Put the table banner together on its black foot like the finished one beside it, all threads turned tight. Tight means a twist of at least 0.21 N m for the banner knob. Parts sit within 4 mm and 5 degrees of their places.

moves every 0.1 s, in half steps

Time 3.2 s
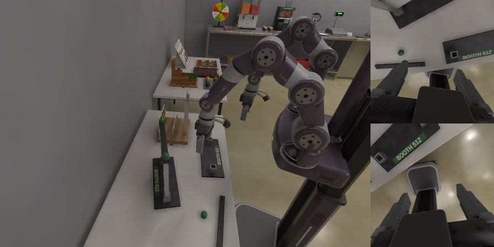C534 R593648489501600500543500590094e625529479 L527650423500600500543500590094e567537406

R502498500 L502498500
B502498504
B506491514
B513482528
B519474542
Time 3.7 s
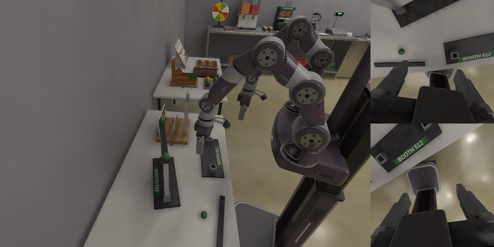C534 R589647491501600500538500592094e622529482 L527649422499600500538500592094e567537407

B525467554
B530461563
B534457570
B536455576
B537454577
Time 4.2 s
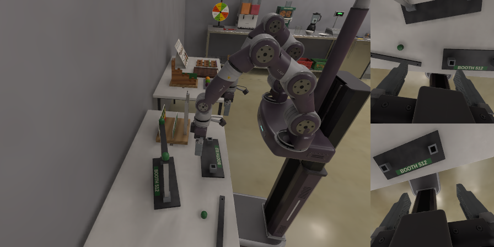C534 R565648502501600500514500599094e602529500 L522649420500600500514500599094e565537414

B536455575
B534457571
B530461564
B526467554
B520473544
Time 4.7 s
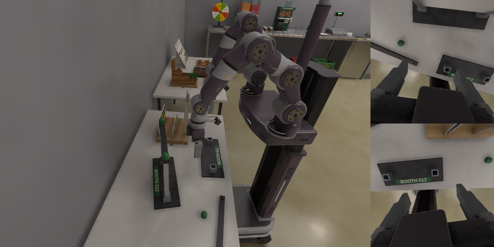C534 R541648507501600500491500600094e576529513 L518649416500600499491501600094e562537421

B513482530
B507490516
hold
hold
hold
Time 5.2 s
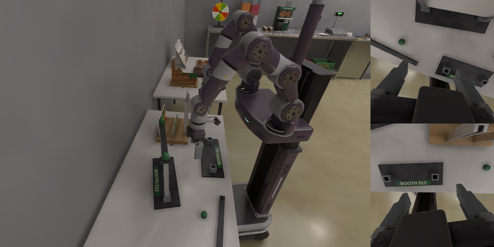C534 R537647506501600500487500599094e570529515 L519649415500600500487500599094e561537422

hold
hold
R479484517500504500500 L512512477500500500461
R461466531500508500461 L528524449
R447454538499512502500 L541534430
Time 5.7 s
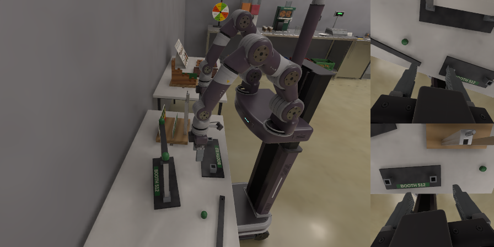C534 R531643510501600500491500600065e570529517 L522653408500600500487500599055e561538419

R438450543501512503500 L543538425
R434452548502514501500 L538534432
R430462551502514501500 L531528444
R433498550501516503500 L518516469
R442536543501514503500 L507504490
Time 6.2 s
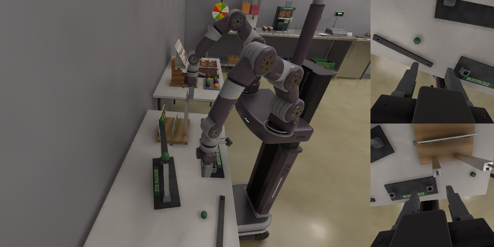C534 R514637522500600500504500600055e564529522 L529660395500600500487500599055e561542409

R458554532502512501500
R476552520
R490532509
R499510502499502502500 L504498500
hold
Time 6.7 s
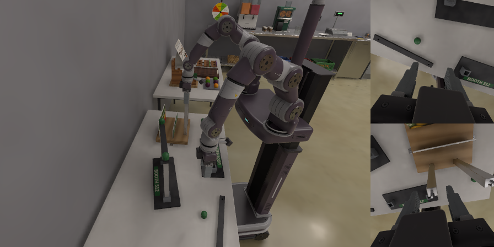C534 R509646525500600500508500600055e554535524 L529660395500600500487500599055e561542409

hold
hold
hold
R502522501
R504544500
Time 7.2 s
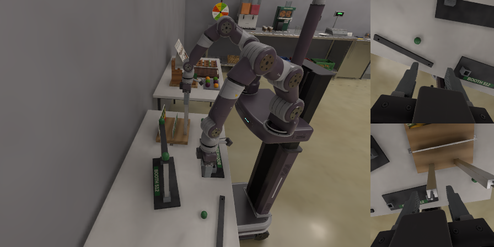C534 R509649525500600500508500600055e553536524 L529660395500600500487500599055e561542409

R503550499
R503548499
R503546499
R502538501
R502522501
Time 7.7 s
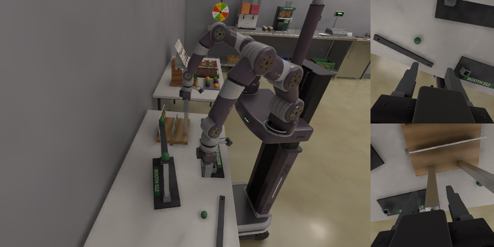C534 R509661525500600500508500600055e546544524 L529660395500600500487500599055e561542409

R502506501
hold
R502498501502500501460
R502498501500500500460
R503498499500500500460
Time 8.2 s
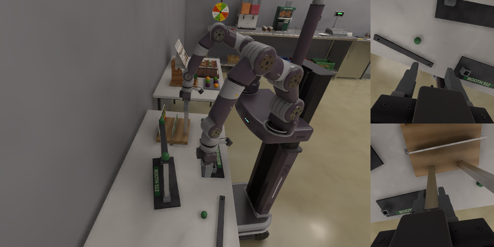C534 R509661525500600500508500600025e546544524 L529660395500600500487500599055e561542409

R502498501500500500490
R502498501500500500490
R502498501500500500490
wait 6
R504496502
hold
hold
hold
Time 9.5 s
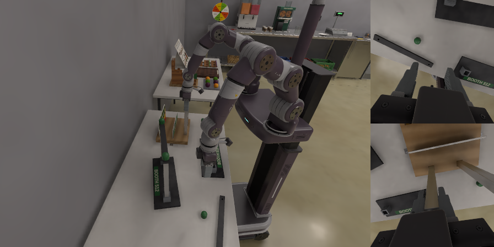C534 R509661525500600500508500600025e546544524 L529660395500600500487500599055e561542409

R503470499
R503442497
R508428491499492502500
R515426480499482502500
R518426469500472500500
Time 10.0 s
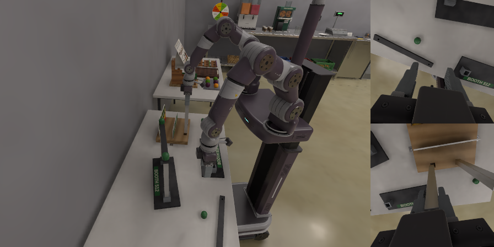C534 R511648523500600500502500600025e554536523 L529660395500600500487500599055e561542409

R521434461501466498500
R524442454500462500500
R526448450499462502500
R530460445500462500500
R534472441500462500500
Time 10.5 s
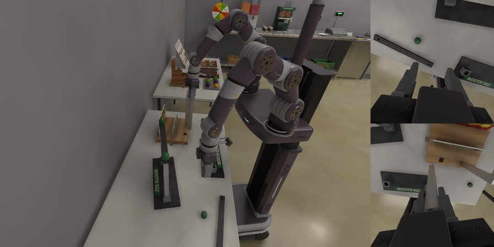C534 R517634511500600500470500595025e566528518 L529660395500600500487500599055e561542409

R535486434498462499500
R536492431498462499500
R540496428500462500500
R540498428500462500500
R540500428498462499500
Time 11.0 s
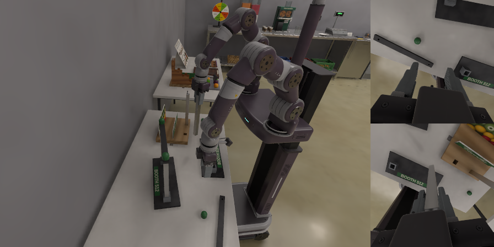C534 R526632493500600501440499580025e573526512 L529660395500600500487500599055e561542409

R539498430498462499500
R539498430498462499500
R539498430498462499500
R540498428500462500500
R540498428500462500500
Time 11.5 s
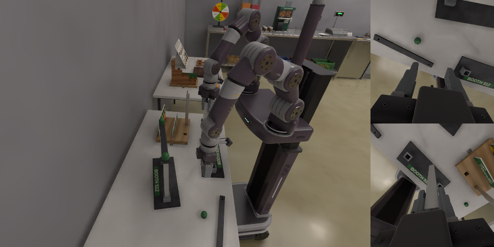C534 R536632474500600501416499555025e576526505 L529660395500600500487500599055e561542409

R539502430498462499500
R536504431498462499500
R536514433498462499500
R534524436498462499500
R534538441500462500500
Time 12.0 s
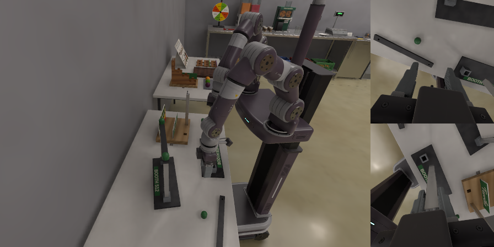C534 R545635457500600500403500524025e576529496 L529660394500600500487500599055e561542409

R532546446500464500500
R524550460498472499500
R516548474498482499500
R507530488499490502500
R504512500
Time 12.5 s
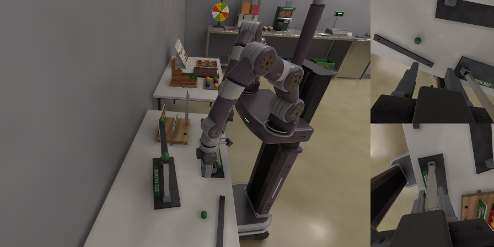C534 R550647447500600500400500502025e574536485 L529660394500600500487500599055e561542409

hold
hold
hold
hold
R504506502
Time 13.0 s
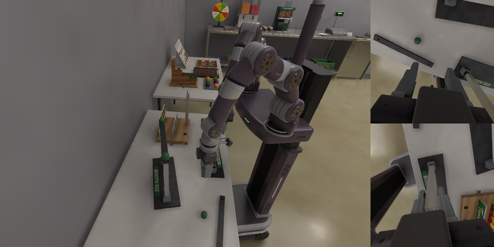C534 R550648447500600500400500502025e574536485 L529660394500600500487500599055e561542409

R503516503
R503518503
R503514503
R503510503
R503510503
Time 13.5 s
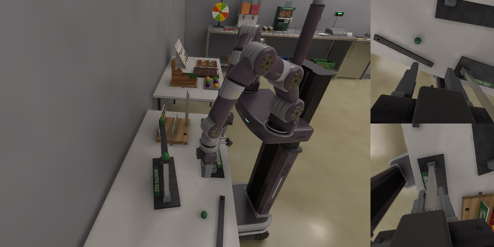C534 R551652447500600500400500502025e573538483 L529660394500600500487500599055e561542409

R502506501
hold
hold
R501498503498500499500
hold
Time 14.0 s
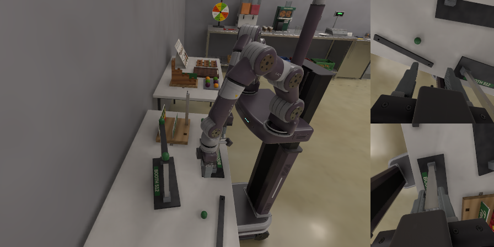C534 R550653447500600500400500502025e573539482 L529660394500600500487500599055e561542409

hold
R501512503
R499528502
R499534502
R499528502
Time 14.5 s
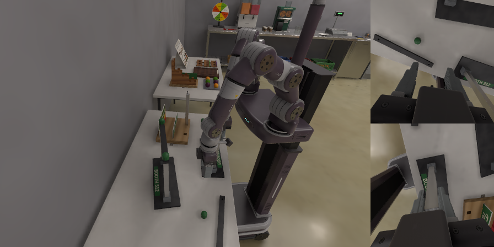C534 R550659447500600500400500502025e571542480 L529660394500600500487500599055e561542409

R501516503
hold
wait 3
R501498503
hold
hold
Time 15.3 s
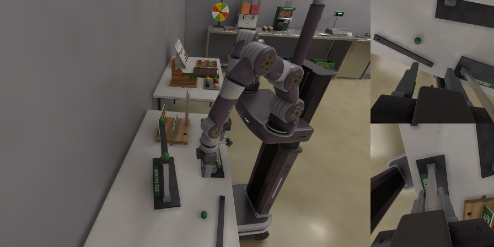C534 R550660447500600500400500502025e570544479 L529660394500600500487500599055e561542409

R501500503500500500530
hold
hold
hold
R502494505
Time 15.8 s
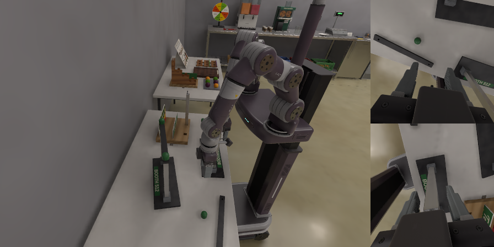C534 R550661447500600500400500502055e570544479 L529660394500600500487500599055e561542409

R502470510500502500500
R500446520500506500500
R498440549500518500500
R497444582500532500500
R496446596500538500500
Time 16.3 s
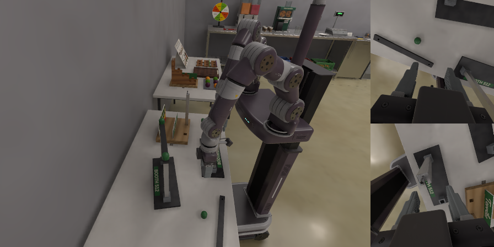C534 R549648459500600499402500518055e573535490 L529660394500600500487500599055e561542409

R495446602502538501500
R494448604502538501500
R492452603503540499500
R488460604503540499500e524468560 Le502500501
R484466604503538499500e518470549 Le504500502
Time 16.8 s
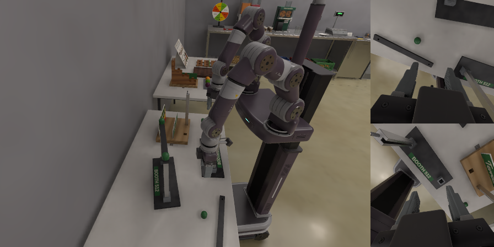C534 R546636486500600499414501551055e581524510 L529660395500600500487500599055e561542409

R478472606502538501500
R476480607502540501500
R472486610504540500500
R470492611504540500500
R466496609504538502500
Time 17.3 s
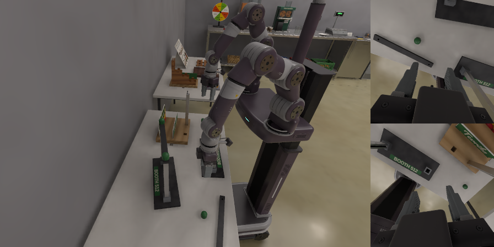C534 R538632513501600499437501578055e583521520 L529660395500600500487500599055e561542409

R463498610504538502500
R463498610504538500500
R463498610503540499500
R465500611502540501500
R466500609504538502500
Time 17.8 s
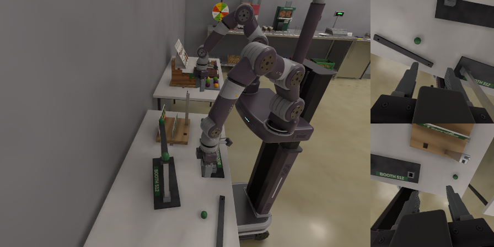C534 R528632541500600498467502594055e575523528 L529660395500600500487500599055e561542409

R464502604504540502500
R459510591504540502500
R449530558502538501500
R441550525502536501500
R448562499502530501500
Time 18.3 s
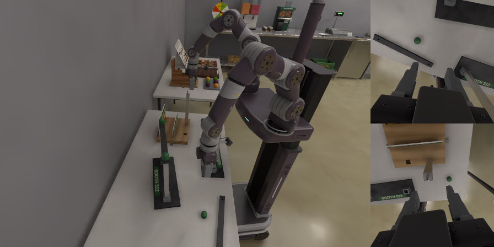C534 R515639556500600499501501600055e561530538 L529660395500600500487500599055e561542409

R463560490502522501500
R482536492
R494512498501504503500
R500500500
hold
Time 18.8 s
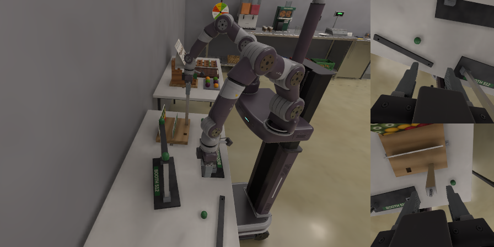C534 R511646555500600500508500600055e554535539 L529660395500600500487500599055e561542409

hold
hold
hold
R501498498
hold
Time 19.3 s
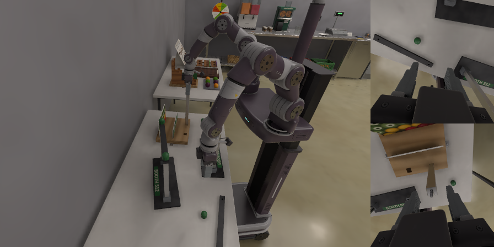C534 R511646555500600500508500600055e554535539 L529660395500600500487500599055e561542409

hold
hold
R503522499
R503544499
R503552499
R503548499
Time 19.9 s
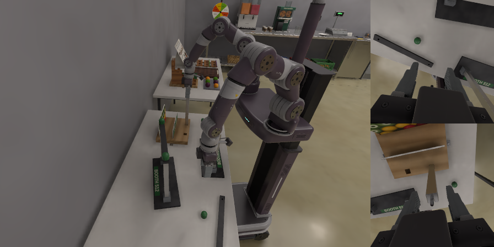C534 R511653555500600500508500600055e550540541 L529660395500600500487500599055e561542409

R503546499
R503538499
R503522499
hold
hold
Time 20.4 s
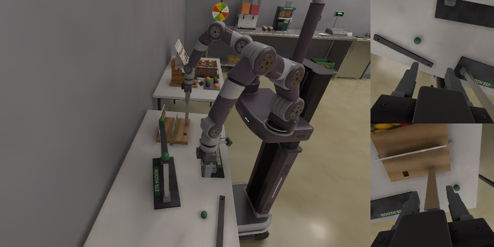C534 R511662554500600500508500600055e546545542 L529660395500600500487500599055e561542409

R503498499500500500460
R502498501500500500460
R502498501500500500465
hold
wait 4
R503496499
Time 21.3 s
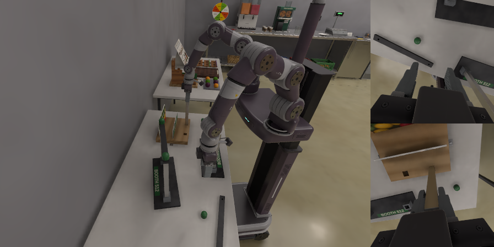C534 R511661554500600500508500600025e546545542 L529660395500600500487500599055e561542409

R504496500
hold
hold
hold
R502470501
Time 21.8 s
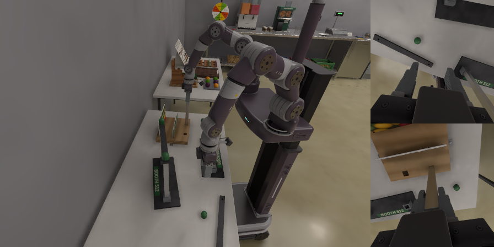C534 R512661554500600500508500600025e547544542 L529660395500600500487500599055e561542409

R503442499500502500500
R508430492500510500500
R515434485500520500500
R519442480500528500500
R524450475500534500500
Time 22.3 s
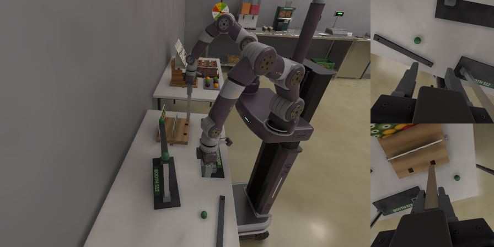C534 R515645551500600500524500597025e556534538 L529660395500600500487500599055e561542409

R525460472500536500500
R529466469500538500500
R532476466500538500500
R536484461500538500500
R539492460497536501500
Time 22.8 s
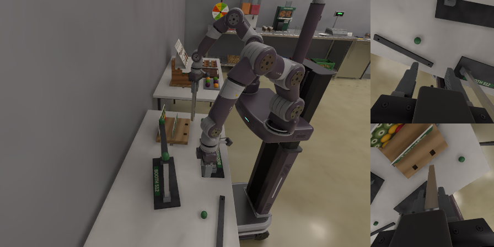C534 R523639543500600501556500583025e565528532 L529660395500600500487500599055e561542409

R540494458497536501500
R540496458498536499500
R540498458500536500500
R541498456498536499500
R541498456498536499500
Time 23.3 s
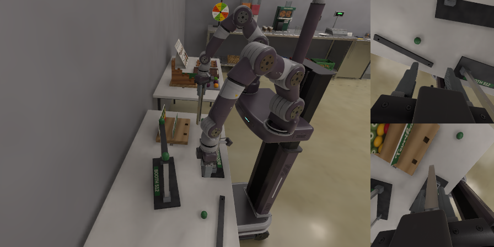C534 R533639532500600500580500561025e573525527 L529660395500600500487500599055e561542409

R540498458498538499500
R540498458498538499500
R541498456498536499500e517488486 Le502500501
R541500456500536500500
R540504458500538500500
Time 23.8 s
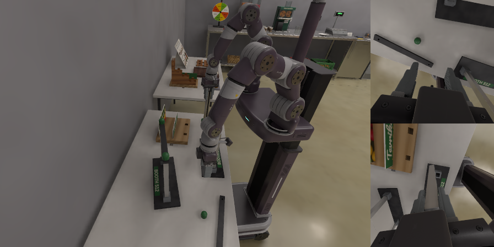C534 R542639522500600501594500533025e579522522 L529660395500600500487500599055e561542409

R539508460498538499500
R539514460498536499500
R536520463498534499500
R527530472498528499500
R519538482498520499500
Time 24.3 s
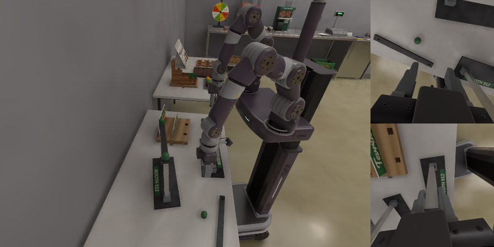C534 R551645512500600500600500501025e579523519 L529660395500600500487500599055e561542409

R510526491
hold
hold
hold
R502502496
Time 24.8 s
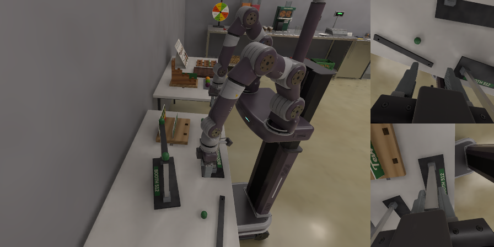C534 R552647511500600500600500498025e576525517 L529660395500600500487500599055e561542409

R501506494
R500508496
R501508498
R503510499
R504510502
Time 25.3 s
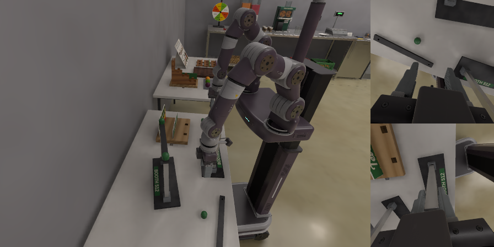C534 R552651510500600500600500498025e573526516 L529660395500600500487500599055e561542409

R502510501
R502510501
R502506501
hold
R504498502
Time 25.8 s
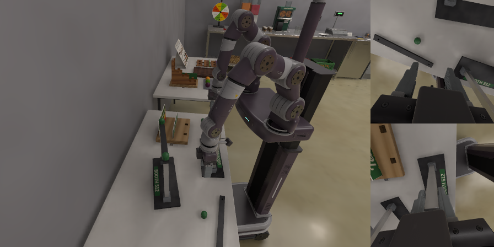C534 R552653510500600500600500499025e571528515 L529660395500600500487500599055e561542409

hold
R502500501
R501508498
R500518496
R500522496
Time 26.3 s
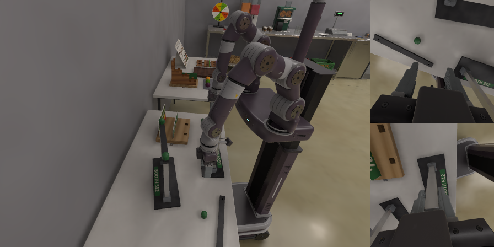C534 R552656510500600501600500498025e568530514 L529660395500600500487500599055e561542409

R501522498
R503520499
R503516499
R502510501
hold
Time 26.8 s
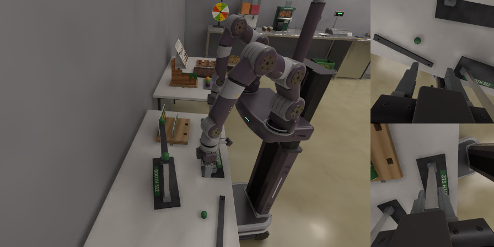C534 R551660509500600500600500499025e563534513 L529660395500600500487500599055e561542409

hold
hold
hold
R502498501500500500530
hold
hold
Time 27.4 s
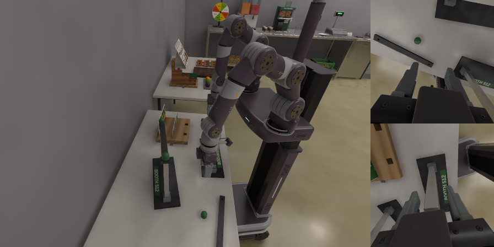C534 R551660509500600500600500499055e563534513 L529660395500600500487500599055e561542409

R502500501
R502496501
R502474510
R501456522
R497466558500502500500
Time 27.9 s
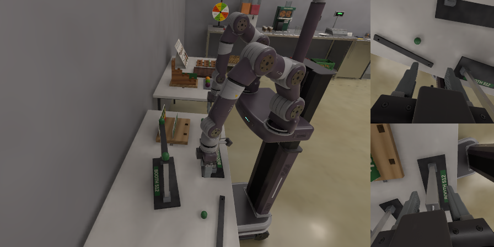C534 R551656511500600500600500499055e567530515 L529660395500600500487500599055e561542409

R493486593
R484498608502502501500
R472500610502502501500
R451500599
R432500586503502499500
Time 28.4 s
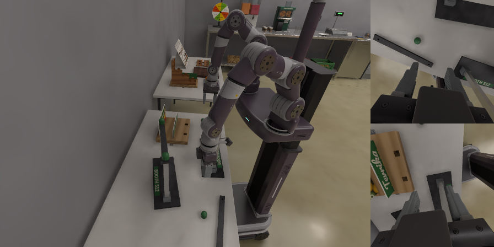C534 R544654535500600499600500497055e565530531 L529660395500600500487500599055e561542409

R413500569
R406498557
R402498551502502501500
R400500550
R398502545502502501500
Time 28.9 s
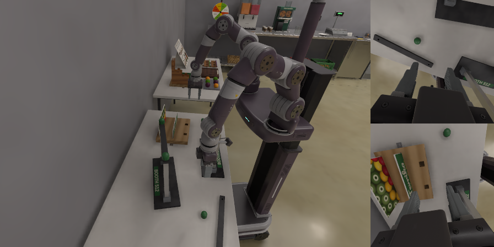C534 R520654550501600499600499495055e553537539 L529660395500600500487500599055e561542409

R396504540
R395512531501502503500
R395520520501502503500
R395528505
R397534492501502503500
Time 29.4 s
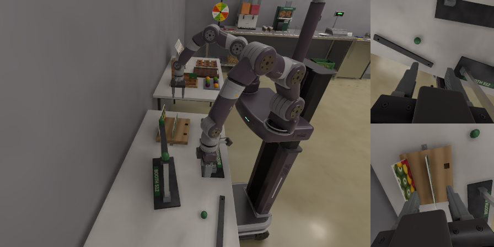C534 R492658557501600500600499494055e538551542 L529660395500600500487500599055e561542409

R401542477
R408546467501502503500
R423546462
R440540463
R467524475
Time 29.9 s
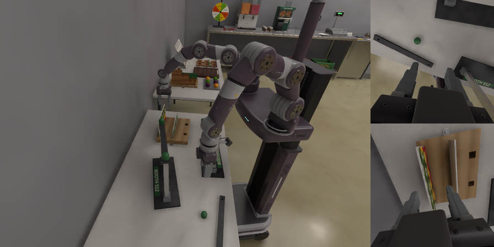C534 R470670550501600500600499492055e525571538 L529660395500600500487500599055e561542409

hold
hold
hold
R498526499
R496552500500502500500
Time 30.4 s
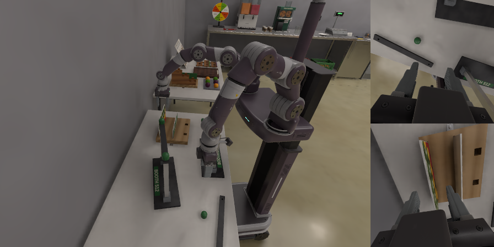C534 R468673548500600500600500492055e524574537 L529660395500600500487500599055e561542409

R496570500
R496570500
R498562499
R501554498
R501548498
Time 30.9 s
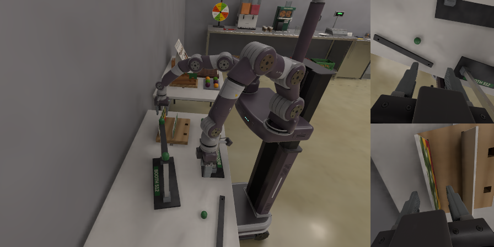C534 R467690548501600500600499492055e521590538 L529660395500600500487500599055e561542409

R503542499
R502526501
hold
hold
R503496499499500502460
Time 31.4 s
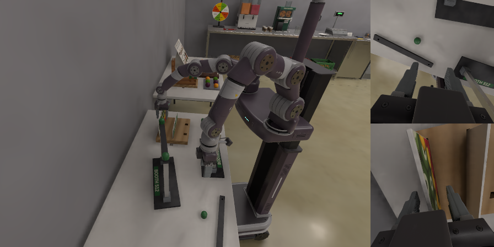C534 R467696548500600500600500492055e521596538 L529660395500600500487500599055e561542409

R503496499499500502460
R503498499500500500465
hold
hold
hold
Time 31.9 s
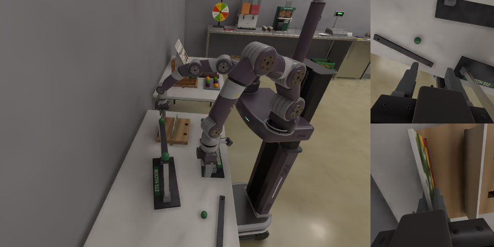C534 R468696548501600500600499492009e521596538 L529660395500600500487500599055e561542409

R496470500
R499440497
R514420488
R531418474
R552418459
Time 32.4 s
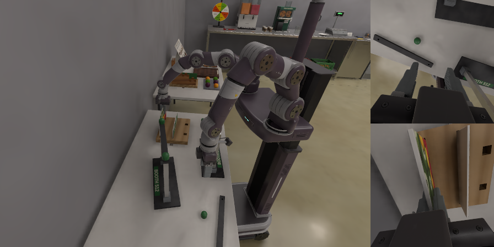C534 R470683546499600500600501492009e523579536 L529660395500600500487500599055e561542409

R565420450500498500500 L503498499
R570420448
R569420445499498497500
R569420447
R569420447499498497500
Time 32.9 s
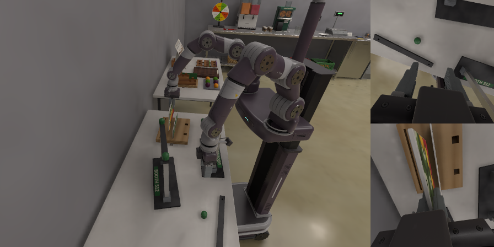C534 R487662533499600500600501493009e535553528 L529660395500600500487500599055e561542409

R570420448
R570420448499498497500
R570422448499498497500
R569422447
R569422447499498497500
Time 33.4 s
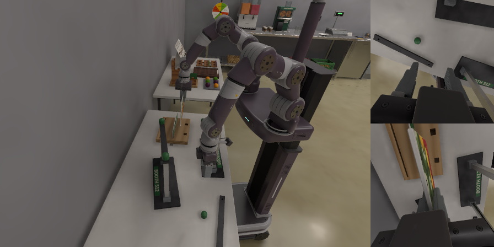C534 R505642519499600501600501494009e553534521 L529660395500600500487500599055e561542409

R570420448
R570420448499498497500
R570422448
R571426446498498499500
R574432445498498499500
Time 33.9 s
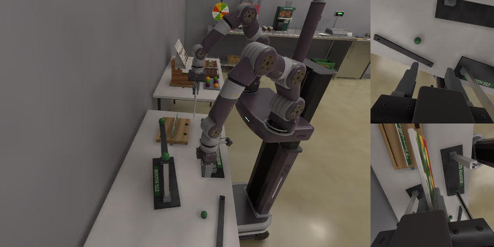C534 R523622505499600501600501496009e576521518 L529660395500600500487500599055e561542409

R579444438
R585460434499498497500
R590476432
R588492433497498497500
R573510447
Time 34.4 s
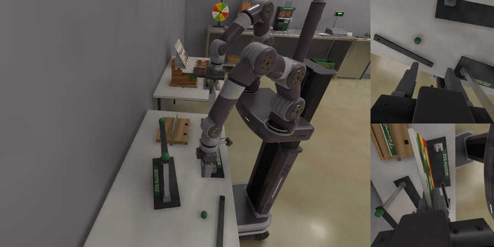C534 R544614489499600501600501497009e593518519 L529660395500600500487500599055e561542409

R551522463498498499500
R526518481498498499500
hold
hold
R504498502
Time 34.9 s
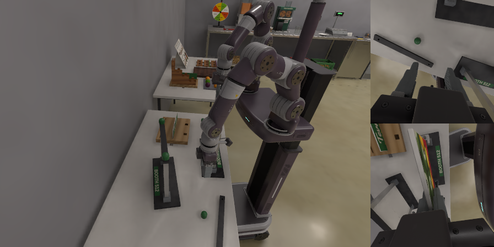C534 R550617484500600500600500498009e594518519 L529660395500600500487500599055e561542409

R504500502
R504514502
R504528500e482500486
R503530499e477498482 Le500498500
R502526501e480498485 Le502500501
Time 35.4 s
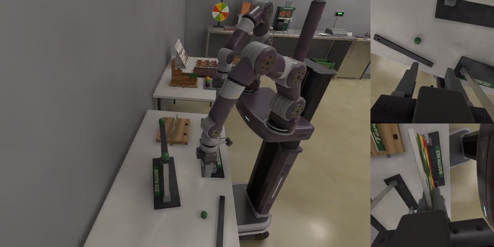C534 R551622484500600500600500498009e591518516 L529660395500600500487500599055e561542409

R501524503
R502520501
R504510502
R504502502
hold
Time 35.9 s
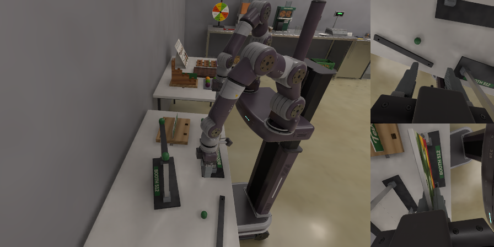C534 R551627484500600500600500498009e588519514 L529660395500600500487500599055e561542409

hold
R501526503
R499556502
R500580500
R500590500
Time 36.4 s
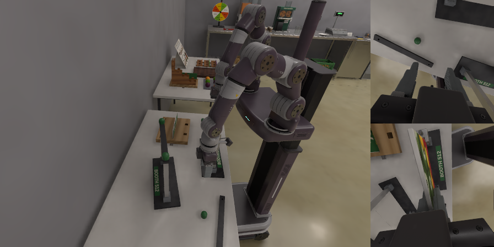C534 R551639484500600500600500498009e581522509 L529660395500600500487500599055e561542409

R502598501
R502600501
R502598501
R504598502
R503598503
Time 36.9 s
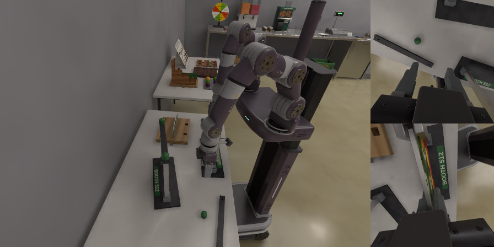C534 R551666484500600501600500498009e564538494 L529660394500600500487500599055e561542409

R502596501
R502584501
R504570502
R501550503
R501532503
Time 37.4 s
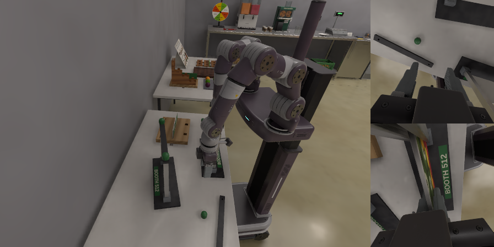C534 R551685484500600500600500498009e554557486 L529660394500600500487500599055e561542409

R502516501
R502504501
hold
hold
R501502503500500500540
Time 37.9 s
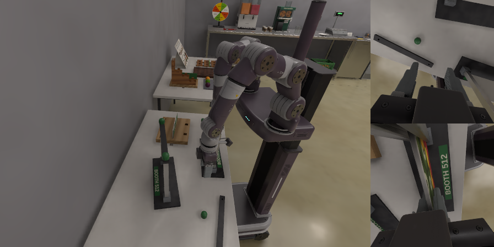C534 R551686484500600500600500498009e553558485 L529660394500600500487500599055e561542409

R501502503500500500540
R502502501500500500538
hold
hold
hold
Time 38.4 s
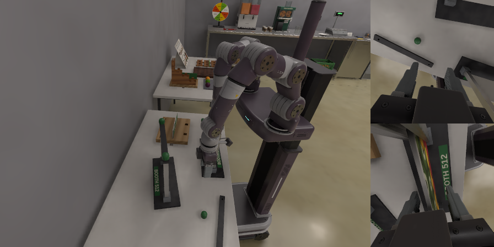C534 R551686484500600500600500498055e553559485 L529660394500600500487500599055e561542409

R501484503
R501456503e509458508 Le502500501
R497428497
R490410489500502500500
R483400484
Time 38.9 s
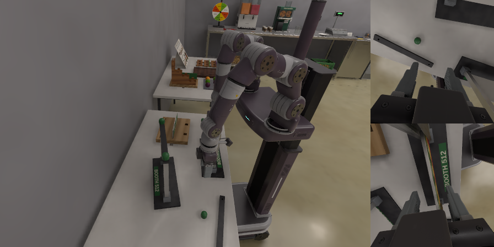C534 R549670482500600500600500497055e557546489 L529660394500600500487500599055e561542409

R479394482
R472396490500502500500
R459402504
R446434529501502498500
R435478559503502499500
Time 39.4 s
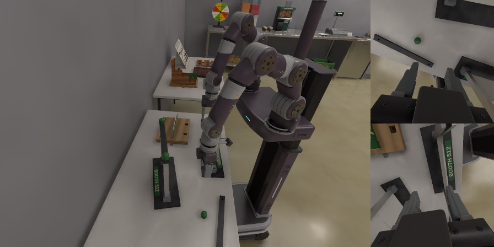C534 R538648483500600499600500496055e567530501 L529660394500600500487500599055e561542409

R434516578
R435536585502502501500
R441546586
R442550588
R445550587502502501500
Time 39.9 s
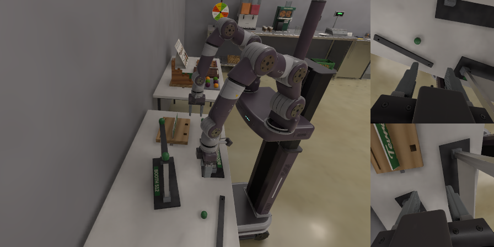C534 R522659504501600499600499495055e552537510 L529660395500600500487500599055e562542409

R443550587
R441550586
R441550586503502503500
R443550587
R444548585502502501500
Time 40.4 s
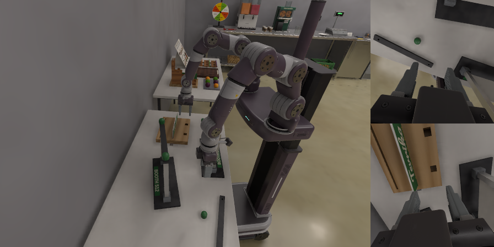C534 R506672526501600499600499493055e538550524 L529660395500600500487500599055e562542409

R444548585502502501500
R443550587
R448546580
R455540568501502503500
R469528547
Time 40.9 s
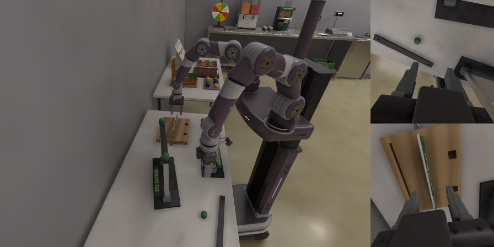C534 R492684545501600499600499492055e529566537 L529660395500600500487500599055e562542409

R487514525
hold
R503498499
hold
hold
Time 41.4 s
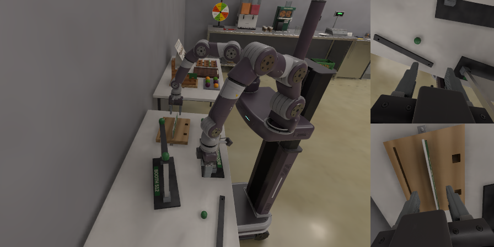C534 R491685546500600500600500492055e528569538 L529660395500600500487500599055e562542409

R500526500
R500552500
R503568499
R503570499
R503564499
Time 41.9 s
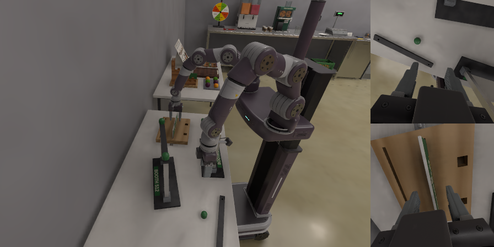C534 R491700546500600500600500492055e525580539 L529660395500600500487500599055e562542409

R503554499
R503546499
R503542499
R500526500
hold
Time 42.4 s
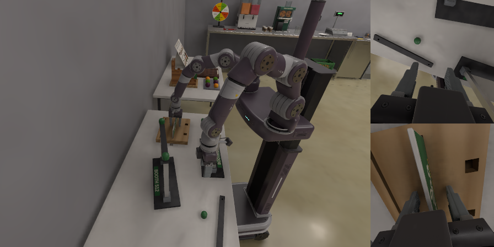C534 R491710546500600500600500492055e524591539 L529660395500600500487500599055e562542409

hold
R503498499500500500460
R503498499500500500460
R502498501500498500466
hold
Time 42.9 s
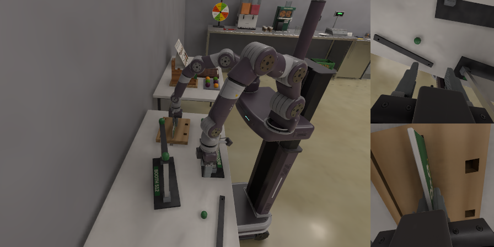C534 R491710546500600500600500493009e524591539 L529660395500600500487500599055e562542409

hold
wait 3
R503470499
R503440497
R513422486
R527422472
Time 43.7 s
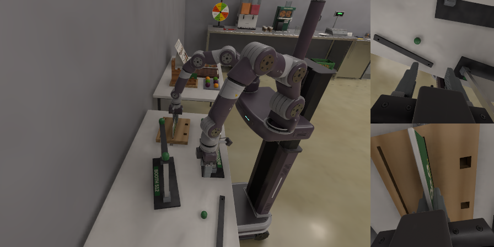C534 R492701545500600500600500493009e525582538 L529660395500600500487500599055e562542409

R539418460
R549416452
R552414444501498498500
R554416445
R554416445499498497500
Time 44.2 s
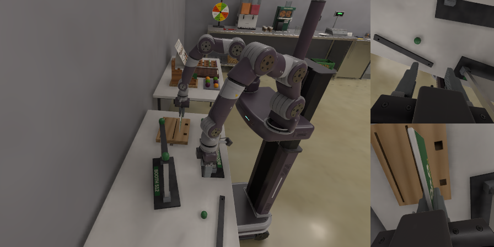C534 R503679533499600501600501494009e533558530 L529660395500600500487500599055e562542409

R554416445
R555416443498498499500
R554418445
R554418445
R554416445499498497500
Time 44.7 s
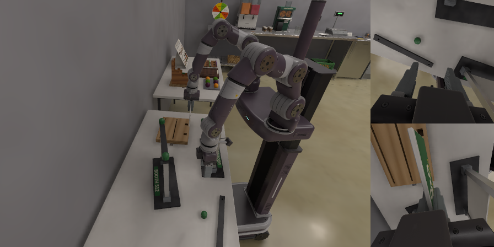C534 R517657519499600501600501495009e550538520 L529660395500600500487500599055e562542409

R554416445
R554414445
R554416445
R557420444499498497500
R562428437
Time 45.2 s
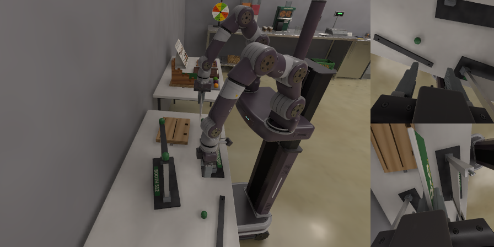C534 R531636504499600501600501496009e572523515 L529660395500600500487500599055e561542409

R566444433496498498500
R573466427
R574486425497498497500
R561508439
R542524457
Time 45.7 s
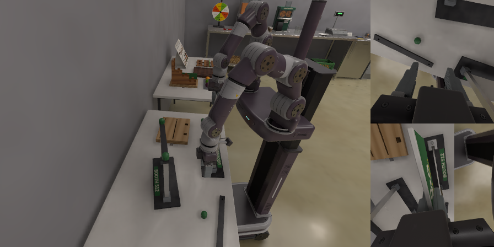C534 R548629487500600501600500498009e585519513 L529660395500600500487500599055e561542409

R523518477498500499500
R509506493
hold
hold
hold
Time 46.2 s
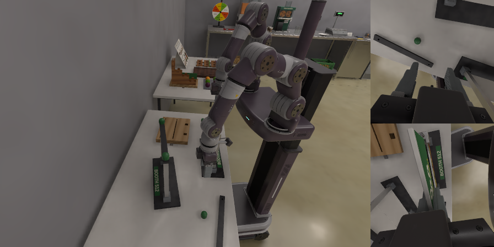C534 R551632484500600500600500498009e585520512 L529660395500600500487500599055e561542409

hold
R501516498
R501532498
R501534498
R502526501
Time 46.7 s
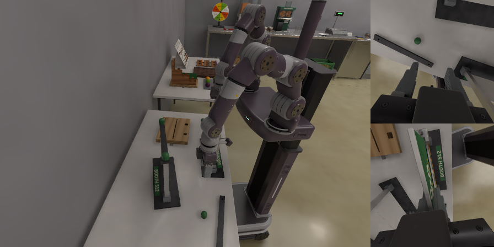C534 R550638483500600500600500498009e581522508 L529660394500600500487500599055e561542409

R502522501
R504520502
R504510502
hold
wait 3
R501500503
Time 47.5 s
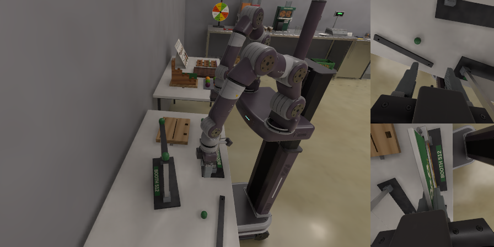C534 R551641483500600500600500498009e578524506 L529660395500600500487500599055e561542409

hold
hold
hold
R503520503
R503546503
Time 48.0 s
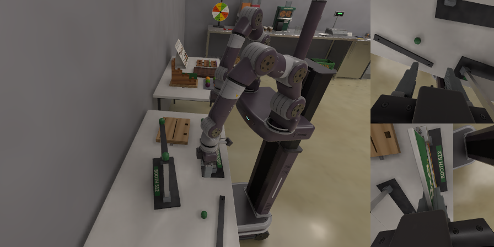C534 R551644484500600500600500498009e577524505 L529660395500600500487500599055e561542409

R502566501
R500572500
R502566501
R502550501
R504534502
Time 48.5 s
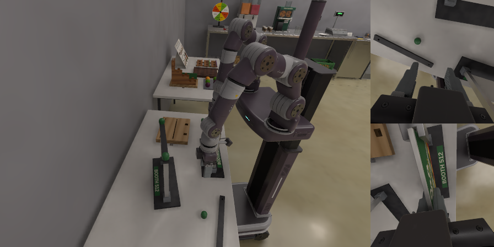C534 R551661484500600500600500498009e566535496 L529660394500600500487500599055e561542409

R502522501
R503512503
hold
hold
R502502501500500500540 L508510491500488500500
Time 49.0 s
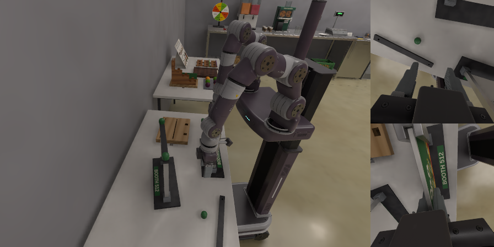C534 R551663484500600500600500498009e564537495 L529660394500600500486500599055e561542409

R502498501500500500540 L516524478500476500500
R501474503500500500540 L520534469500468500500
R501446507500500500514 L521538466500466500500
R502428525 L525538463500464500500
R500422546 L524538465498464499500
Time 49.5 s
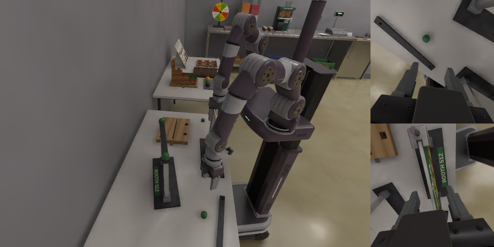C534 R551652487500600500600500498055e570530501 L535670385500600501457499590055e560549401

R498418560 L523538466497464501500
R498416566 L521538466497464501500
R499414569 L522538464500464500500
R498418571 L525538463500464500500
R492442584 L524538465497464501500
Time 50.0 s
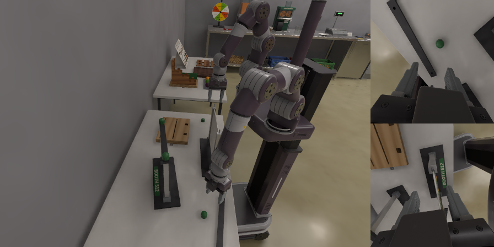C534 R549630504499600499600500498055e588519518 L541681376500600501430500571055e560558392

R487468597 L521540466497464501500
R485492605 L519540467498464499500
R484512602504500500500 L519542467498464499500
R476546575 L518544469500464500500
R470576544 L519546471500464500500
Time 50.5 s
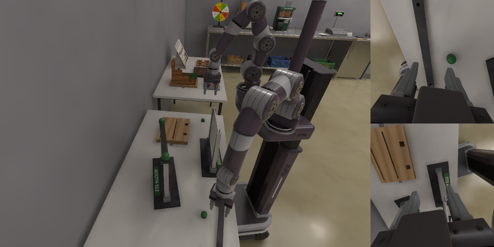C534 R544635526500600499600500498055e586519523 L546693367500600501410500544055e561568383

R465594526 L517546470498464499500
R462598518 L516546474497466501500
R462598516 L513548480497472501500
R464598517 L512546488500480500500
R464596517 L507526494500490500500
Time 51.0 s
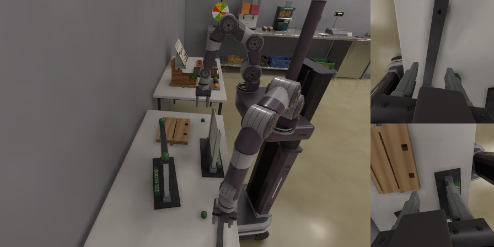C534 R534660530501600500600499498055e557534527 L549706361501600501402500520055e562581377

R465596515 L504508500
R470586515 L502498501
R475568513
R486540507
hold
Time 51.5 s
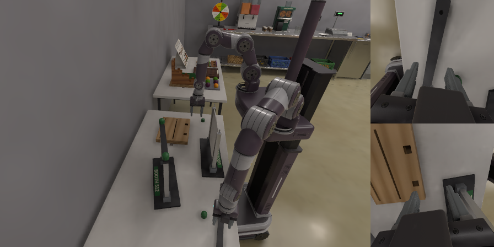C534 R527678532500600500600500498055e541551530 L549706361500600500402500520055e562582377

R502500501
hold
hold
hold
R501500503
R499500502 L502496501
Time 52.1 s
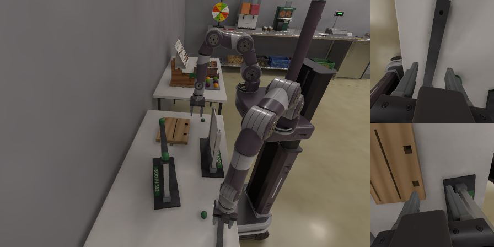C534 R527678532500600500600500498055e541552530 L549706361500600500402500520055e562582377

hold
hold
hold
L502530501500498500500
L502560501
L504566502
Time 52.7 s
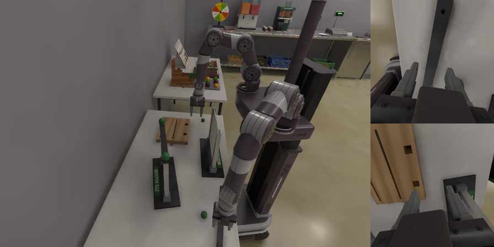C534 R527678532500600500600500498055e541552530 L549712361501600501402501519055e562588376

L502556501
L502532501
hold
L502500501499500502460
L502500501500500500460
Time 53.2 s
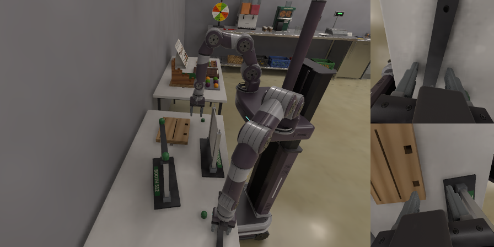C534 R527678532500600500600500498055e541552530 L549720361500600500402500519055e562595375

L502498501500500500460
L501500503500500500474
hold
hold
hold
hold
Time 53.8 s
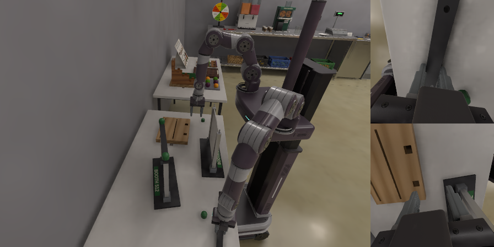C534 R527678532500600500600500498055e541552530 L549720361500600500402500519025e562595376

L504472506
L506446516
L512428538500498500500
L520424561500496500500
L523422573500496500500
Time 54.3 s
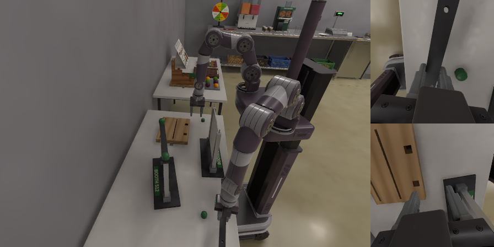C534 R527678532500600500600500498055e541552530 L552705370499600499402500518025e561581379

L524422576501496498500e509422554
L524422576e524426567
L525424574501496498500e534430573
L526422576e534428573
L526424576501496498500e536430572
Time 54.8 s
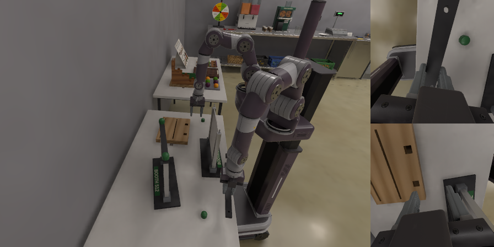C534 R527677532500600500600500498055e541552530 L558685390500600499401500515025e567561397

Re499500502 L525426574e538432569
L525426574503496499500
R502498501 L524424576
L524424576502496501500
L524424576
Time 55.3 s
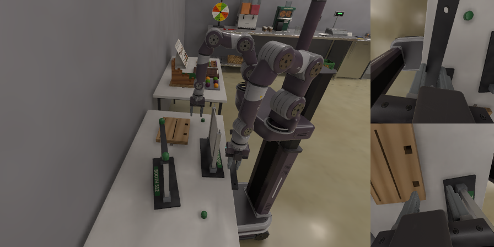C534 R527678532500600500600500498055e541552530 L563665409499600499401499511025e578542415

L523424573501498498500
L525422574501496498500
L525424574503496499500
L525426574
L521426577503496499500
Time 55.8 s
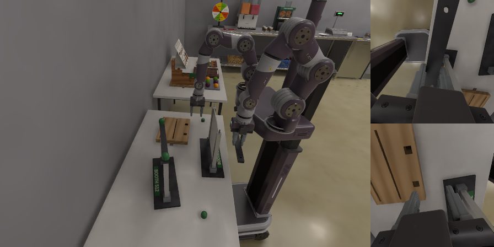C534 R527678532500600500600500498055e541552530 L569646429499600499400500509025e595526428

L515428581
L507436584503496499500
Re484496502 L490448589503496497500e523486503
L473464593503496497500
L455482594503496499500
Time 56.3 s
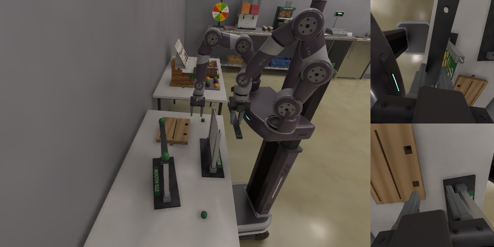C534 R527677532500600500600500498055e539551531 L566633451500600499400500505025e603519432

L441496592
L436506588502496501500
L437512582
L452524562504498502500
L467530542504498502500
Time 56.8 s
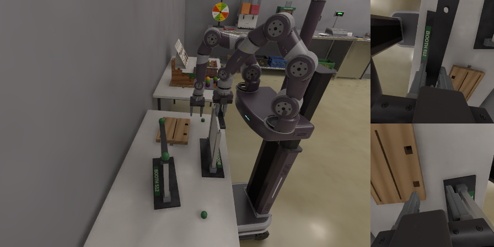C534 R527678533500600500600500498055e539551531 L551637471501600499400501502025e587524445

L483520519
L496506505
hold
hold
hold
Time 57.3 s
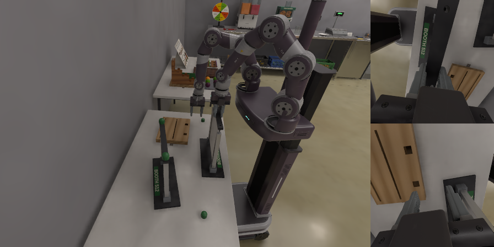C534 R527678533500600500600500498055e539551531 L549639472500600500400500502025e584526448

hold
hold
L503498497
L503498497
hold
hold
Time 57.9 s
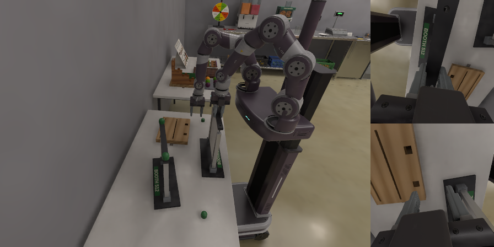C534 R527678533500600500600500498055e539551531 L549639472500600500400500502025e584526448

L502504496
L502508494
L502508494
L503508497
L503510499
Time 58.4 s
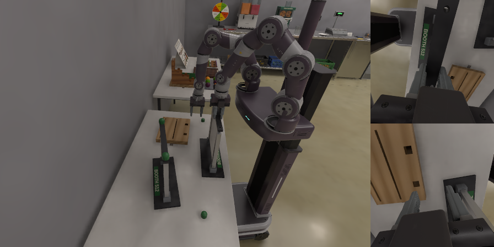C534 R527678533500600500600500498055e539551531 L549641471500600500400500502025e583527448

L503510499
hold
hold
L503498499
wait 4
L505498498
hold
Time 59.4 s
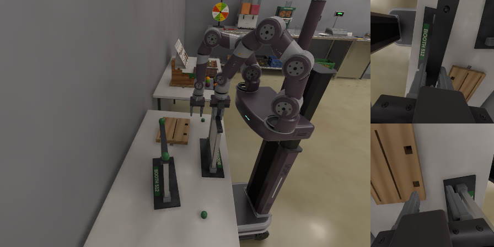C534 R527678533500600500600500498055e539551531 L549643471500600500400500502025e582528449

hold
hold
L501508498
L501518498
L503520499
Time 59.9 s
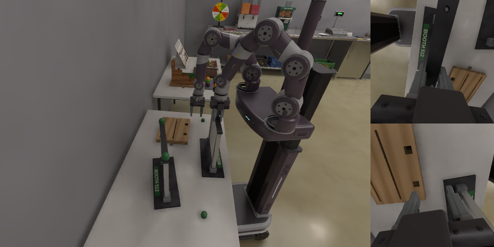C534 R527678533500600500600500498055e539551531 L549645471500600500400500502025e581529450

L503516499
L503508499
hold
hold
hold
R500498526500490500500 L503500499500500500530
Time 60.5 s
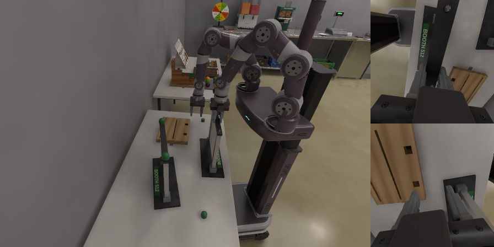C534 R527678533500600500600500498055e539551531 L549647471500600500400500502025e579530451

R500498555500478500500 L503496497500498500500
R501500574500468500500 L503470488500494500500
R505504580500466500500 L504444476500490500500
R509510580502464501500 L502430449500478500500
R515518572502464501500 L500432424500468500500
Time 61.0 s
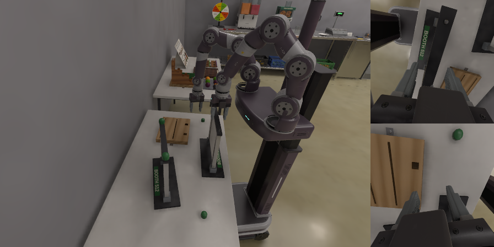C534 R527679550500600499597500524055e541553545 L549638466500600501400500493055e585525444

R519524567502462501500 L487452405498462499500
R523532562503464499500 L475478396498462499500
R529542558503464499500 L471492390498462499500
R533548554502464501500 L474496389497462501500
R540552550500464500500 L481502387497462501500
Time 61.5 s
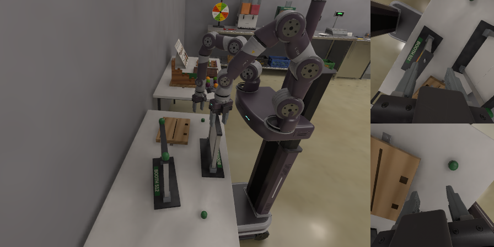C534 R533689566500600500584500554055e542562560 L544631440500600501408501460055e589521432

R544556545500462500500 L490512387497462501500
R543558542502464501500 L493536401496462500500
R541560542502464501500 L490560411496460500500
R533558534502472501500 L487580425498462499500
R523550523500480500500 L485590433497462501500
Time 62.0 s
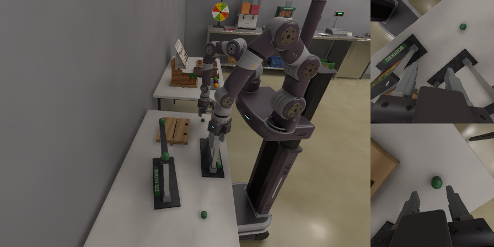C534 R543705577500600499563501577055e549578572 L541643416501600501427501432055e578527422

R510530511 L486596437497462501500
L487596440497464501500
R502498501503500499500 L489598439497464501500
L489596441497464501500
R503498499 L487594440497462501500
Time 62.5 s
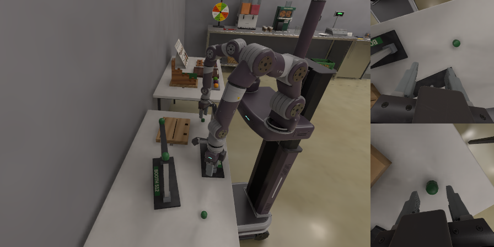C534 R545709578500600500560500580055e551582572 L538666402501600501451501413055e560546409

L487594440497462501500
L487596440497462503500
L486598442498464504500
L486596442499464502500
L488594442497464501500
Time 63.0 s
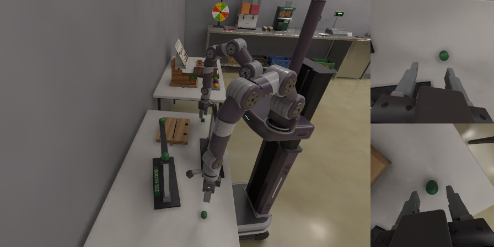C534 R545709578500600500560500580055e551582572 L534694385501600501485501401055e551570395

L491586455497472501500
L495572467499480502500
L497542481499488502500
hold
hold
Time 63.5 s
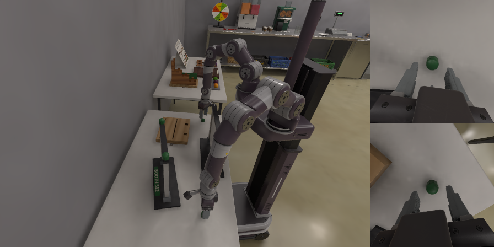C534 R545709578500600500560500580055e551582572 L532709378501600501502501400055e550585390

hold
hold
hold
R501498498 L500500500
R502498496
L500498500
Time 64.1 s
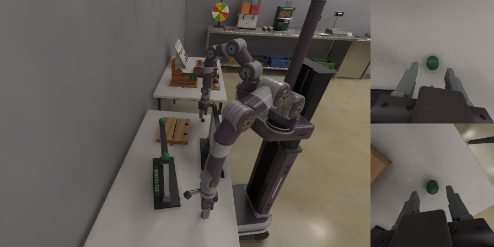C534 R545709578500600500560500580055e551582571 L532709378500600500502500400055e550585390

R503498499
hold
hold
R503516499499508502500 L503508499500492500500
R504534500499516502500 L503518499500484500500
R504544500500514500500 L504524500500478500500
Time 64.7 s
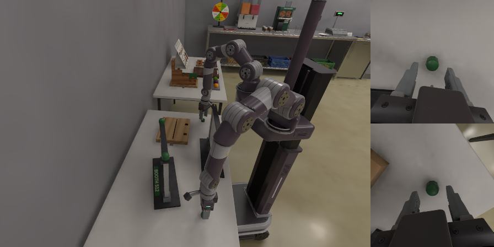C534 R545713578500600500564500577055e551586572 L532711378500600501507501400055e550587390

R503540499500508500460 L503526499499476502500
R501524498500504500460 L504532500499480502500
R500506500502502501460 L503534499500488500500
L503522499
hold
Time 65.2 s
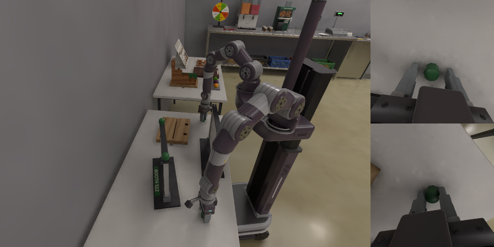C534 R545718578500600500567500574029e552591571 L532719378500600501521501402055e549594389

hold
L502498501500500500460
L502500501500500500460
L502500501500500500460
L502498501499500502490
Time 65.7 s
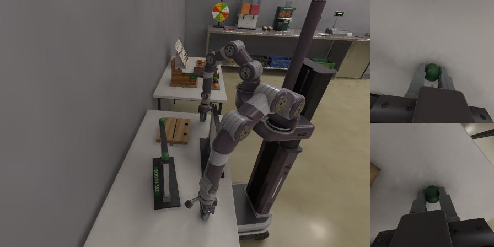C534 R545718578500600500567500574029e552591571 L532719378500600500521500402029e549594389

L502498501500500500490
L500498500500500500490
hold
hold
hold
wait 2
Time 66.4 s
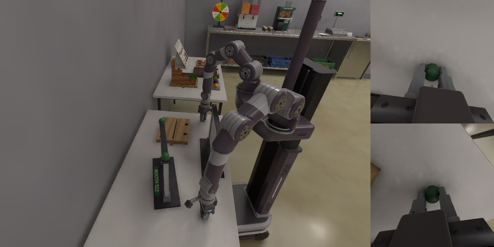C534 R545718578500600500567500574029e552591571 L532719378500600500521500402029e549594389

R502472496500496500500 L503472503500502500500
R503442488500490500500 L506442511500506500500
R503424473500478500500 L511420529500514500500
R506418457500468500500 L518410545500524500500
R505418448498462499500 L520408554501528498500
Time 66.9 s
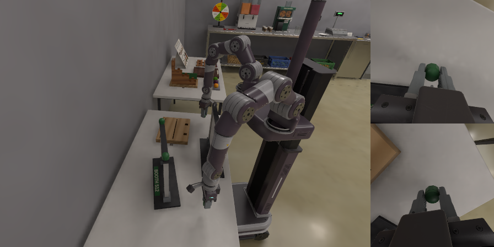C534 R545702571500600501553499585029e553577566 L534701385499600499509499400029e550579393

R506416446498462499500 L519408556501530498500
R506418446498460499500 L519408558501530498500
R506418446498460499500 L519406556503530499500
R506418446498460499500 L519406556503530499500
R506418446500460500500 L519408556503530499500
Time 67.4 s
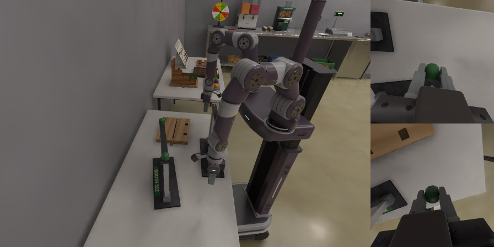C534 R546680558500600500521500598029e554556554 L539677400500600500482500402029e555555406

R506418446500460500500 L519406558501530498500
R506418446498460499500 L520406559501530498500
R506418446498460499500 L519406556503530499500
R506424450498462499500 L518412554503528499500
R506442461498472499500 L515434541503522499500
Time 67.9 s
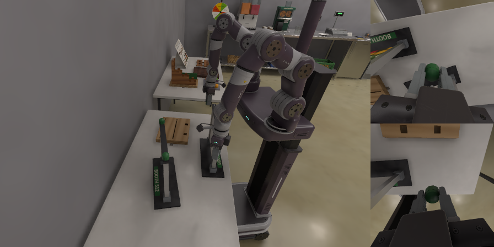C534 R547659545500600501486499599029e556534542 L543654414500600499457499410029e570534420

R507466475498484499500 L510458526501514498500
R503476482498488499500 L505470518501510498500
R502478486500488500500 L504472515500508500500
R504478486500488500500 L506474516502508501500
R504476485500490500500 L509474515502508501500
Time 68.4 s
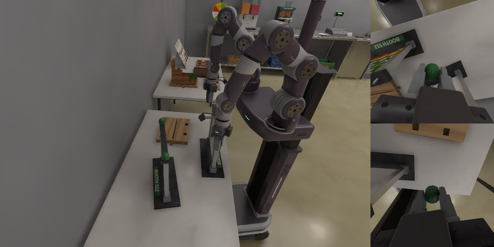C534 R547653541500600501475499597029e557527538 L544646419500600500450500414029e577528424

R505476483498490499500e526482481 L508472517500508500500e524486510
R503458473500480500500e557472464 L510456533500516500500
R505432454497468501500e595458445 L518436554500524500500
R506414446497462501500e610452443 L528438575502530501500e555464530
R509418445498460499500e610468452 L535466591503530499500e530474531
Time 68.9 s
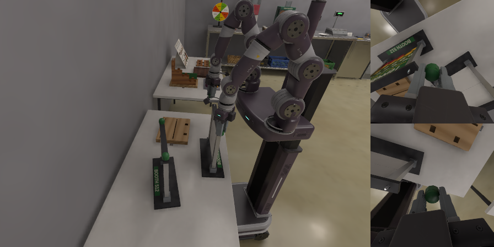C534 R548638532499600501453499588029e574518528 L548634432499600499434499425029e589521430

R504434441499460497500 L528498582502526496500e501490529
R502456435499460497500 L517520557503518497500e483504523
R500480424498460499500 L507520534503510499500
R501504416498462499500 L502510512
R504524425498468499500 L502502501
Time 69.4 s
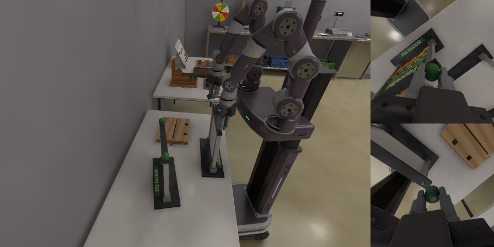C534 R548632513500600501426499567029e585515521 L551637443500600500426500433029e587521435

R507536444497478501500
R505528469497488501500
R502512490
hold
hold
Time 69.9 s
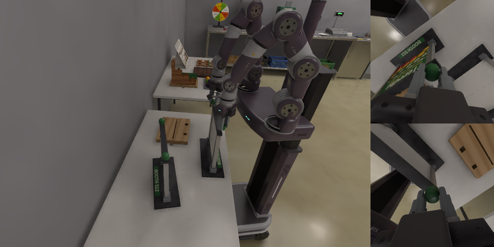C534 R549637508500600500421500561029e579517517 L551637443500600500426500433029e587521435

R510502511 L493504510
R518506519e508502508 L487508516
R514508517e508506508 L490510513
R505508509 L496508505
R502508501 L500506500
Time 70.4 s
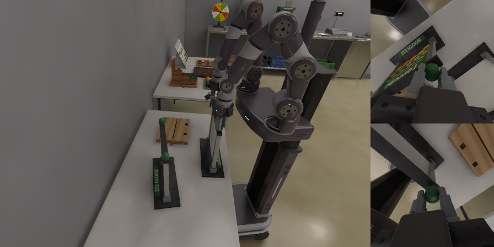C534 R551638511500600500421500561029e580517518 L549639445500600500426500433029e585523436

R501508498 L501506498
R501508498 L503508499
R500508500 L503510499
R502510501 L502512501
R502510501 L502510501
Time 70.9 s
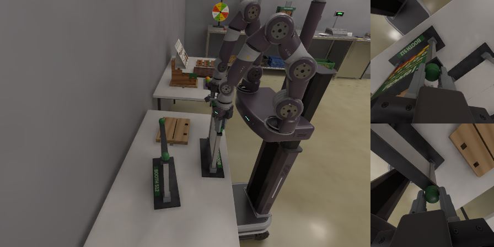C534 R551641511500600500421500561029e576519517 L549642445500600500426500433029e583524437

R503506499 L502506501
hold
hold
R500502500
R500502500500504500505 L500502500500506500505
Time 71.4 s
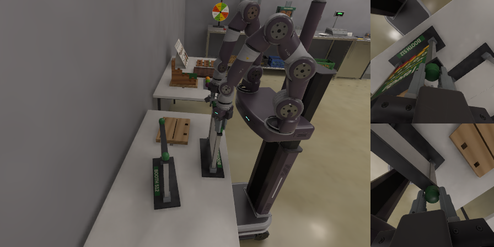C534 R551641511500600500421500561029e576519517 L549642445500600500426500433029e582524437

R500502500500528500500e506504501 L500502500500542500500
R500502500500554500500 L501502498502584501500
R500502500500568500500 L503502499502604501500
R500502500500570500500 L500502500502608501500
R500502500499570502500 L500502500502608501500
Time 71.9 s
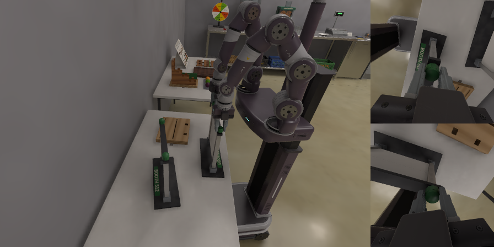C534 R551642511500600500461500592029e577519517 L549642445500600500400500505029e583525437

R500500500499570502500 L500502500502608501500
R500500500500570500500 L502502501502608501500
R500500500500570500500 L502502501500610500500e492498503
R500500500499570502500 L502500501500608500500
R500500500499570502500 L500500500502608501500
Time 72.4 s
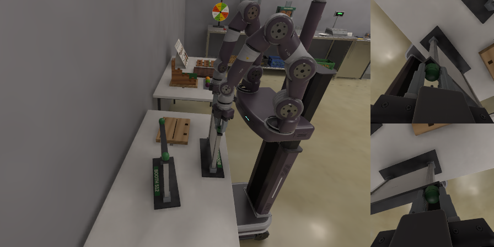C534 R551642511500600500523500597029e576519517 L549642445500600499448500585029e582524437

R500500500498568499500 L500500500502606501500
R500500500498570499500 L500500500502608501500
R502500501499570502500 L502500501500608500500
R503500499499570502500 L502500501500606500500
R500500500497570501500 L502500501502606501500
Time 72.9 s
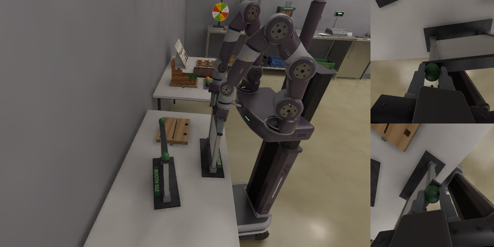C534 R551642511500600500576500565029e576519517 L549642445499600499541501591029e582524437

R500500500497568501500 L500500500503608499500
R500500500499570502500 L501500498501608498500
R500500500499570502500 L503500499500608500500
R500500500499570502500 L503500499500608500500
R500500500499570502500 L503500499500606500500
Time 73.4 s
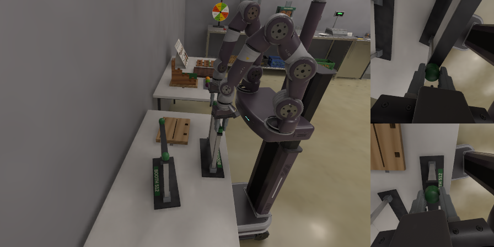C534 R551642511500600500600500506029e576519517 L549642445499600500599501516029e583524437

R500500500499570502500 L501500498501606498500
R500500500499568502500 L501500498501606498500
R500500500499570502500 L503500499500608500500
R500500500499570502500 L503500499500608500500
R500500500499570502500 L502500501500608500500
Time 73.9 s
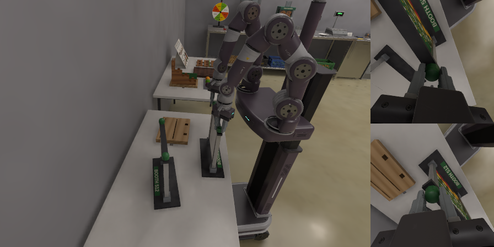C534 R551642511500600500584500446029e576519517 L549642445500600500569500427029e583524437

R500500500499570502500 L502500501500608500500
R500500500499568502500 L502500501500606500500
R500500500499564502500 L501500498501600498500
R500500500500540500500 L501500498501562498500
R502498501500516500500 L502500501500524500500
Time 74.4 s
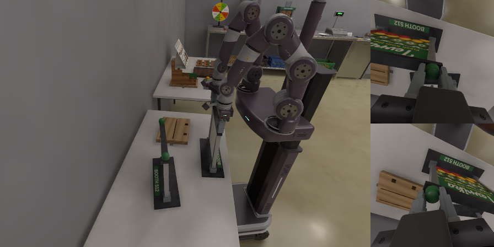C534 R551642511500600500548500412029e576519517 L549642445500600500499500400029e582524437

L502500501500504500500
hold
hold
R500500500500454500512e514506504 L503500499500454500512e496500498
R500500500502408501500 L503500499500408500500
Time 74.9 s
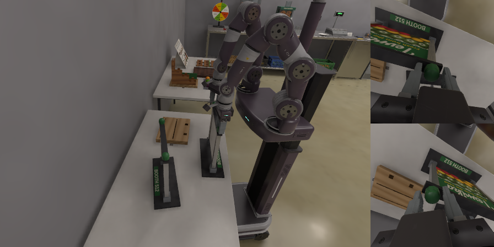C534 R551642511500600500566500425041e577520517 L549642445500600500520500402041e582524437

R502498501502388501500 L500498500500388500500
R503496499500388500500 L500498500500388500500
R501498498500388500500 L500500500500388500500
R500500500502386501500 L500500500500386500500
R500500500502388501500 L500498500498388499500
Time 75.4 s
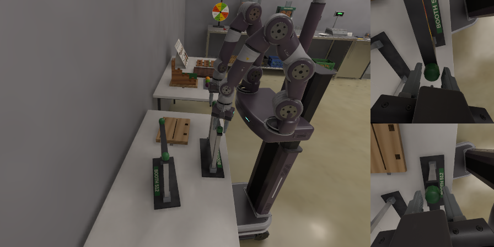C534 R551642511500600500598500518041e579520518 L549642445500600500594500467041e582524437

R502500501500386500500 L502498501498386499500
R503498499500386500500 L502500501500386500500
R503498499502386501500 L503500499500386500500
R502500501502386501500 L503498499500386500500
R502500501503386499500 L502498501500386500500
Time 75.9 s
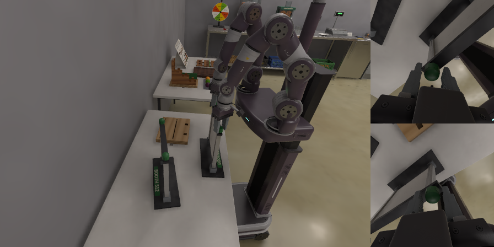C534 R551642511499600500535500594041e579520518 L549642445500600500577500564041e582524437

R500500500501388498500 L500500500500388500500
R501498498500386500500 L500500500500386500500
R500498500502386501500 L503500499500386500500
R502498501502388501500 L503498499500388500500
R503500499502386501500 L503498499500386500500
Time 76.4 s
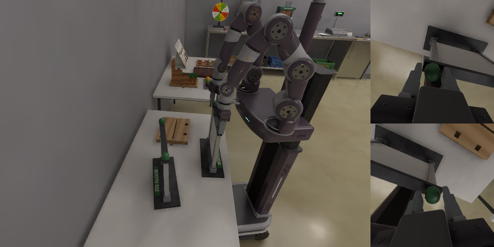C534 R551642511500600500438500578041e579520518 L549642445500600500484500599041e582524437

R503500499500386500500 L500498500500386500500
R502500501500386500500 L502500501500386500500
R500498500502386501500 L502500501500386500500
R500498500502386501500 L502500501500386500500
R502498501502388501500 L500498500500388500500
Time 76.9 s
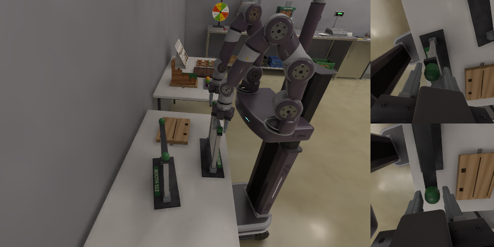C534 R551642511500600500401500486041e579520518 L549642445500600500407500536041e582524437

R502500501502386501500 L501498498500386500500
R503500499502388501500 L503498499500388500500
R501498498500388500500 L502500501500388500500
R500498500500388500500 L502500501500388500500
R500498500500388500500 L500498500500388500500
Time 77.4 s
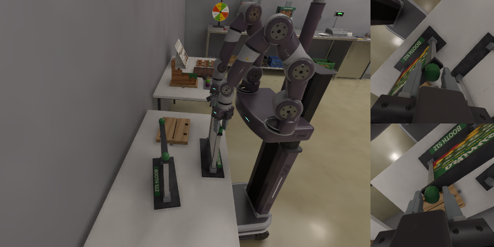C534 R551642511500600500461500408041e579520518 L549642445500600500421500439041e582524437

R502500501502402501483 L501498498500402500483
R502500501500478500500 L503500499500478500500
R503498499500562500500 L503500499500562500500
R503500499500606500500 L502500501500606500500
R500500500500614500500 L500500500500616500500
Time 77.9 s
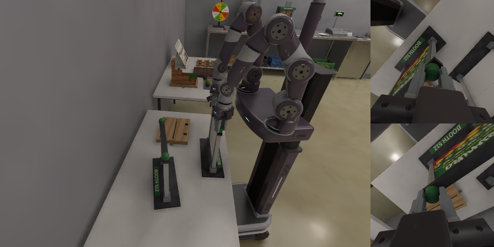C534 R551642511500600500442500418029e579520518 L549642445500600500410500457029e582524437

R500500500498614499500 L502500501500616500500
R500500500497614501500 L502500501500614500500
R503500499499612502500 L501500498500612500500
R501500498499614502500 L501500498500614500500
R500500500499616502500 L500500500500614500500
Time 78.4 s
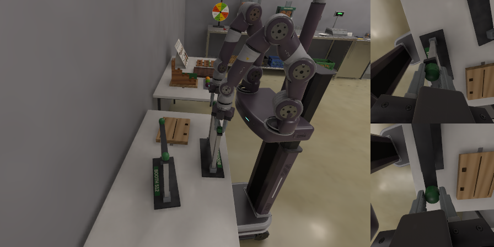C534 R552642511500600500400500508029e579521518 L549642445500600500417500556029e583524437

R500498500497614501500 L502500501500614500500
R500498500499614502500 L500500500501612498500
R500500500500612500500 L500500500501612498500
R500498500500614500500 L503500499502614501500
R500498500499612502500 L503500499502614501500
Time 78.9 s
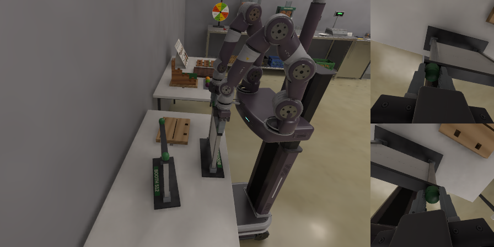C534 R551642511501600500456500590029e579521518 L549642445499600500506500600029e583524437

R500498500499612502500 L502500501501612498500
R500498500499614502500 L502500501501614498500
R500500500500612500500 L502500501500612500500
R500500500497614501500 L502500501503614499500
R502500501497614501500 L502500501501614498500
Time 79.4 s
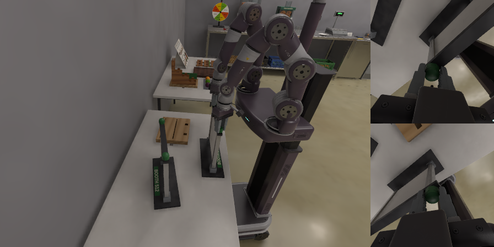C534 R551642511500600500555500584029e579521518 L549642445500600500589500546029e583525437

R503498499499614502500 L502500501501614498500
R501498498499614502500 L502500501501612498500
R500498500497616501500 L503500499503614499500
R500498500497614501500 L503500499503614499500
R501500498499614502500 L503500499500614500500
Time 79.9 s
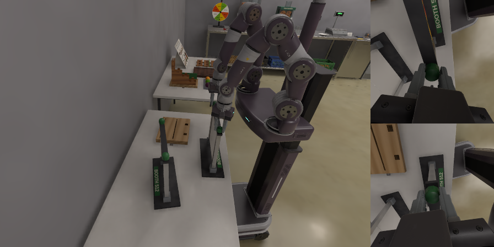C534 R551642511501600500600499495029e579521518 L549642445500600500585500447029e583525437

R501498498499614502500 L502500501500614500500
R500498500499612502500 L502500501500614500500
R500498500499612502500 L500500500500614500500
R500498500499606502500 L503500499500606500500
R500498500499568502500 L503500499500566500500
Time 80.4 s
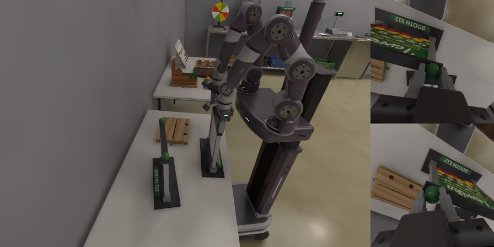C534 R551642511500600500552500415029e579521518 L549642445500600500504500400029e583525437

L503500499500526500500
R502498501500504500500
hold
hold
R503498499502454501512 L500500500500454500512
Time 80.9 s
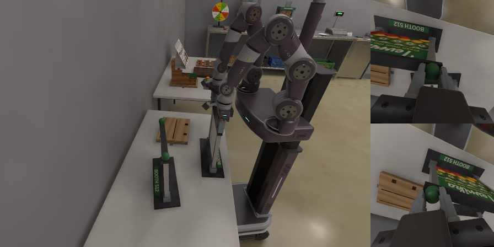C534 R551642511500600500550500414029e579521518 L549643445500600500501500400031e583525437

R501498498502408501500 L500500500500408500500
R500498500502388501500 L500498500500386500500
R502500501500386500500 L503498499500386500500
R502500501500386500500 L502498501500386500500
R502500501500386500500 L502500501500388500500
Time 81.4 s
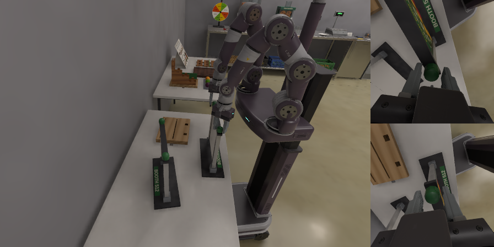C534 R551642511500600500600500497041e579521518 L549643445500600500586500449041e583525437

R500498500502386501500 L500500500498386499500
R501498498502388501500 L501500498498388499500
R501498498502386501500 L500498500500386500500
R502500501500386500500 L502498501500386500500
R502500501501386498500 L503498499500386500500
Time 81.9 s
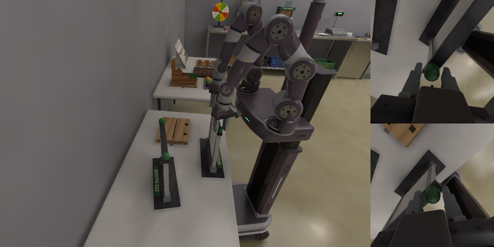C534 R551642511500600500553500585041e579521518 L549643445500600500588500548041e583525437

R502500501503388499500 L503498499500388500500
R503498499502388501500 L500500500500388500500
R503498499500388500500 L500500500500388500500
R500498500500388500500 L502500501500388500500
R500500500502388501500 L502498501500386500500
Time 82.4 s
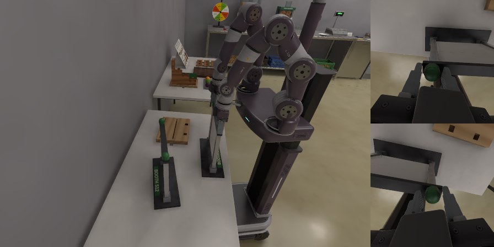C534 R551642511500600500455500589041e579521518 L549643445500600500504500600041e583525437

R502500501502386501500 L502498501500386500500
R502498501502388501500 L501498498500388500500
R502498501500386500500 L503500499500386500500
R501500498500386500500 L502500501500388500500
R501500498502386501500 L502498501500386500500
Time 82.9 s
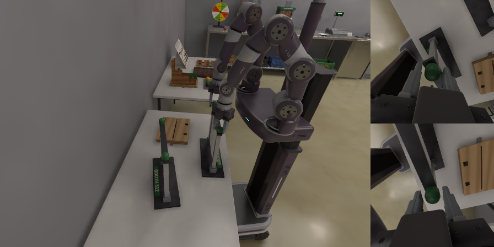C534 R551642511500600500400500506041e579521518 L549643445500600500416500555041e583525437

R502498501502386501500 L500498500500386500500
R502498501502388501500 L501498498500388500500
R502500501502388501500 L503500499500388500500
R503500499500388500500 L502500501500386500500
R501498498500386500500 L502500501500386500500
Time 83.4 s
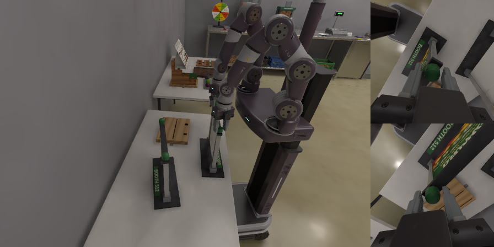C534 R551642511500600500443500418041e579521518 L549643445500600500410500456041e583525437

R500498500502386501500 L500498500498386499500
R502498501502402501483 L501498498498402499483
R502500501500480500500 L500498500500480500500
R500500500498562499500 L502500501502562501500
R503500499498604499500 L502500501502604501500
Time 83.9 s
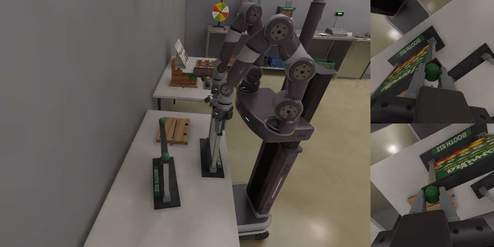C534 R551642511500600500460500408029e579521518 L549643445500600500420500440029e582525437

R503500499500614500500 L502500501502614501500
R500500500500614500500 L502500501500614500500
R500500500500614500500 L502500501500614500500
R500500500499612502500 L501500498503612499500
R502500501499614502500 L501500498503614499500
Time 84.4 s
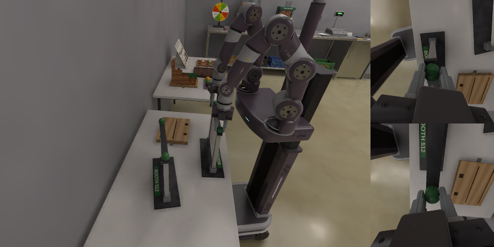C534 R551642511500600500401500487029e579521518 L549643445500600500407500538029e583525437

R500500500499612502500e494496499 L502500501500612500500
R500500500498614499500 L502500501500614500500
R500500500498614499500 L502500501500614500500
R501500498500614500500 L500500500501614498500
R501500498500614500500 L502500501501614498500
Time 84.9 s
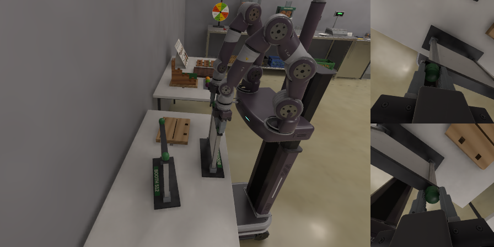C534 R551642511500600500439500579029e578521518 L549643445500600500485500599029e582525437

R500500500499612502500 L503498499500612500500
R502500501499614502500 L503498499502614501500
R502500501497614501500 L500500500501614498500
R503500499498612499500 L502500501500612500500
R500500500498614499500 L502500501502614501500
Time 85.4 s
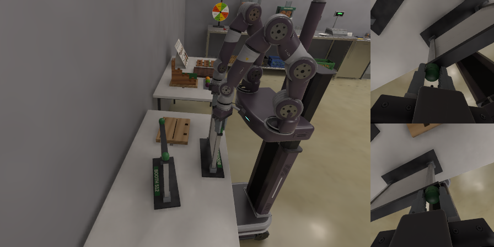C534 R551642511500600500536500593029e578521518 L549643445499600500577501563029e582525437

R501498498498612499500 L502500501503612499500
R501498498499614502500 L500500500501614498500
R500498500499614502500 L502498501500614500500
R500500500499614502500 L503500499500614500500
R500500500499614502500 L503500499501614498500
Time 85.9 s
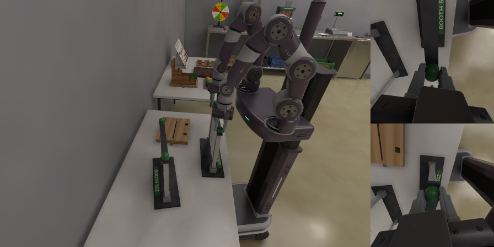C534 R551642511501600500599499516029e578521518 L549643445499600500594500466029e582525437

R501500498499612502500 L502500501501614498500
R500498500499614502500 L502500501501614498500
R500498500499614502500 L503498499500614500500
R502498501499614502500 L503498499500612500500
R502498501499608502500 L500500500500606500500
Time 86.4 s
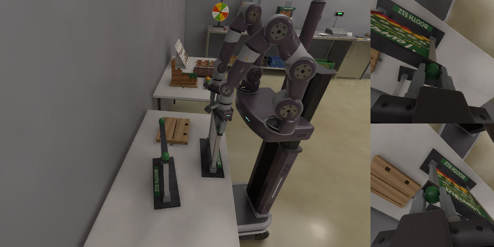C534 R551642511500600500565500424029e579521518 L549643445500600500519500402029e582525437

R502498501500568500500 L500498500501570498500
R500498500500526500500
hold
L503498499500500500500
hold
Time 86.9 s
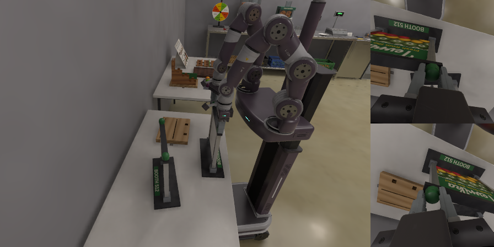C534 R551642511500600500548500412029e579521518 L549643445500600500499500400029e582525437

hold
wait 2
R503498499500454500512 L502498501500454500512
R503498499500408500500 L502498501500408500500
R502500501502388501500 L500498500500390500500
R502500501502388501500 L501500498500388500500
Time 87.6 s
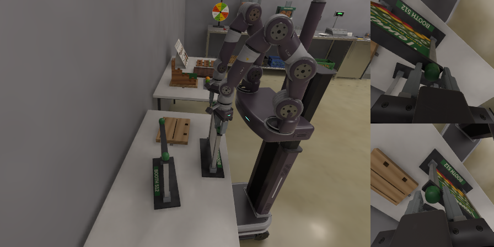C534 R551642511500600500585500448041e579521518 L549643445500600500549500413041e582525437

R503498499500386500500 L501500498498386499500
R501498498500386500500 L502500501498386499500
R500500500502386501500 L502498501500386500500
R502500501502386501500 L502498501500386500500
R502498501500386500500 L503500499500386500500
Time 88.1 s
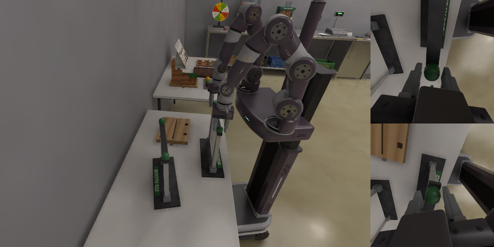C534 R551642511500600500588500547041e579521518 L549643445500600500600500497041e582525437

R502498501500386500500 L502500501500386500500
R500500500502388501500 L500498500500388500500
R501500498502386501500 L500498500498386499500
R503498499503386499500 L501500498498386499500
R502498501503388499500 L502500501500388500500
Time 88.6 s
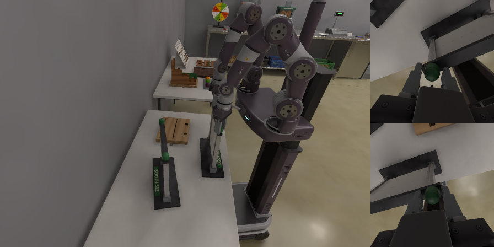C534 R551642511500600500505500600041e579521518 L549643445500600499553500585041e582525437

R500498500500386500500 L502498501500386500500
R500500500500386500500 L502498501500386500500
R502500501502388501500 L501498498500388500500
R503498499502388501500 L501500498500388500500
R503498499502386501500 L502500501500386500500
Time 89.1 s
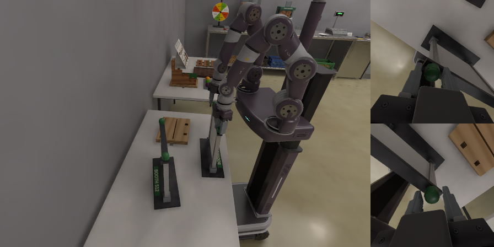C534 R551642511500600500416500555041e579521518 L549643445500600500454500589041e582525437

R502498501500388500500 L502498501500386500500
R500500500500386500500 L502498501500386500500
R500500500502388501500 L500498500500388500500
R502498501502388501500 L501500498498388499500
R503498499502386501500 L501500498498386499500
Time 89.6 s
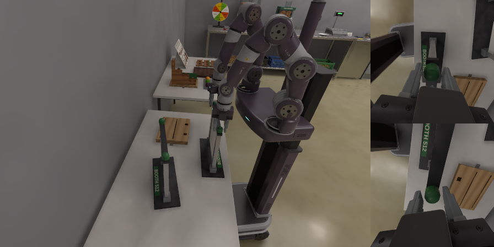C534 R551642511500600500410500457041e579521518 L549643445500600500400500506041e582525437

R501498498500386500500 L502498501500386500500
R500500500500388500500 L502498501499388502500
R502500501502388501500 L503498499499388502500
R502498501502400501483 L503500499500402500483
R501498498500478500500 L502500501500478500500
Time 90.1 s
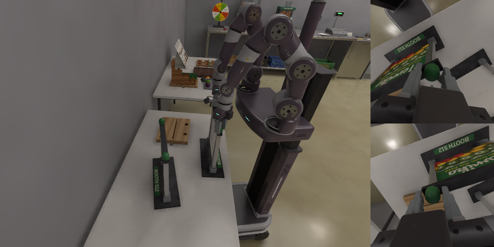C534 R551642511500600500488500401029e579521518 L549643445500600500441500419037e582525437

R500498500498562499500 L500500500500562500500
R502498501497604501500 L500500500500604500500
R500498500499614502500 L500498500500614500500
R501498498500616500500 L502498501500616500500
R501498498500616500500 L503500499502614501500
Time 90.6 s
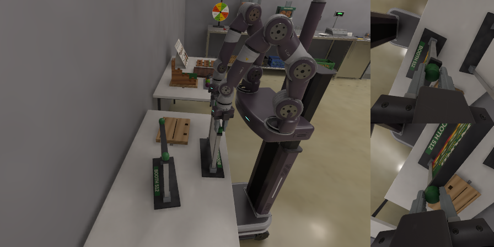C534 R551642511500600500420501440030e579521518 L549643445500600500401500487029e582525437

R501498498497614501500 L503500499502614501500
R502498501497614501500 L502500501502614501500
R502498501499614502500 L502500501500614500500
R500498500500614500500 L500500500500614500500
R500498500500614500500 L500500500500614500500
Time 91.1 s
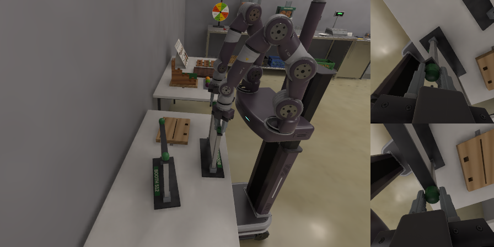C534 R551642511500600500408500538030e579521518 L549643445500600500438500579029e582525437

R500498500500614500500 L500500500502614501500
R503498499499614502500 L502498501503616499500
R503498499499614502500 L502498501501614498500
R500498500498614499500 L502498501500614500500
R500498500498612499500 L503498499502612501500
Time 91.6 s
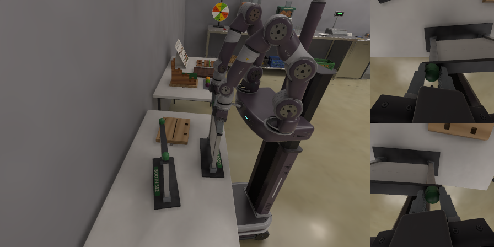C534 R551642511500600500486500599030e579521518 L549643445500600499536501593029e582525437

R503498499497614501500 L503498499502612501500
R503498499499616502500 L502500501500614500500
R502498501497614501500 L502498501500614500500
R500498500497612501500 L503498499501614498500
R501498498500612500500 L503498499501612498500
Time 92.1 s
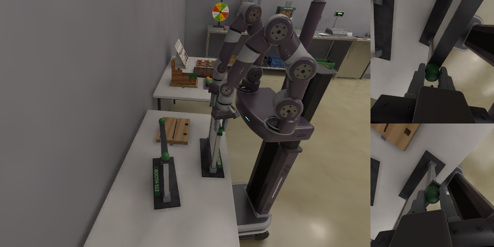C534 R551642511500600500578500563030e579521518 L549643445500600500599500516029e582525437

R501498498500614500500 L503498499500612500500
R502498501499614502500 L503500499500614500500
R502498501499614502500 L503500499500614500500
R500498500499614502500 L503498499500614500500
R500498500499614502500 L500498500500614500500
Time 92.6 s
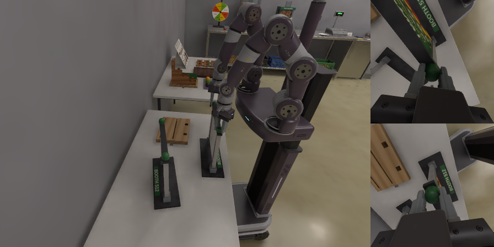C534 R551642511501600500594500465030e578521518 L549643445500600500565500424029e582525437

R500498500499612502500 L500498500500614500500
R502498501500604500500 L500498500500606500500
R502498501500568500500 L503498499500568500500
R503498499500528500500 L503498499500526500500
hold
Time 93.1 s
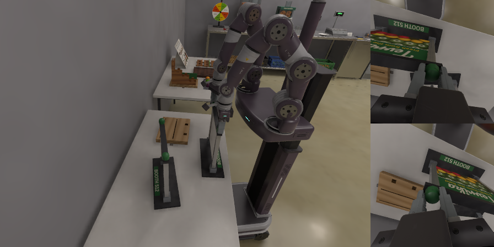C534 R551642511500600500548500412029e579521518 L549643445500600500499500400029e582525437

hold
R502498501500454500512 L502498501501460498512
R500498500500408500500 L502498501500418500500
R501498498500386500500 L500500500500400500500
R503500499502386501500 L501500498500398500500
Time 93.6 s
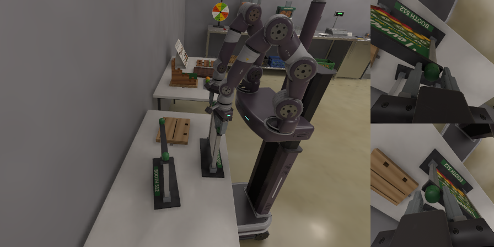C534 R551642511500600500585500448041e579521518 L549643445500600500544500410041e582525437

R502500501502386501500 L501500498500398500500
R502500501500386500500 L502498501498398499500
R500498500500386500500 L502498501498398499500
R500498500500388500500 L502498501500400500500
R501498498502386501500 L503500499500400500500
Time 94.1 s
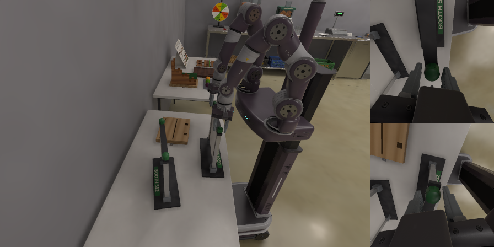C534 R551642511500600500588500547041e579521518 L549643445500600500598500481041e582525437

R503500499502386501500 L501500498500400500500
R503500499500386500500 L500498500500398500500
R502498501501386498500 L502498501500398500500
R500498500502388501500 L502498501500400500500
R500498500502386501500 L500500500500400500500
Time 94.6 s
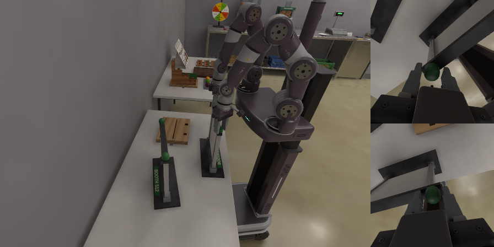C534 R551642511500600500504500600041e579521518 L549643445500600500574500567041e582525437

R502498501502388501500 L500500500500400500500
R502500501500386500500 L503498499498398499500
R502500501500388500500 L503498499498400499500
R500498500502386501500 L502498501500398500500
R501498498502386501500 L500500500500398500500
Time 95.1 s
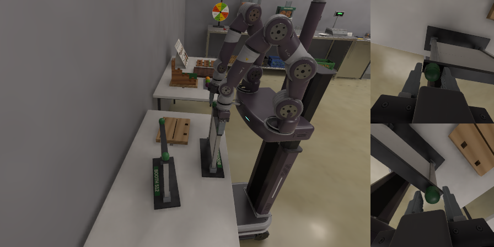C534 R551642511500600500417500555041e579521518 L549643445500600500492500600041e582525437

R503498499502386501500 L500500500500400500500
R502500501502386501500 L503500499500400500500
R500500500502386501500 L503498499500398500500
R500498500500388500500 L502498501500398500500
R503498499500386500500 L500498500500400500500
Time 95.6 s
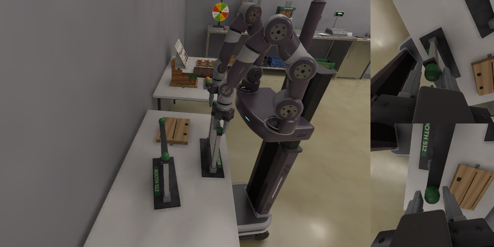C534 R551642511500600500410500456041e579521518 L549643445500600500415500553041e582525437

R502498501502386501500 L500498500500400500500
R502500501502386501500 L502498501500398500500
R501500498502386501500 L502500501500398500500
R501498498500402500479 L501500498498412499479
R502498501500476500500 L501500498498468499500
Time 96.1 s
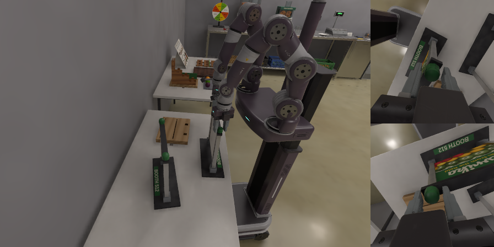C534 R551642511500600500488500401031e579521518 L549643445501600500405501468037e582525437

R502500501500560500500 L502498501499532502500
R502500501500602500500 L502498501501566503500
R502500501500608500500 L500498500502572501500
R500500500498608499500 L500498500502572501500
R500500500498610499500 L502498501502572501500
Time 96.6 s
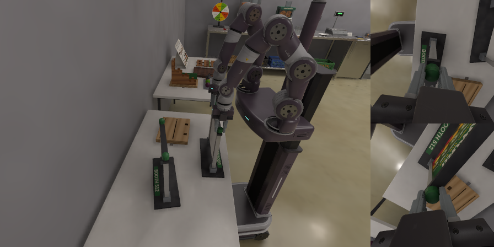C534 R551642511500600500423500437029e579521518 L549643445500600500401500515029e582525437

R501500498500610500500 L502498501502572501500
R503500499499608502500 L502498501502570501500
R502500501499608502500 L502498501502570501500
R500500500497608501500 L501498503502570501500
R500500500499608502500 L501498503503570499500
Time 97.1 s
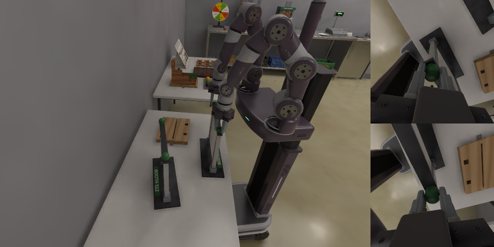C534 R551642511500600500405500530029e579521518 L549643445500600499431500572029e582525437

R500500500500608500500 L499498502503572499500
R500500500500608500500 L502498501503572499500
R502500501500610500500e496498500 L502498501502570501500
R502500501499608502500 L502498501502570501500
R502498501499610502500 L502498501503572499500
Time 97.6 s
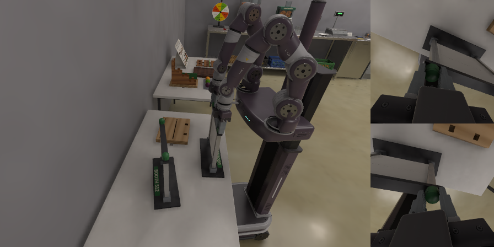C534 R551642511500600500473500596029e578521518 L549643445500600499488501599029e582525437

R502498501498608499500 L502498501503572499500
R500500500498608499500 L502498501503570499500
R500500500498610499500 L502498501503570499500
R503498499499608502500 L504498502503570499500
R503500499499608502500 L504498500503572499500
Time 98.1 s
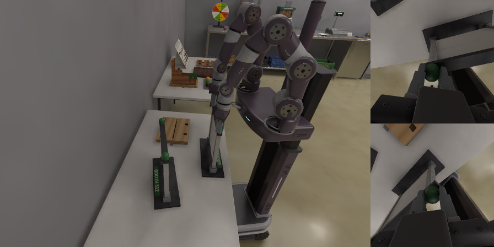C534 R551642511501600500565499576029e578521518 L549643445500600499550501587029e582525437

R501500498499610502500 L503498499503572499500
R501500498497610501500 L503498499501572498500
R500500500497608501500 L503498499501572498500
R500500500499610502500 L503498499501574498500
R500500500499610502500 L503498499501574498500
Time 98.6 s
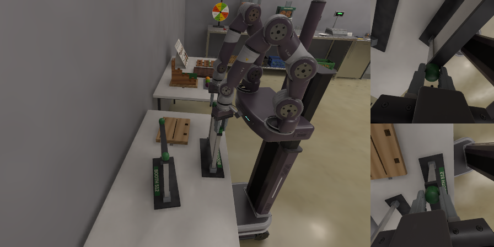C534 R551643511501600500599499487030e578521518 L549643445500600500592500539030e582525437

R501500498499610502500 L502498501500574500500
R502498501500604500500 L502498501500570500500
R502498501500568500500 L502498501500546500500
hold
hold
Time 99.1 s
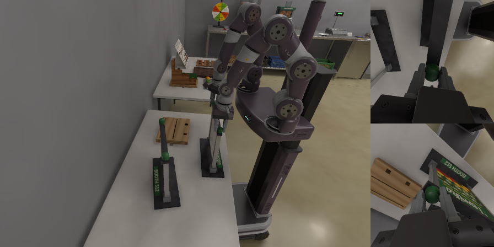C534 R551643511500600500569500428030e578521518 L549643445500600500600500494029e582525437

hold
L502500501500526500500
L502500501500546500500
L503500499500538500500
hold
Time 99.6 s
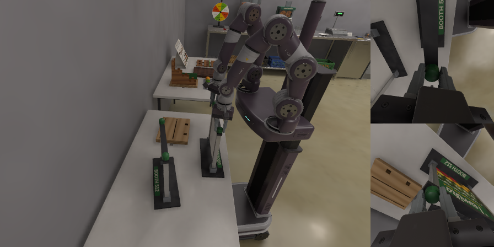C534 R551643511500600500568500427030e578521518 L549643445500600500597500474030e582525437

hold
hold
hold
R500498500500502500525 L501498498500504500526
hold
hold
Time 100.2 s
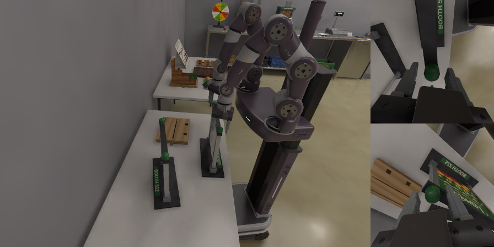C534 R551642511500600500568500427055e578521518 L549643445500600500596500472055e582525437

L502500501
R504486502 L502488501500500500500
R503460503500502500500 L502464496500498500500
R503440514500510500500 L501448483500492500500
R504432532500524500500 L501448461500480500500
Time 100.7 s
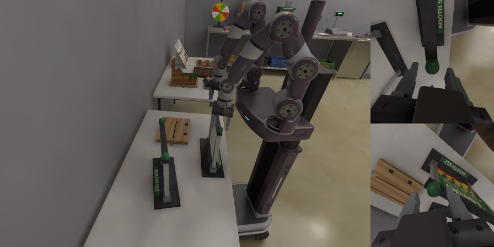C534 R551635512500600500566500424055e586518520 L549637444500600500597500474055e587522435

R505438550500532500500 L500452444500472500500
R502448562500536500500 L498452434500468500500
R501464564503534499500e525498502 L498458438500470500500e528482481
R500480561503530499500e515498500 L499466447498474499500
R500492546503520499500e504500500 L498476464498482499500
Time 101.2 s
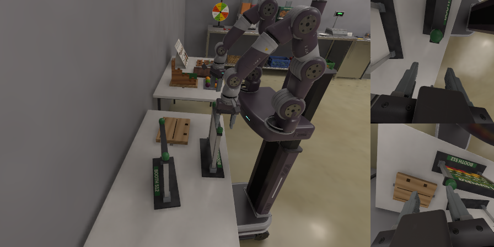C534 R551624526500600499541499409055e599516523 L549626429499600501600501499055e597517429

R503498523 L499488482
hold
hold
hold
hold
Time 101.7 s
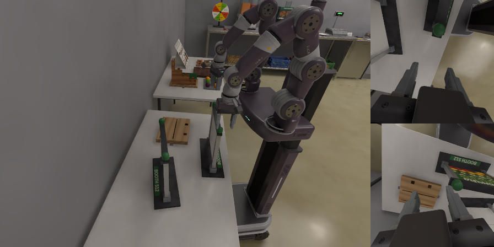C534 R552624529500600500538500407055e599516522 L549624427500600500600500503055e598517429

R499500502
R497500501
hold
hold
hold
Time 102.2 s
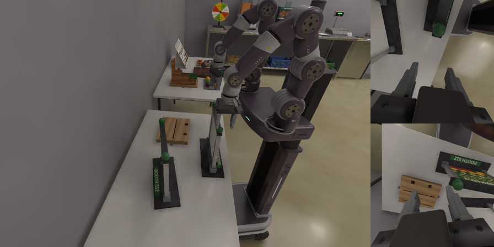C534 R551624530500600500538500407055e598516523 L549624427500600500600500503055e598517429

hold
hold
hold
hold
hold
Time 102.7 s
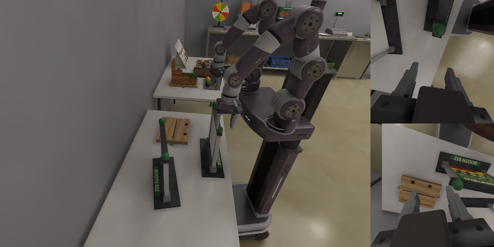C534 R551624530500600500538500407055e598516523 L549624427500600500600500503055e598517429

done
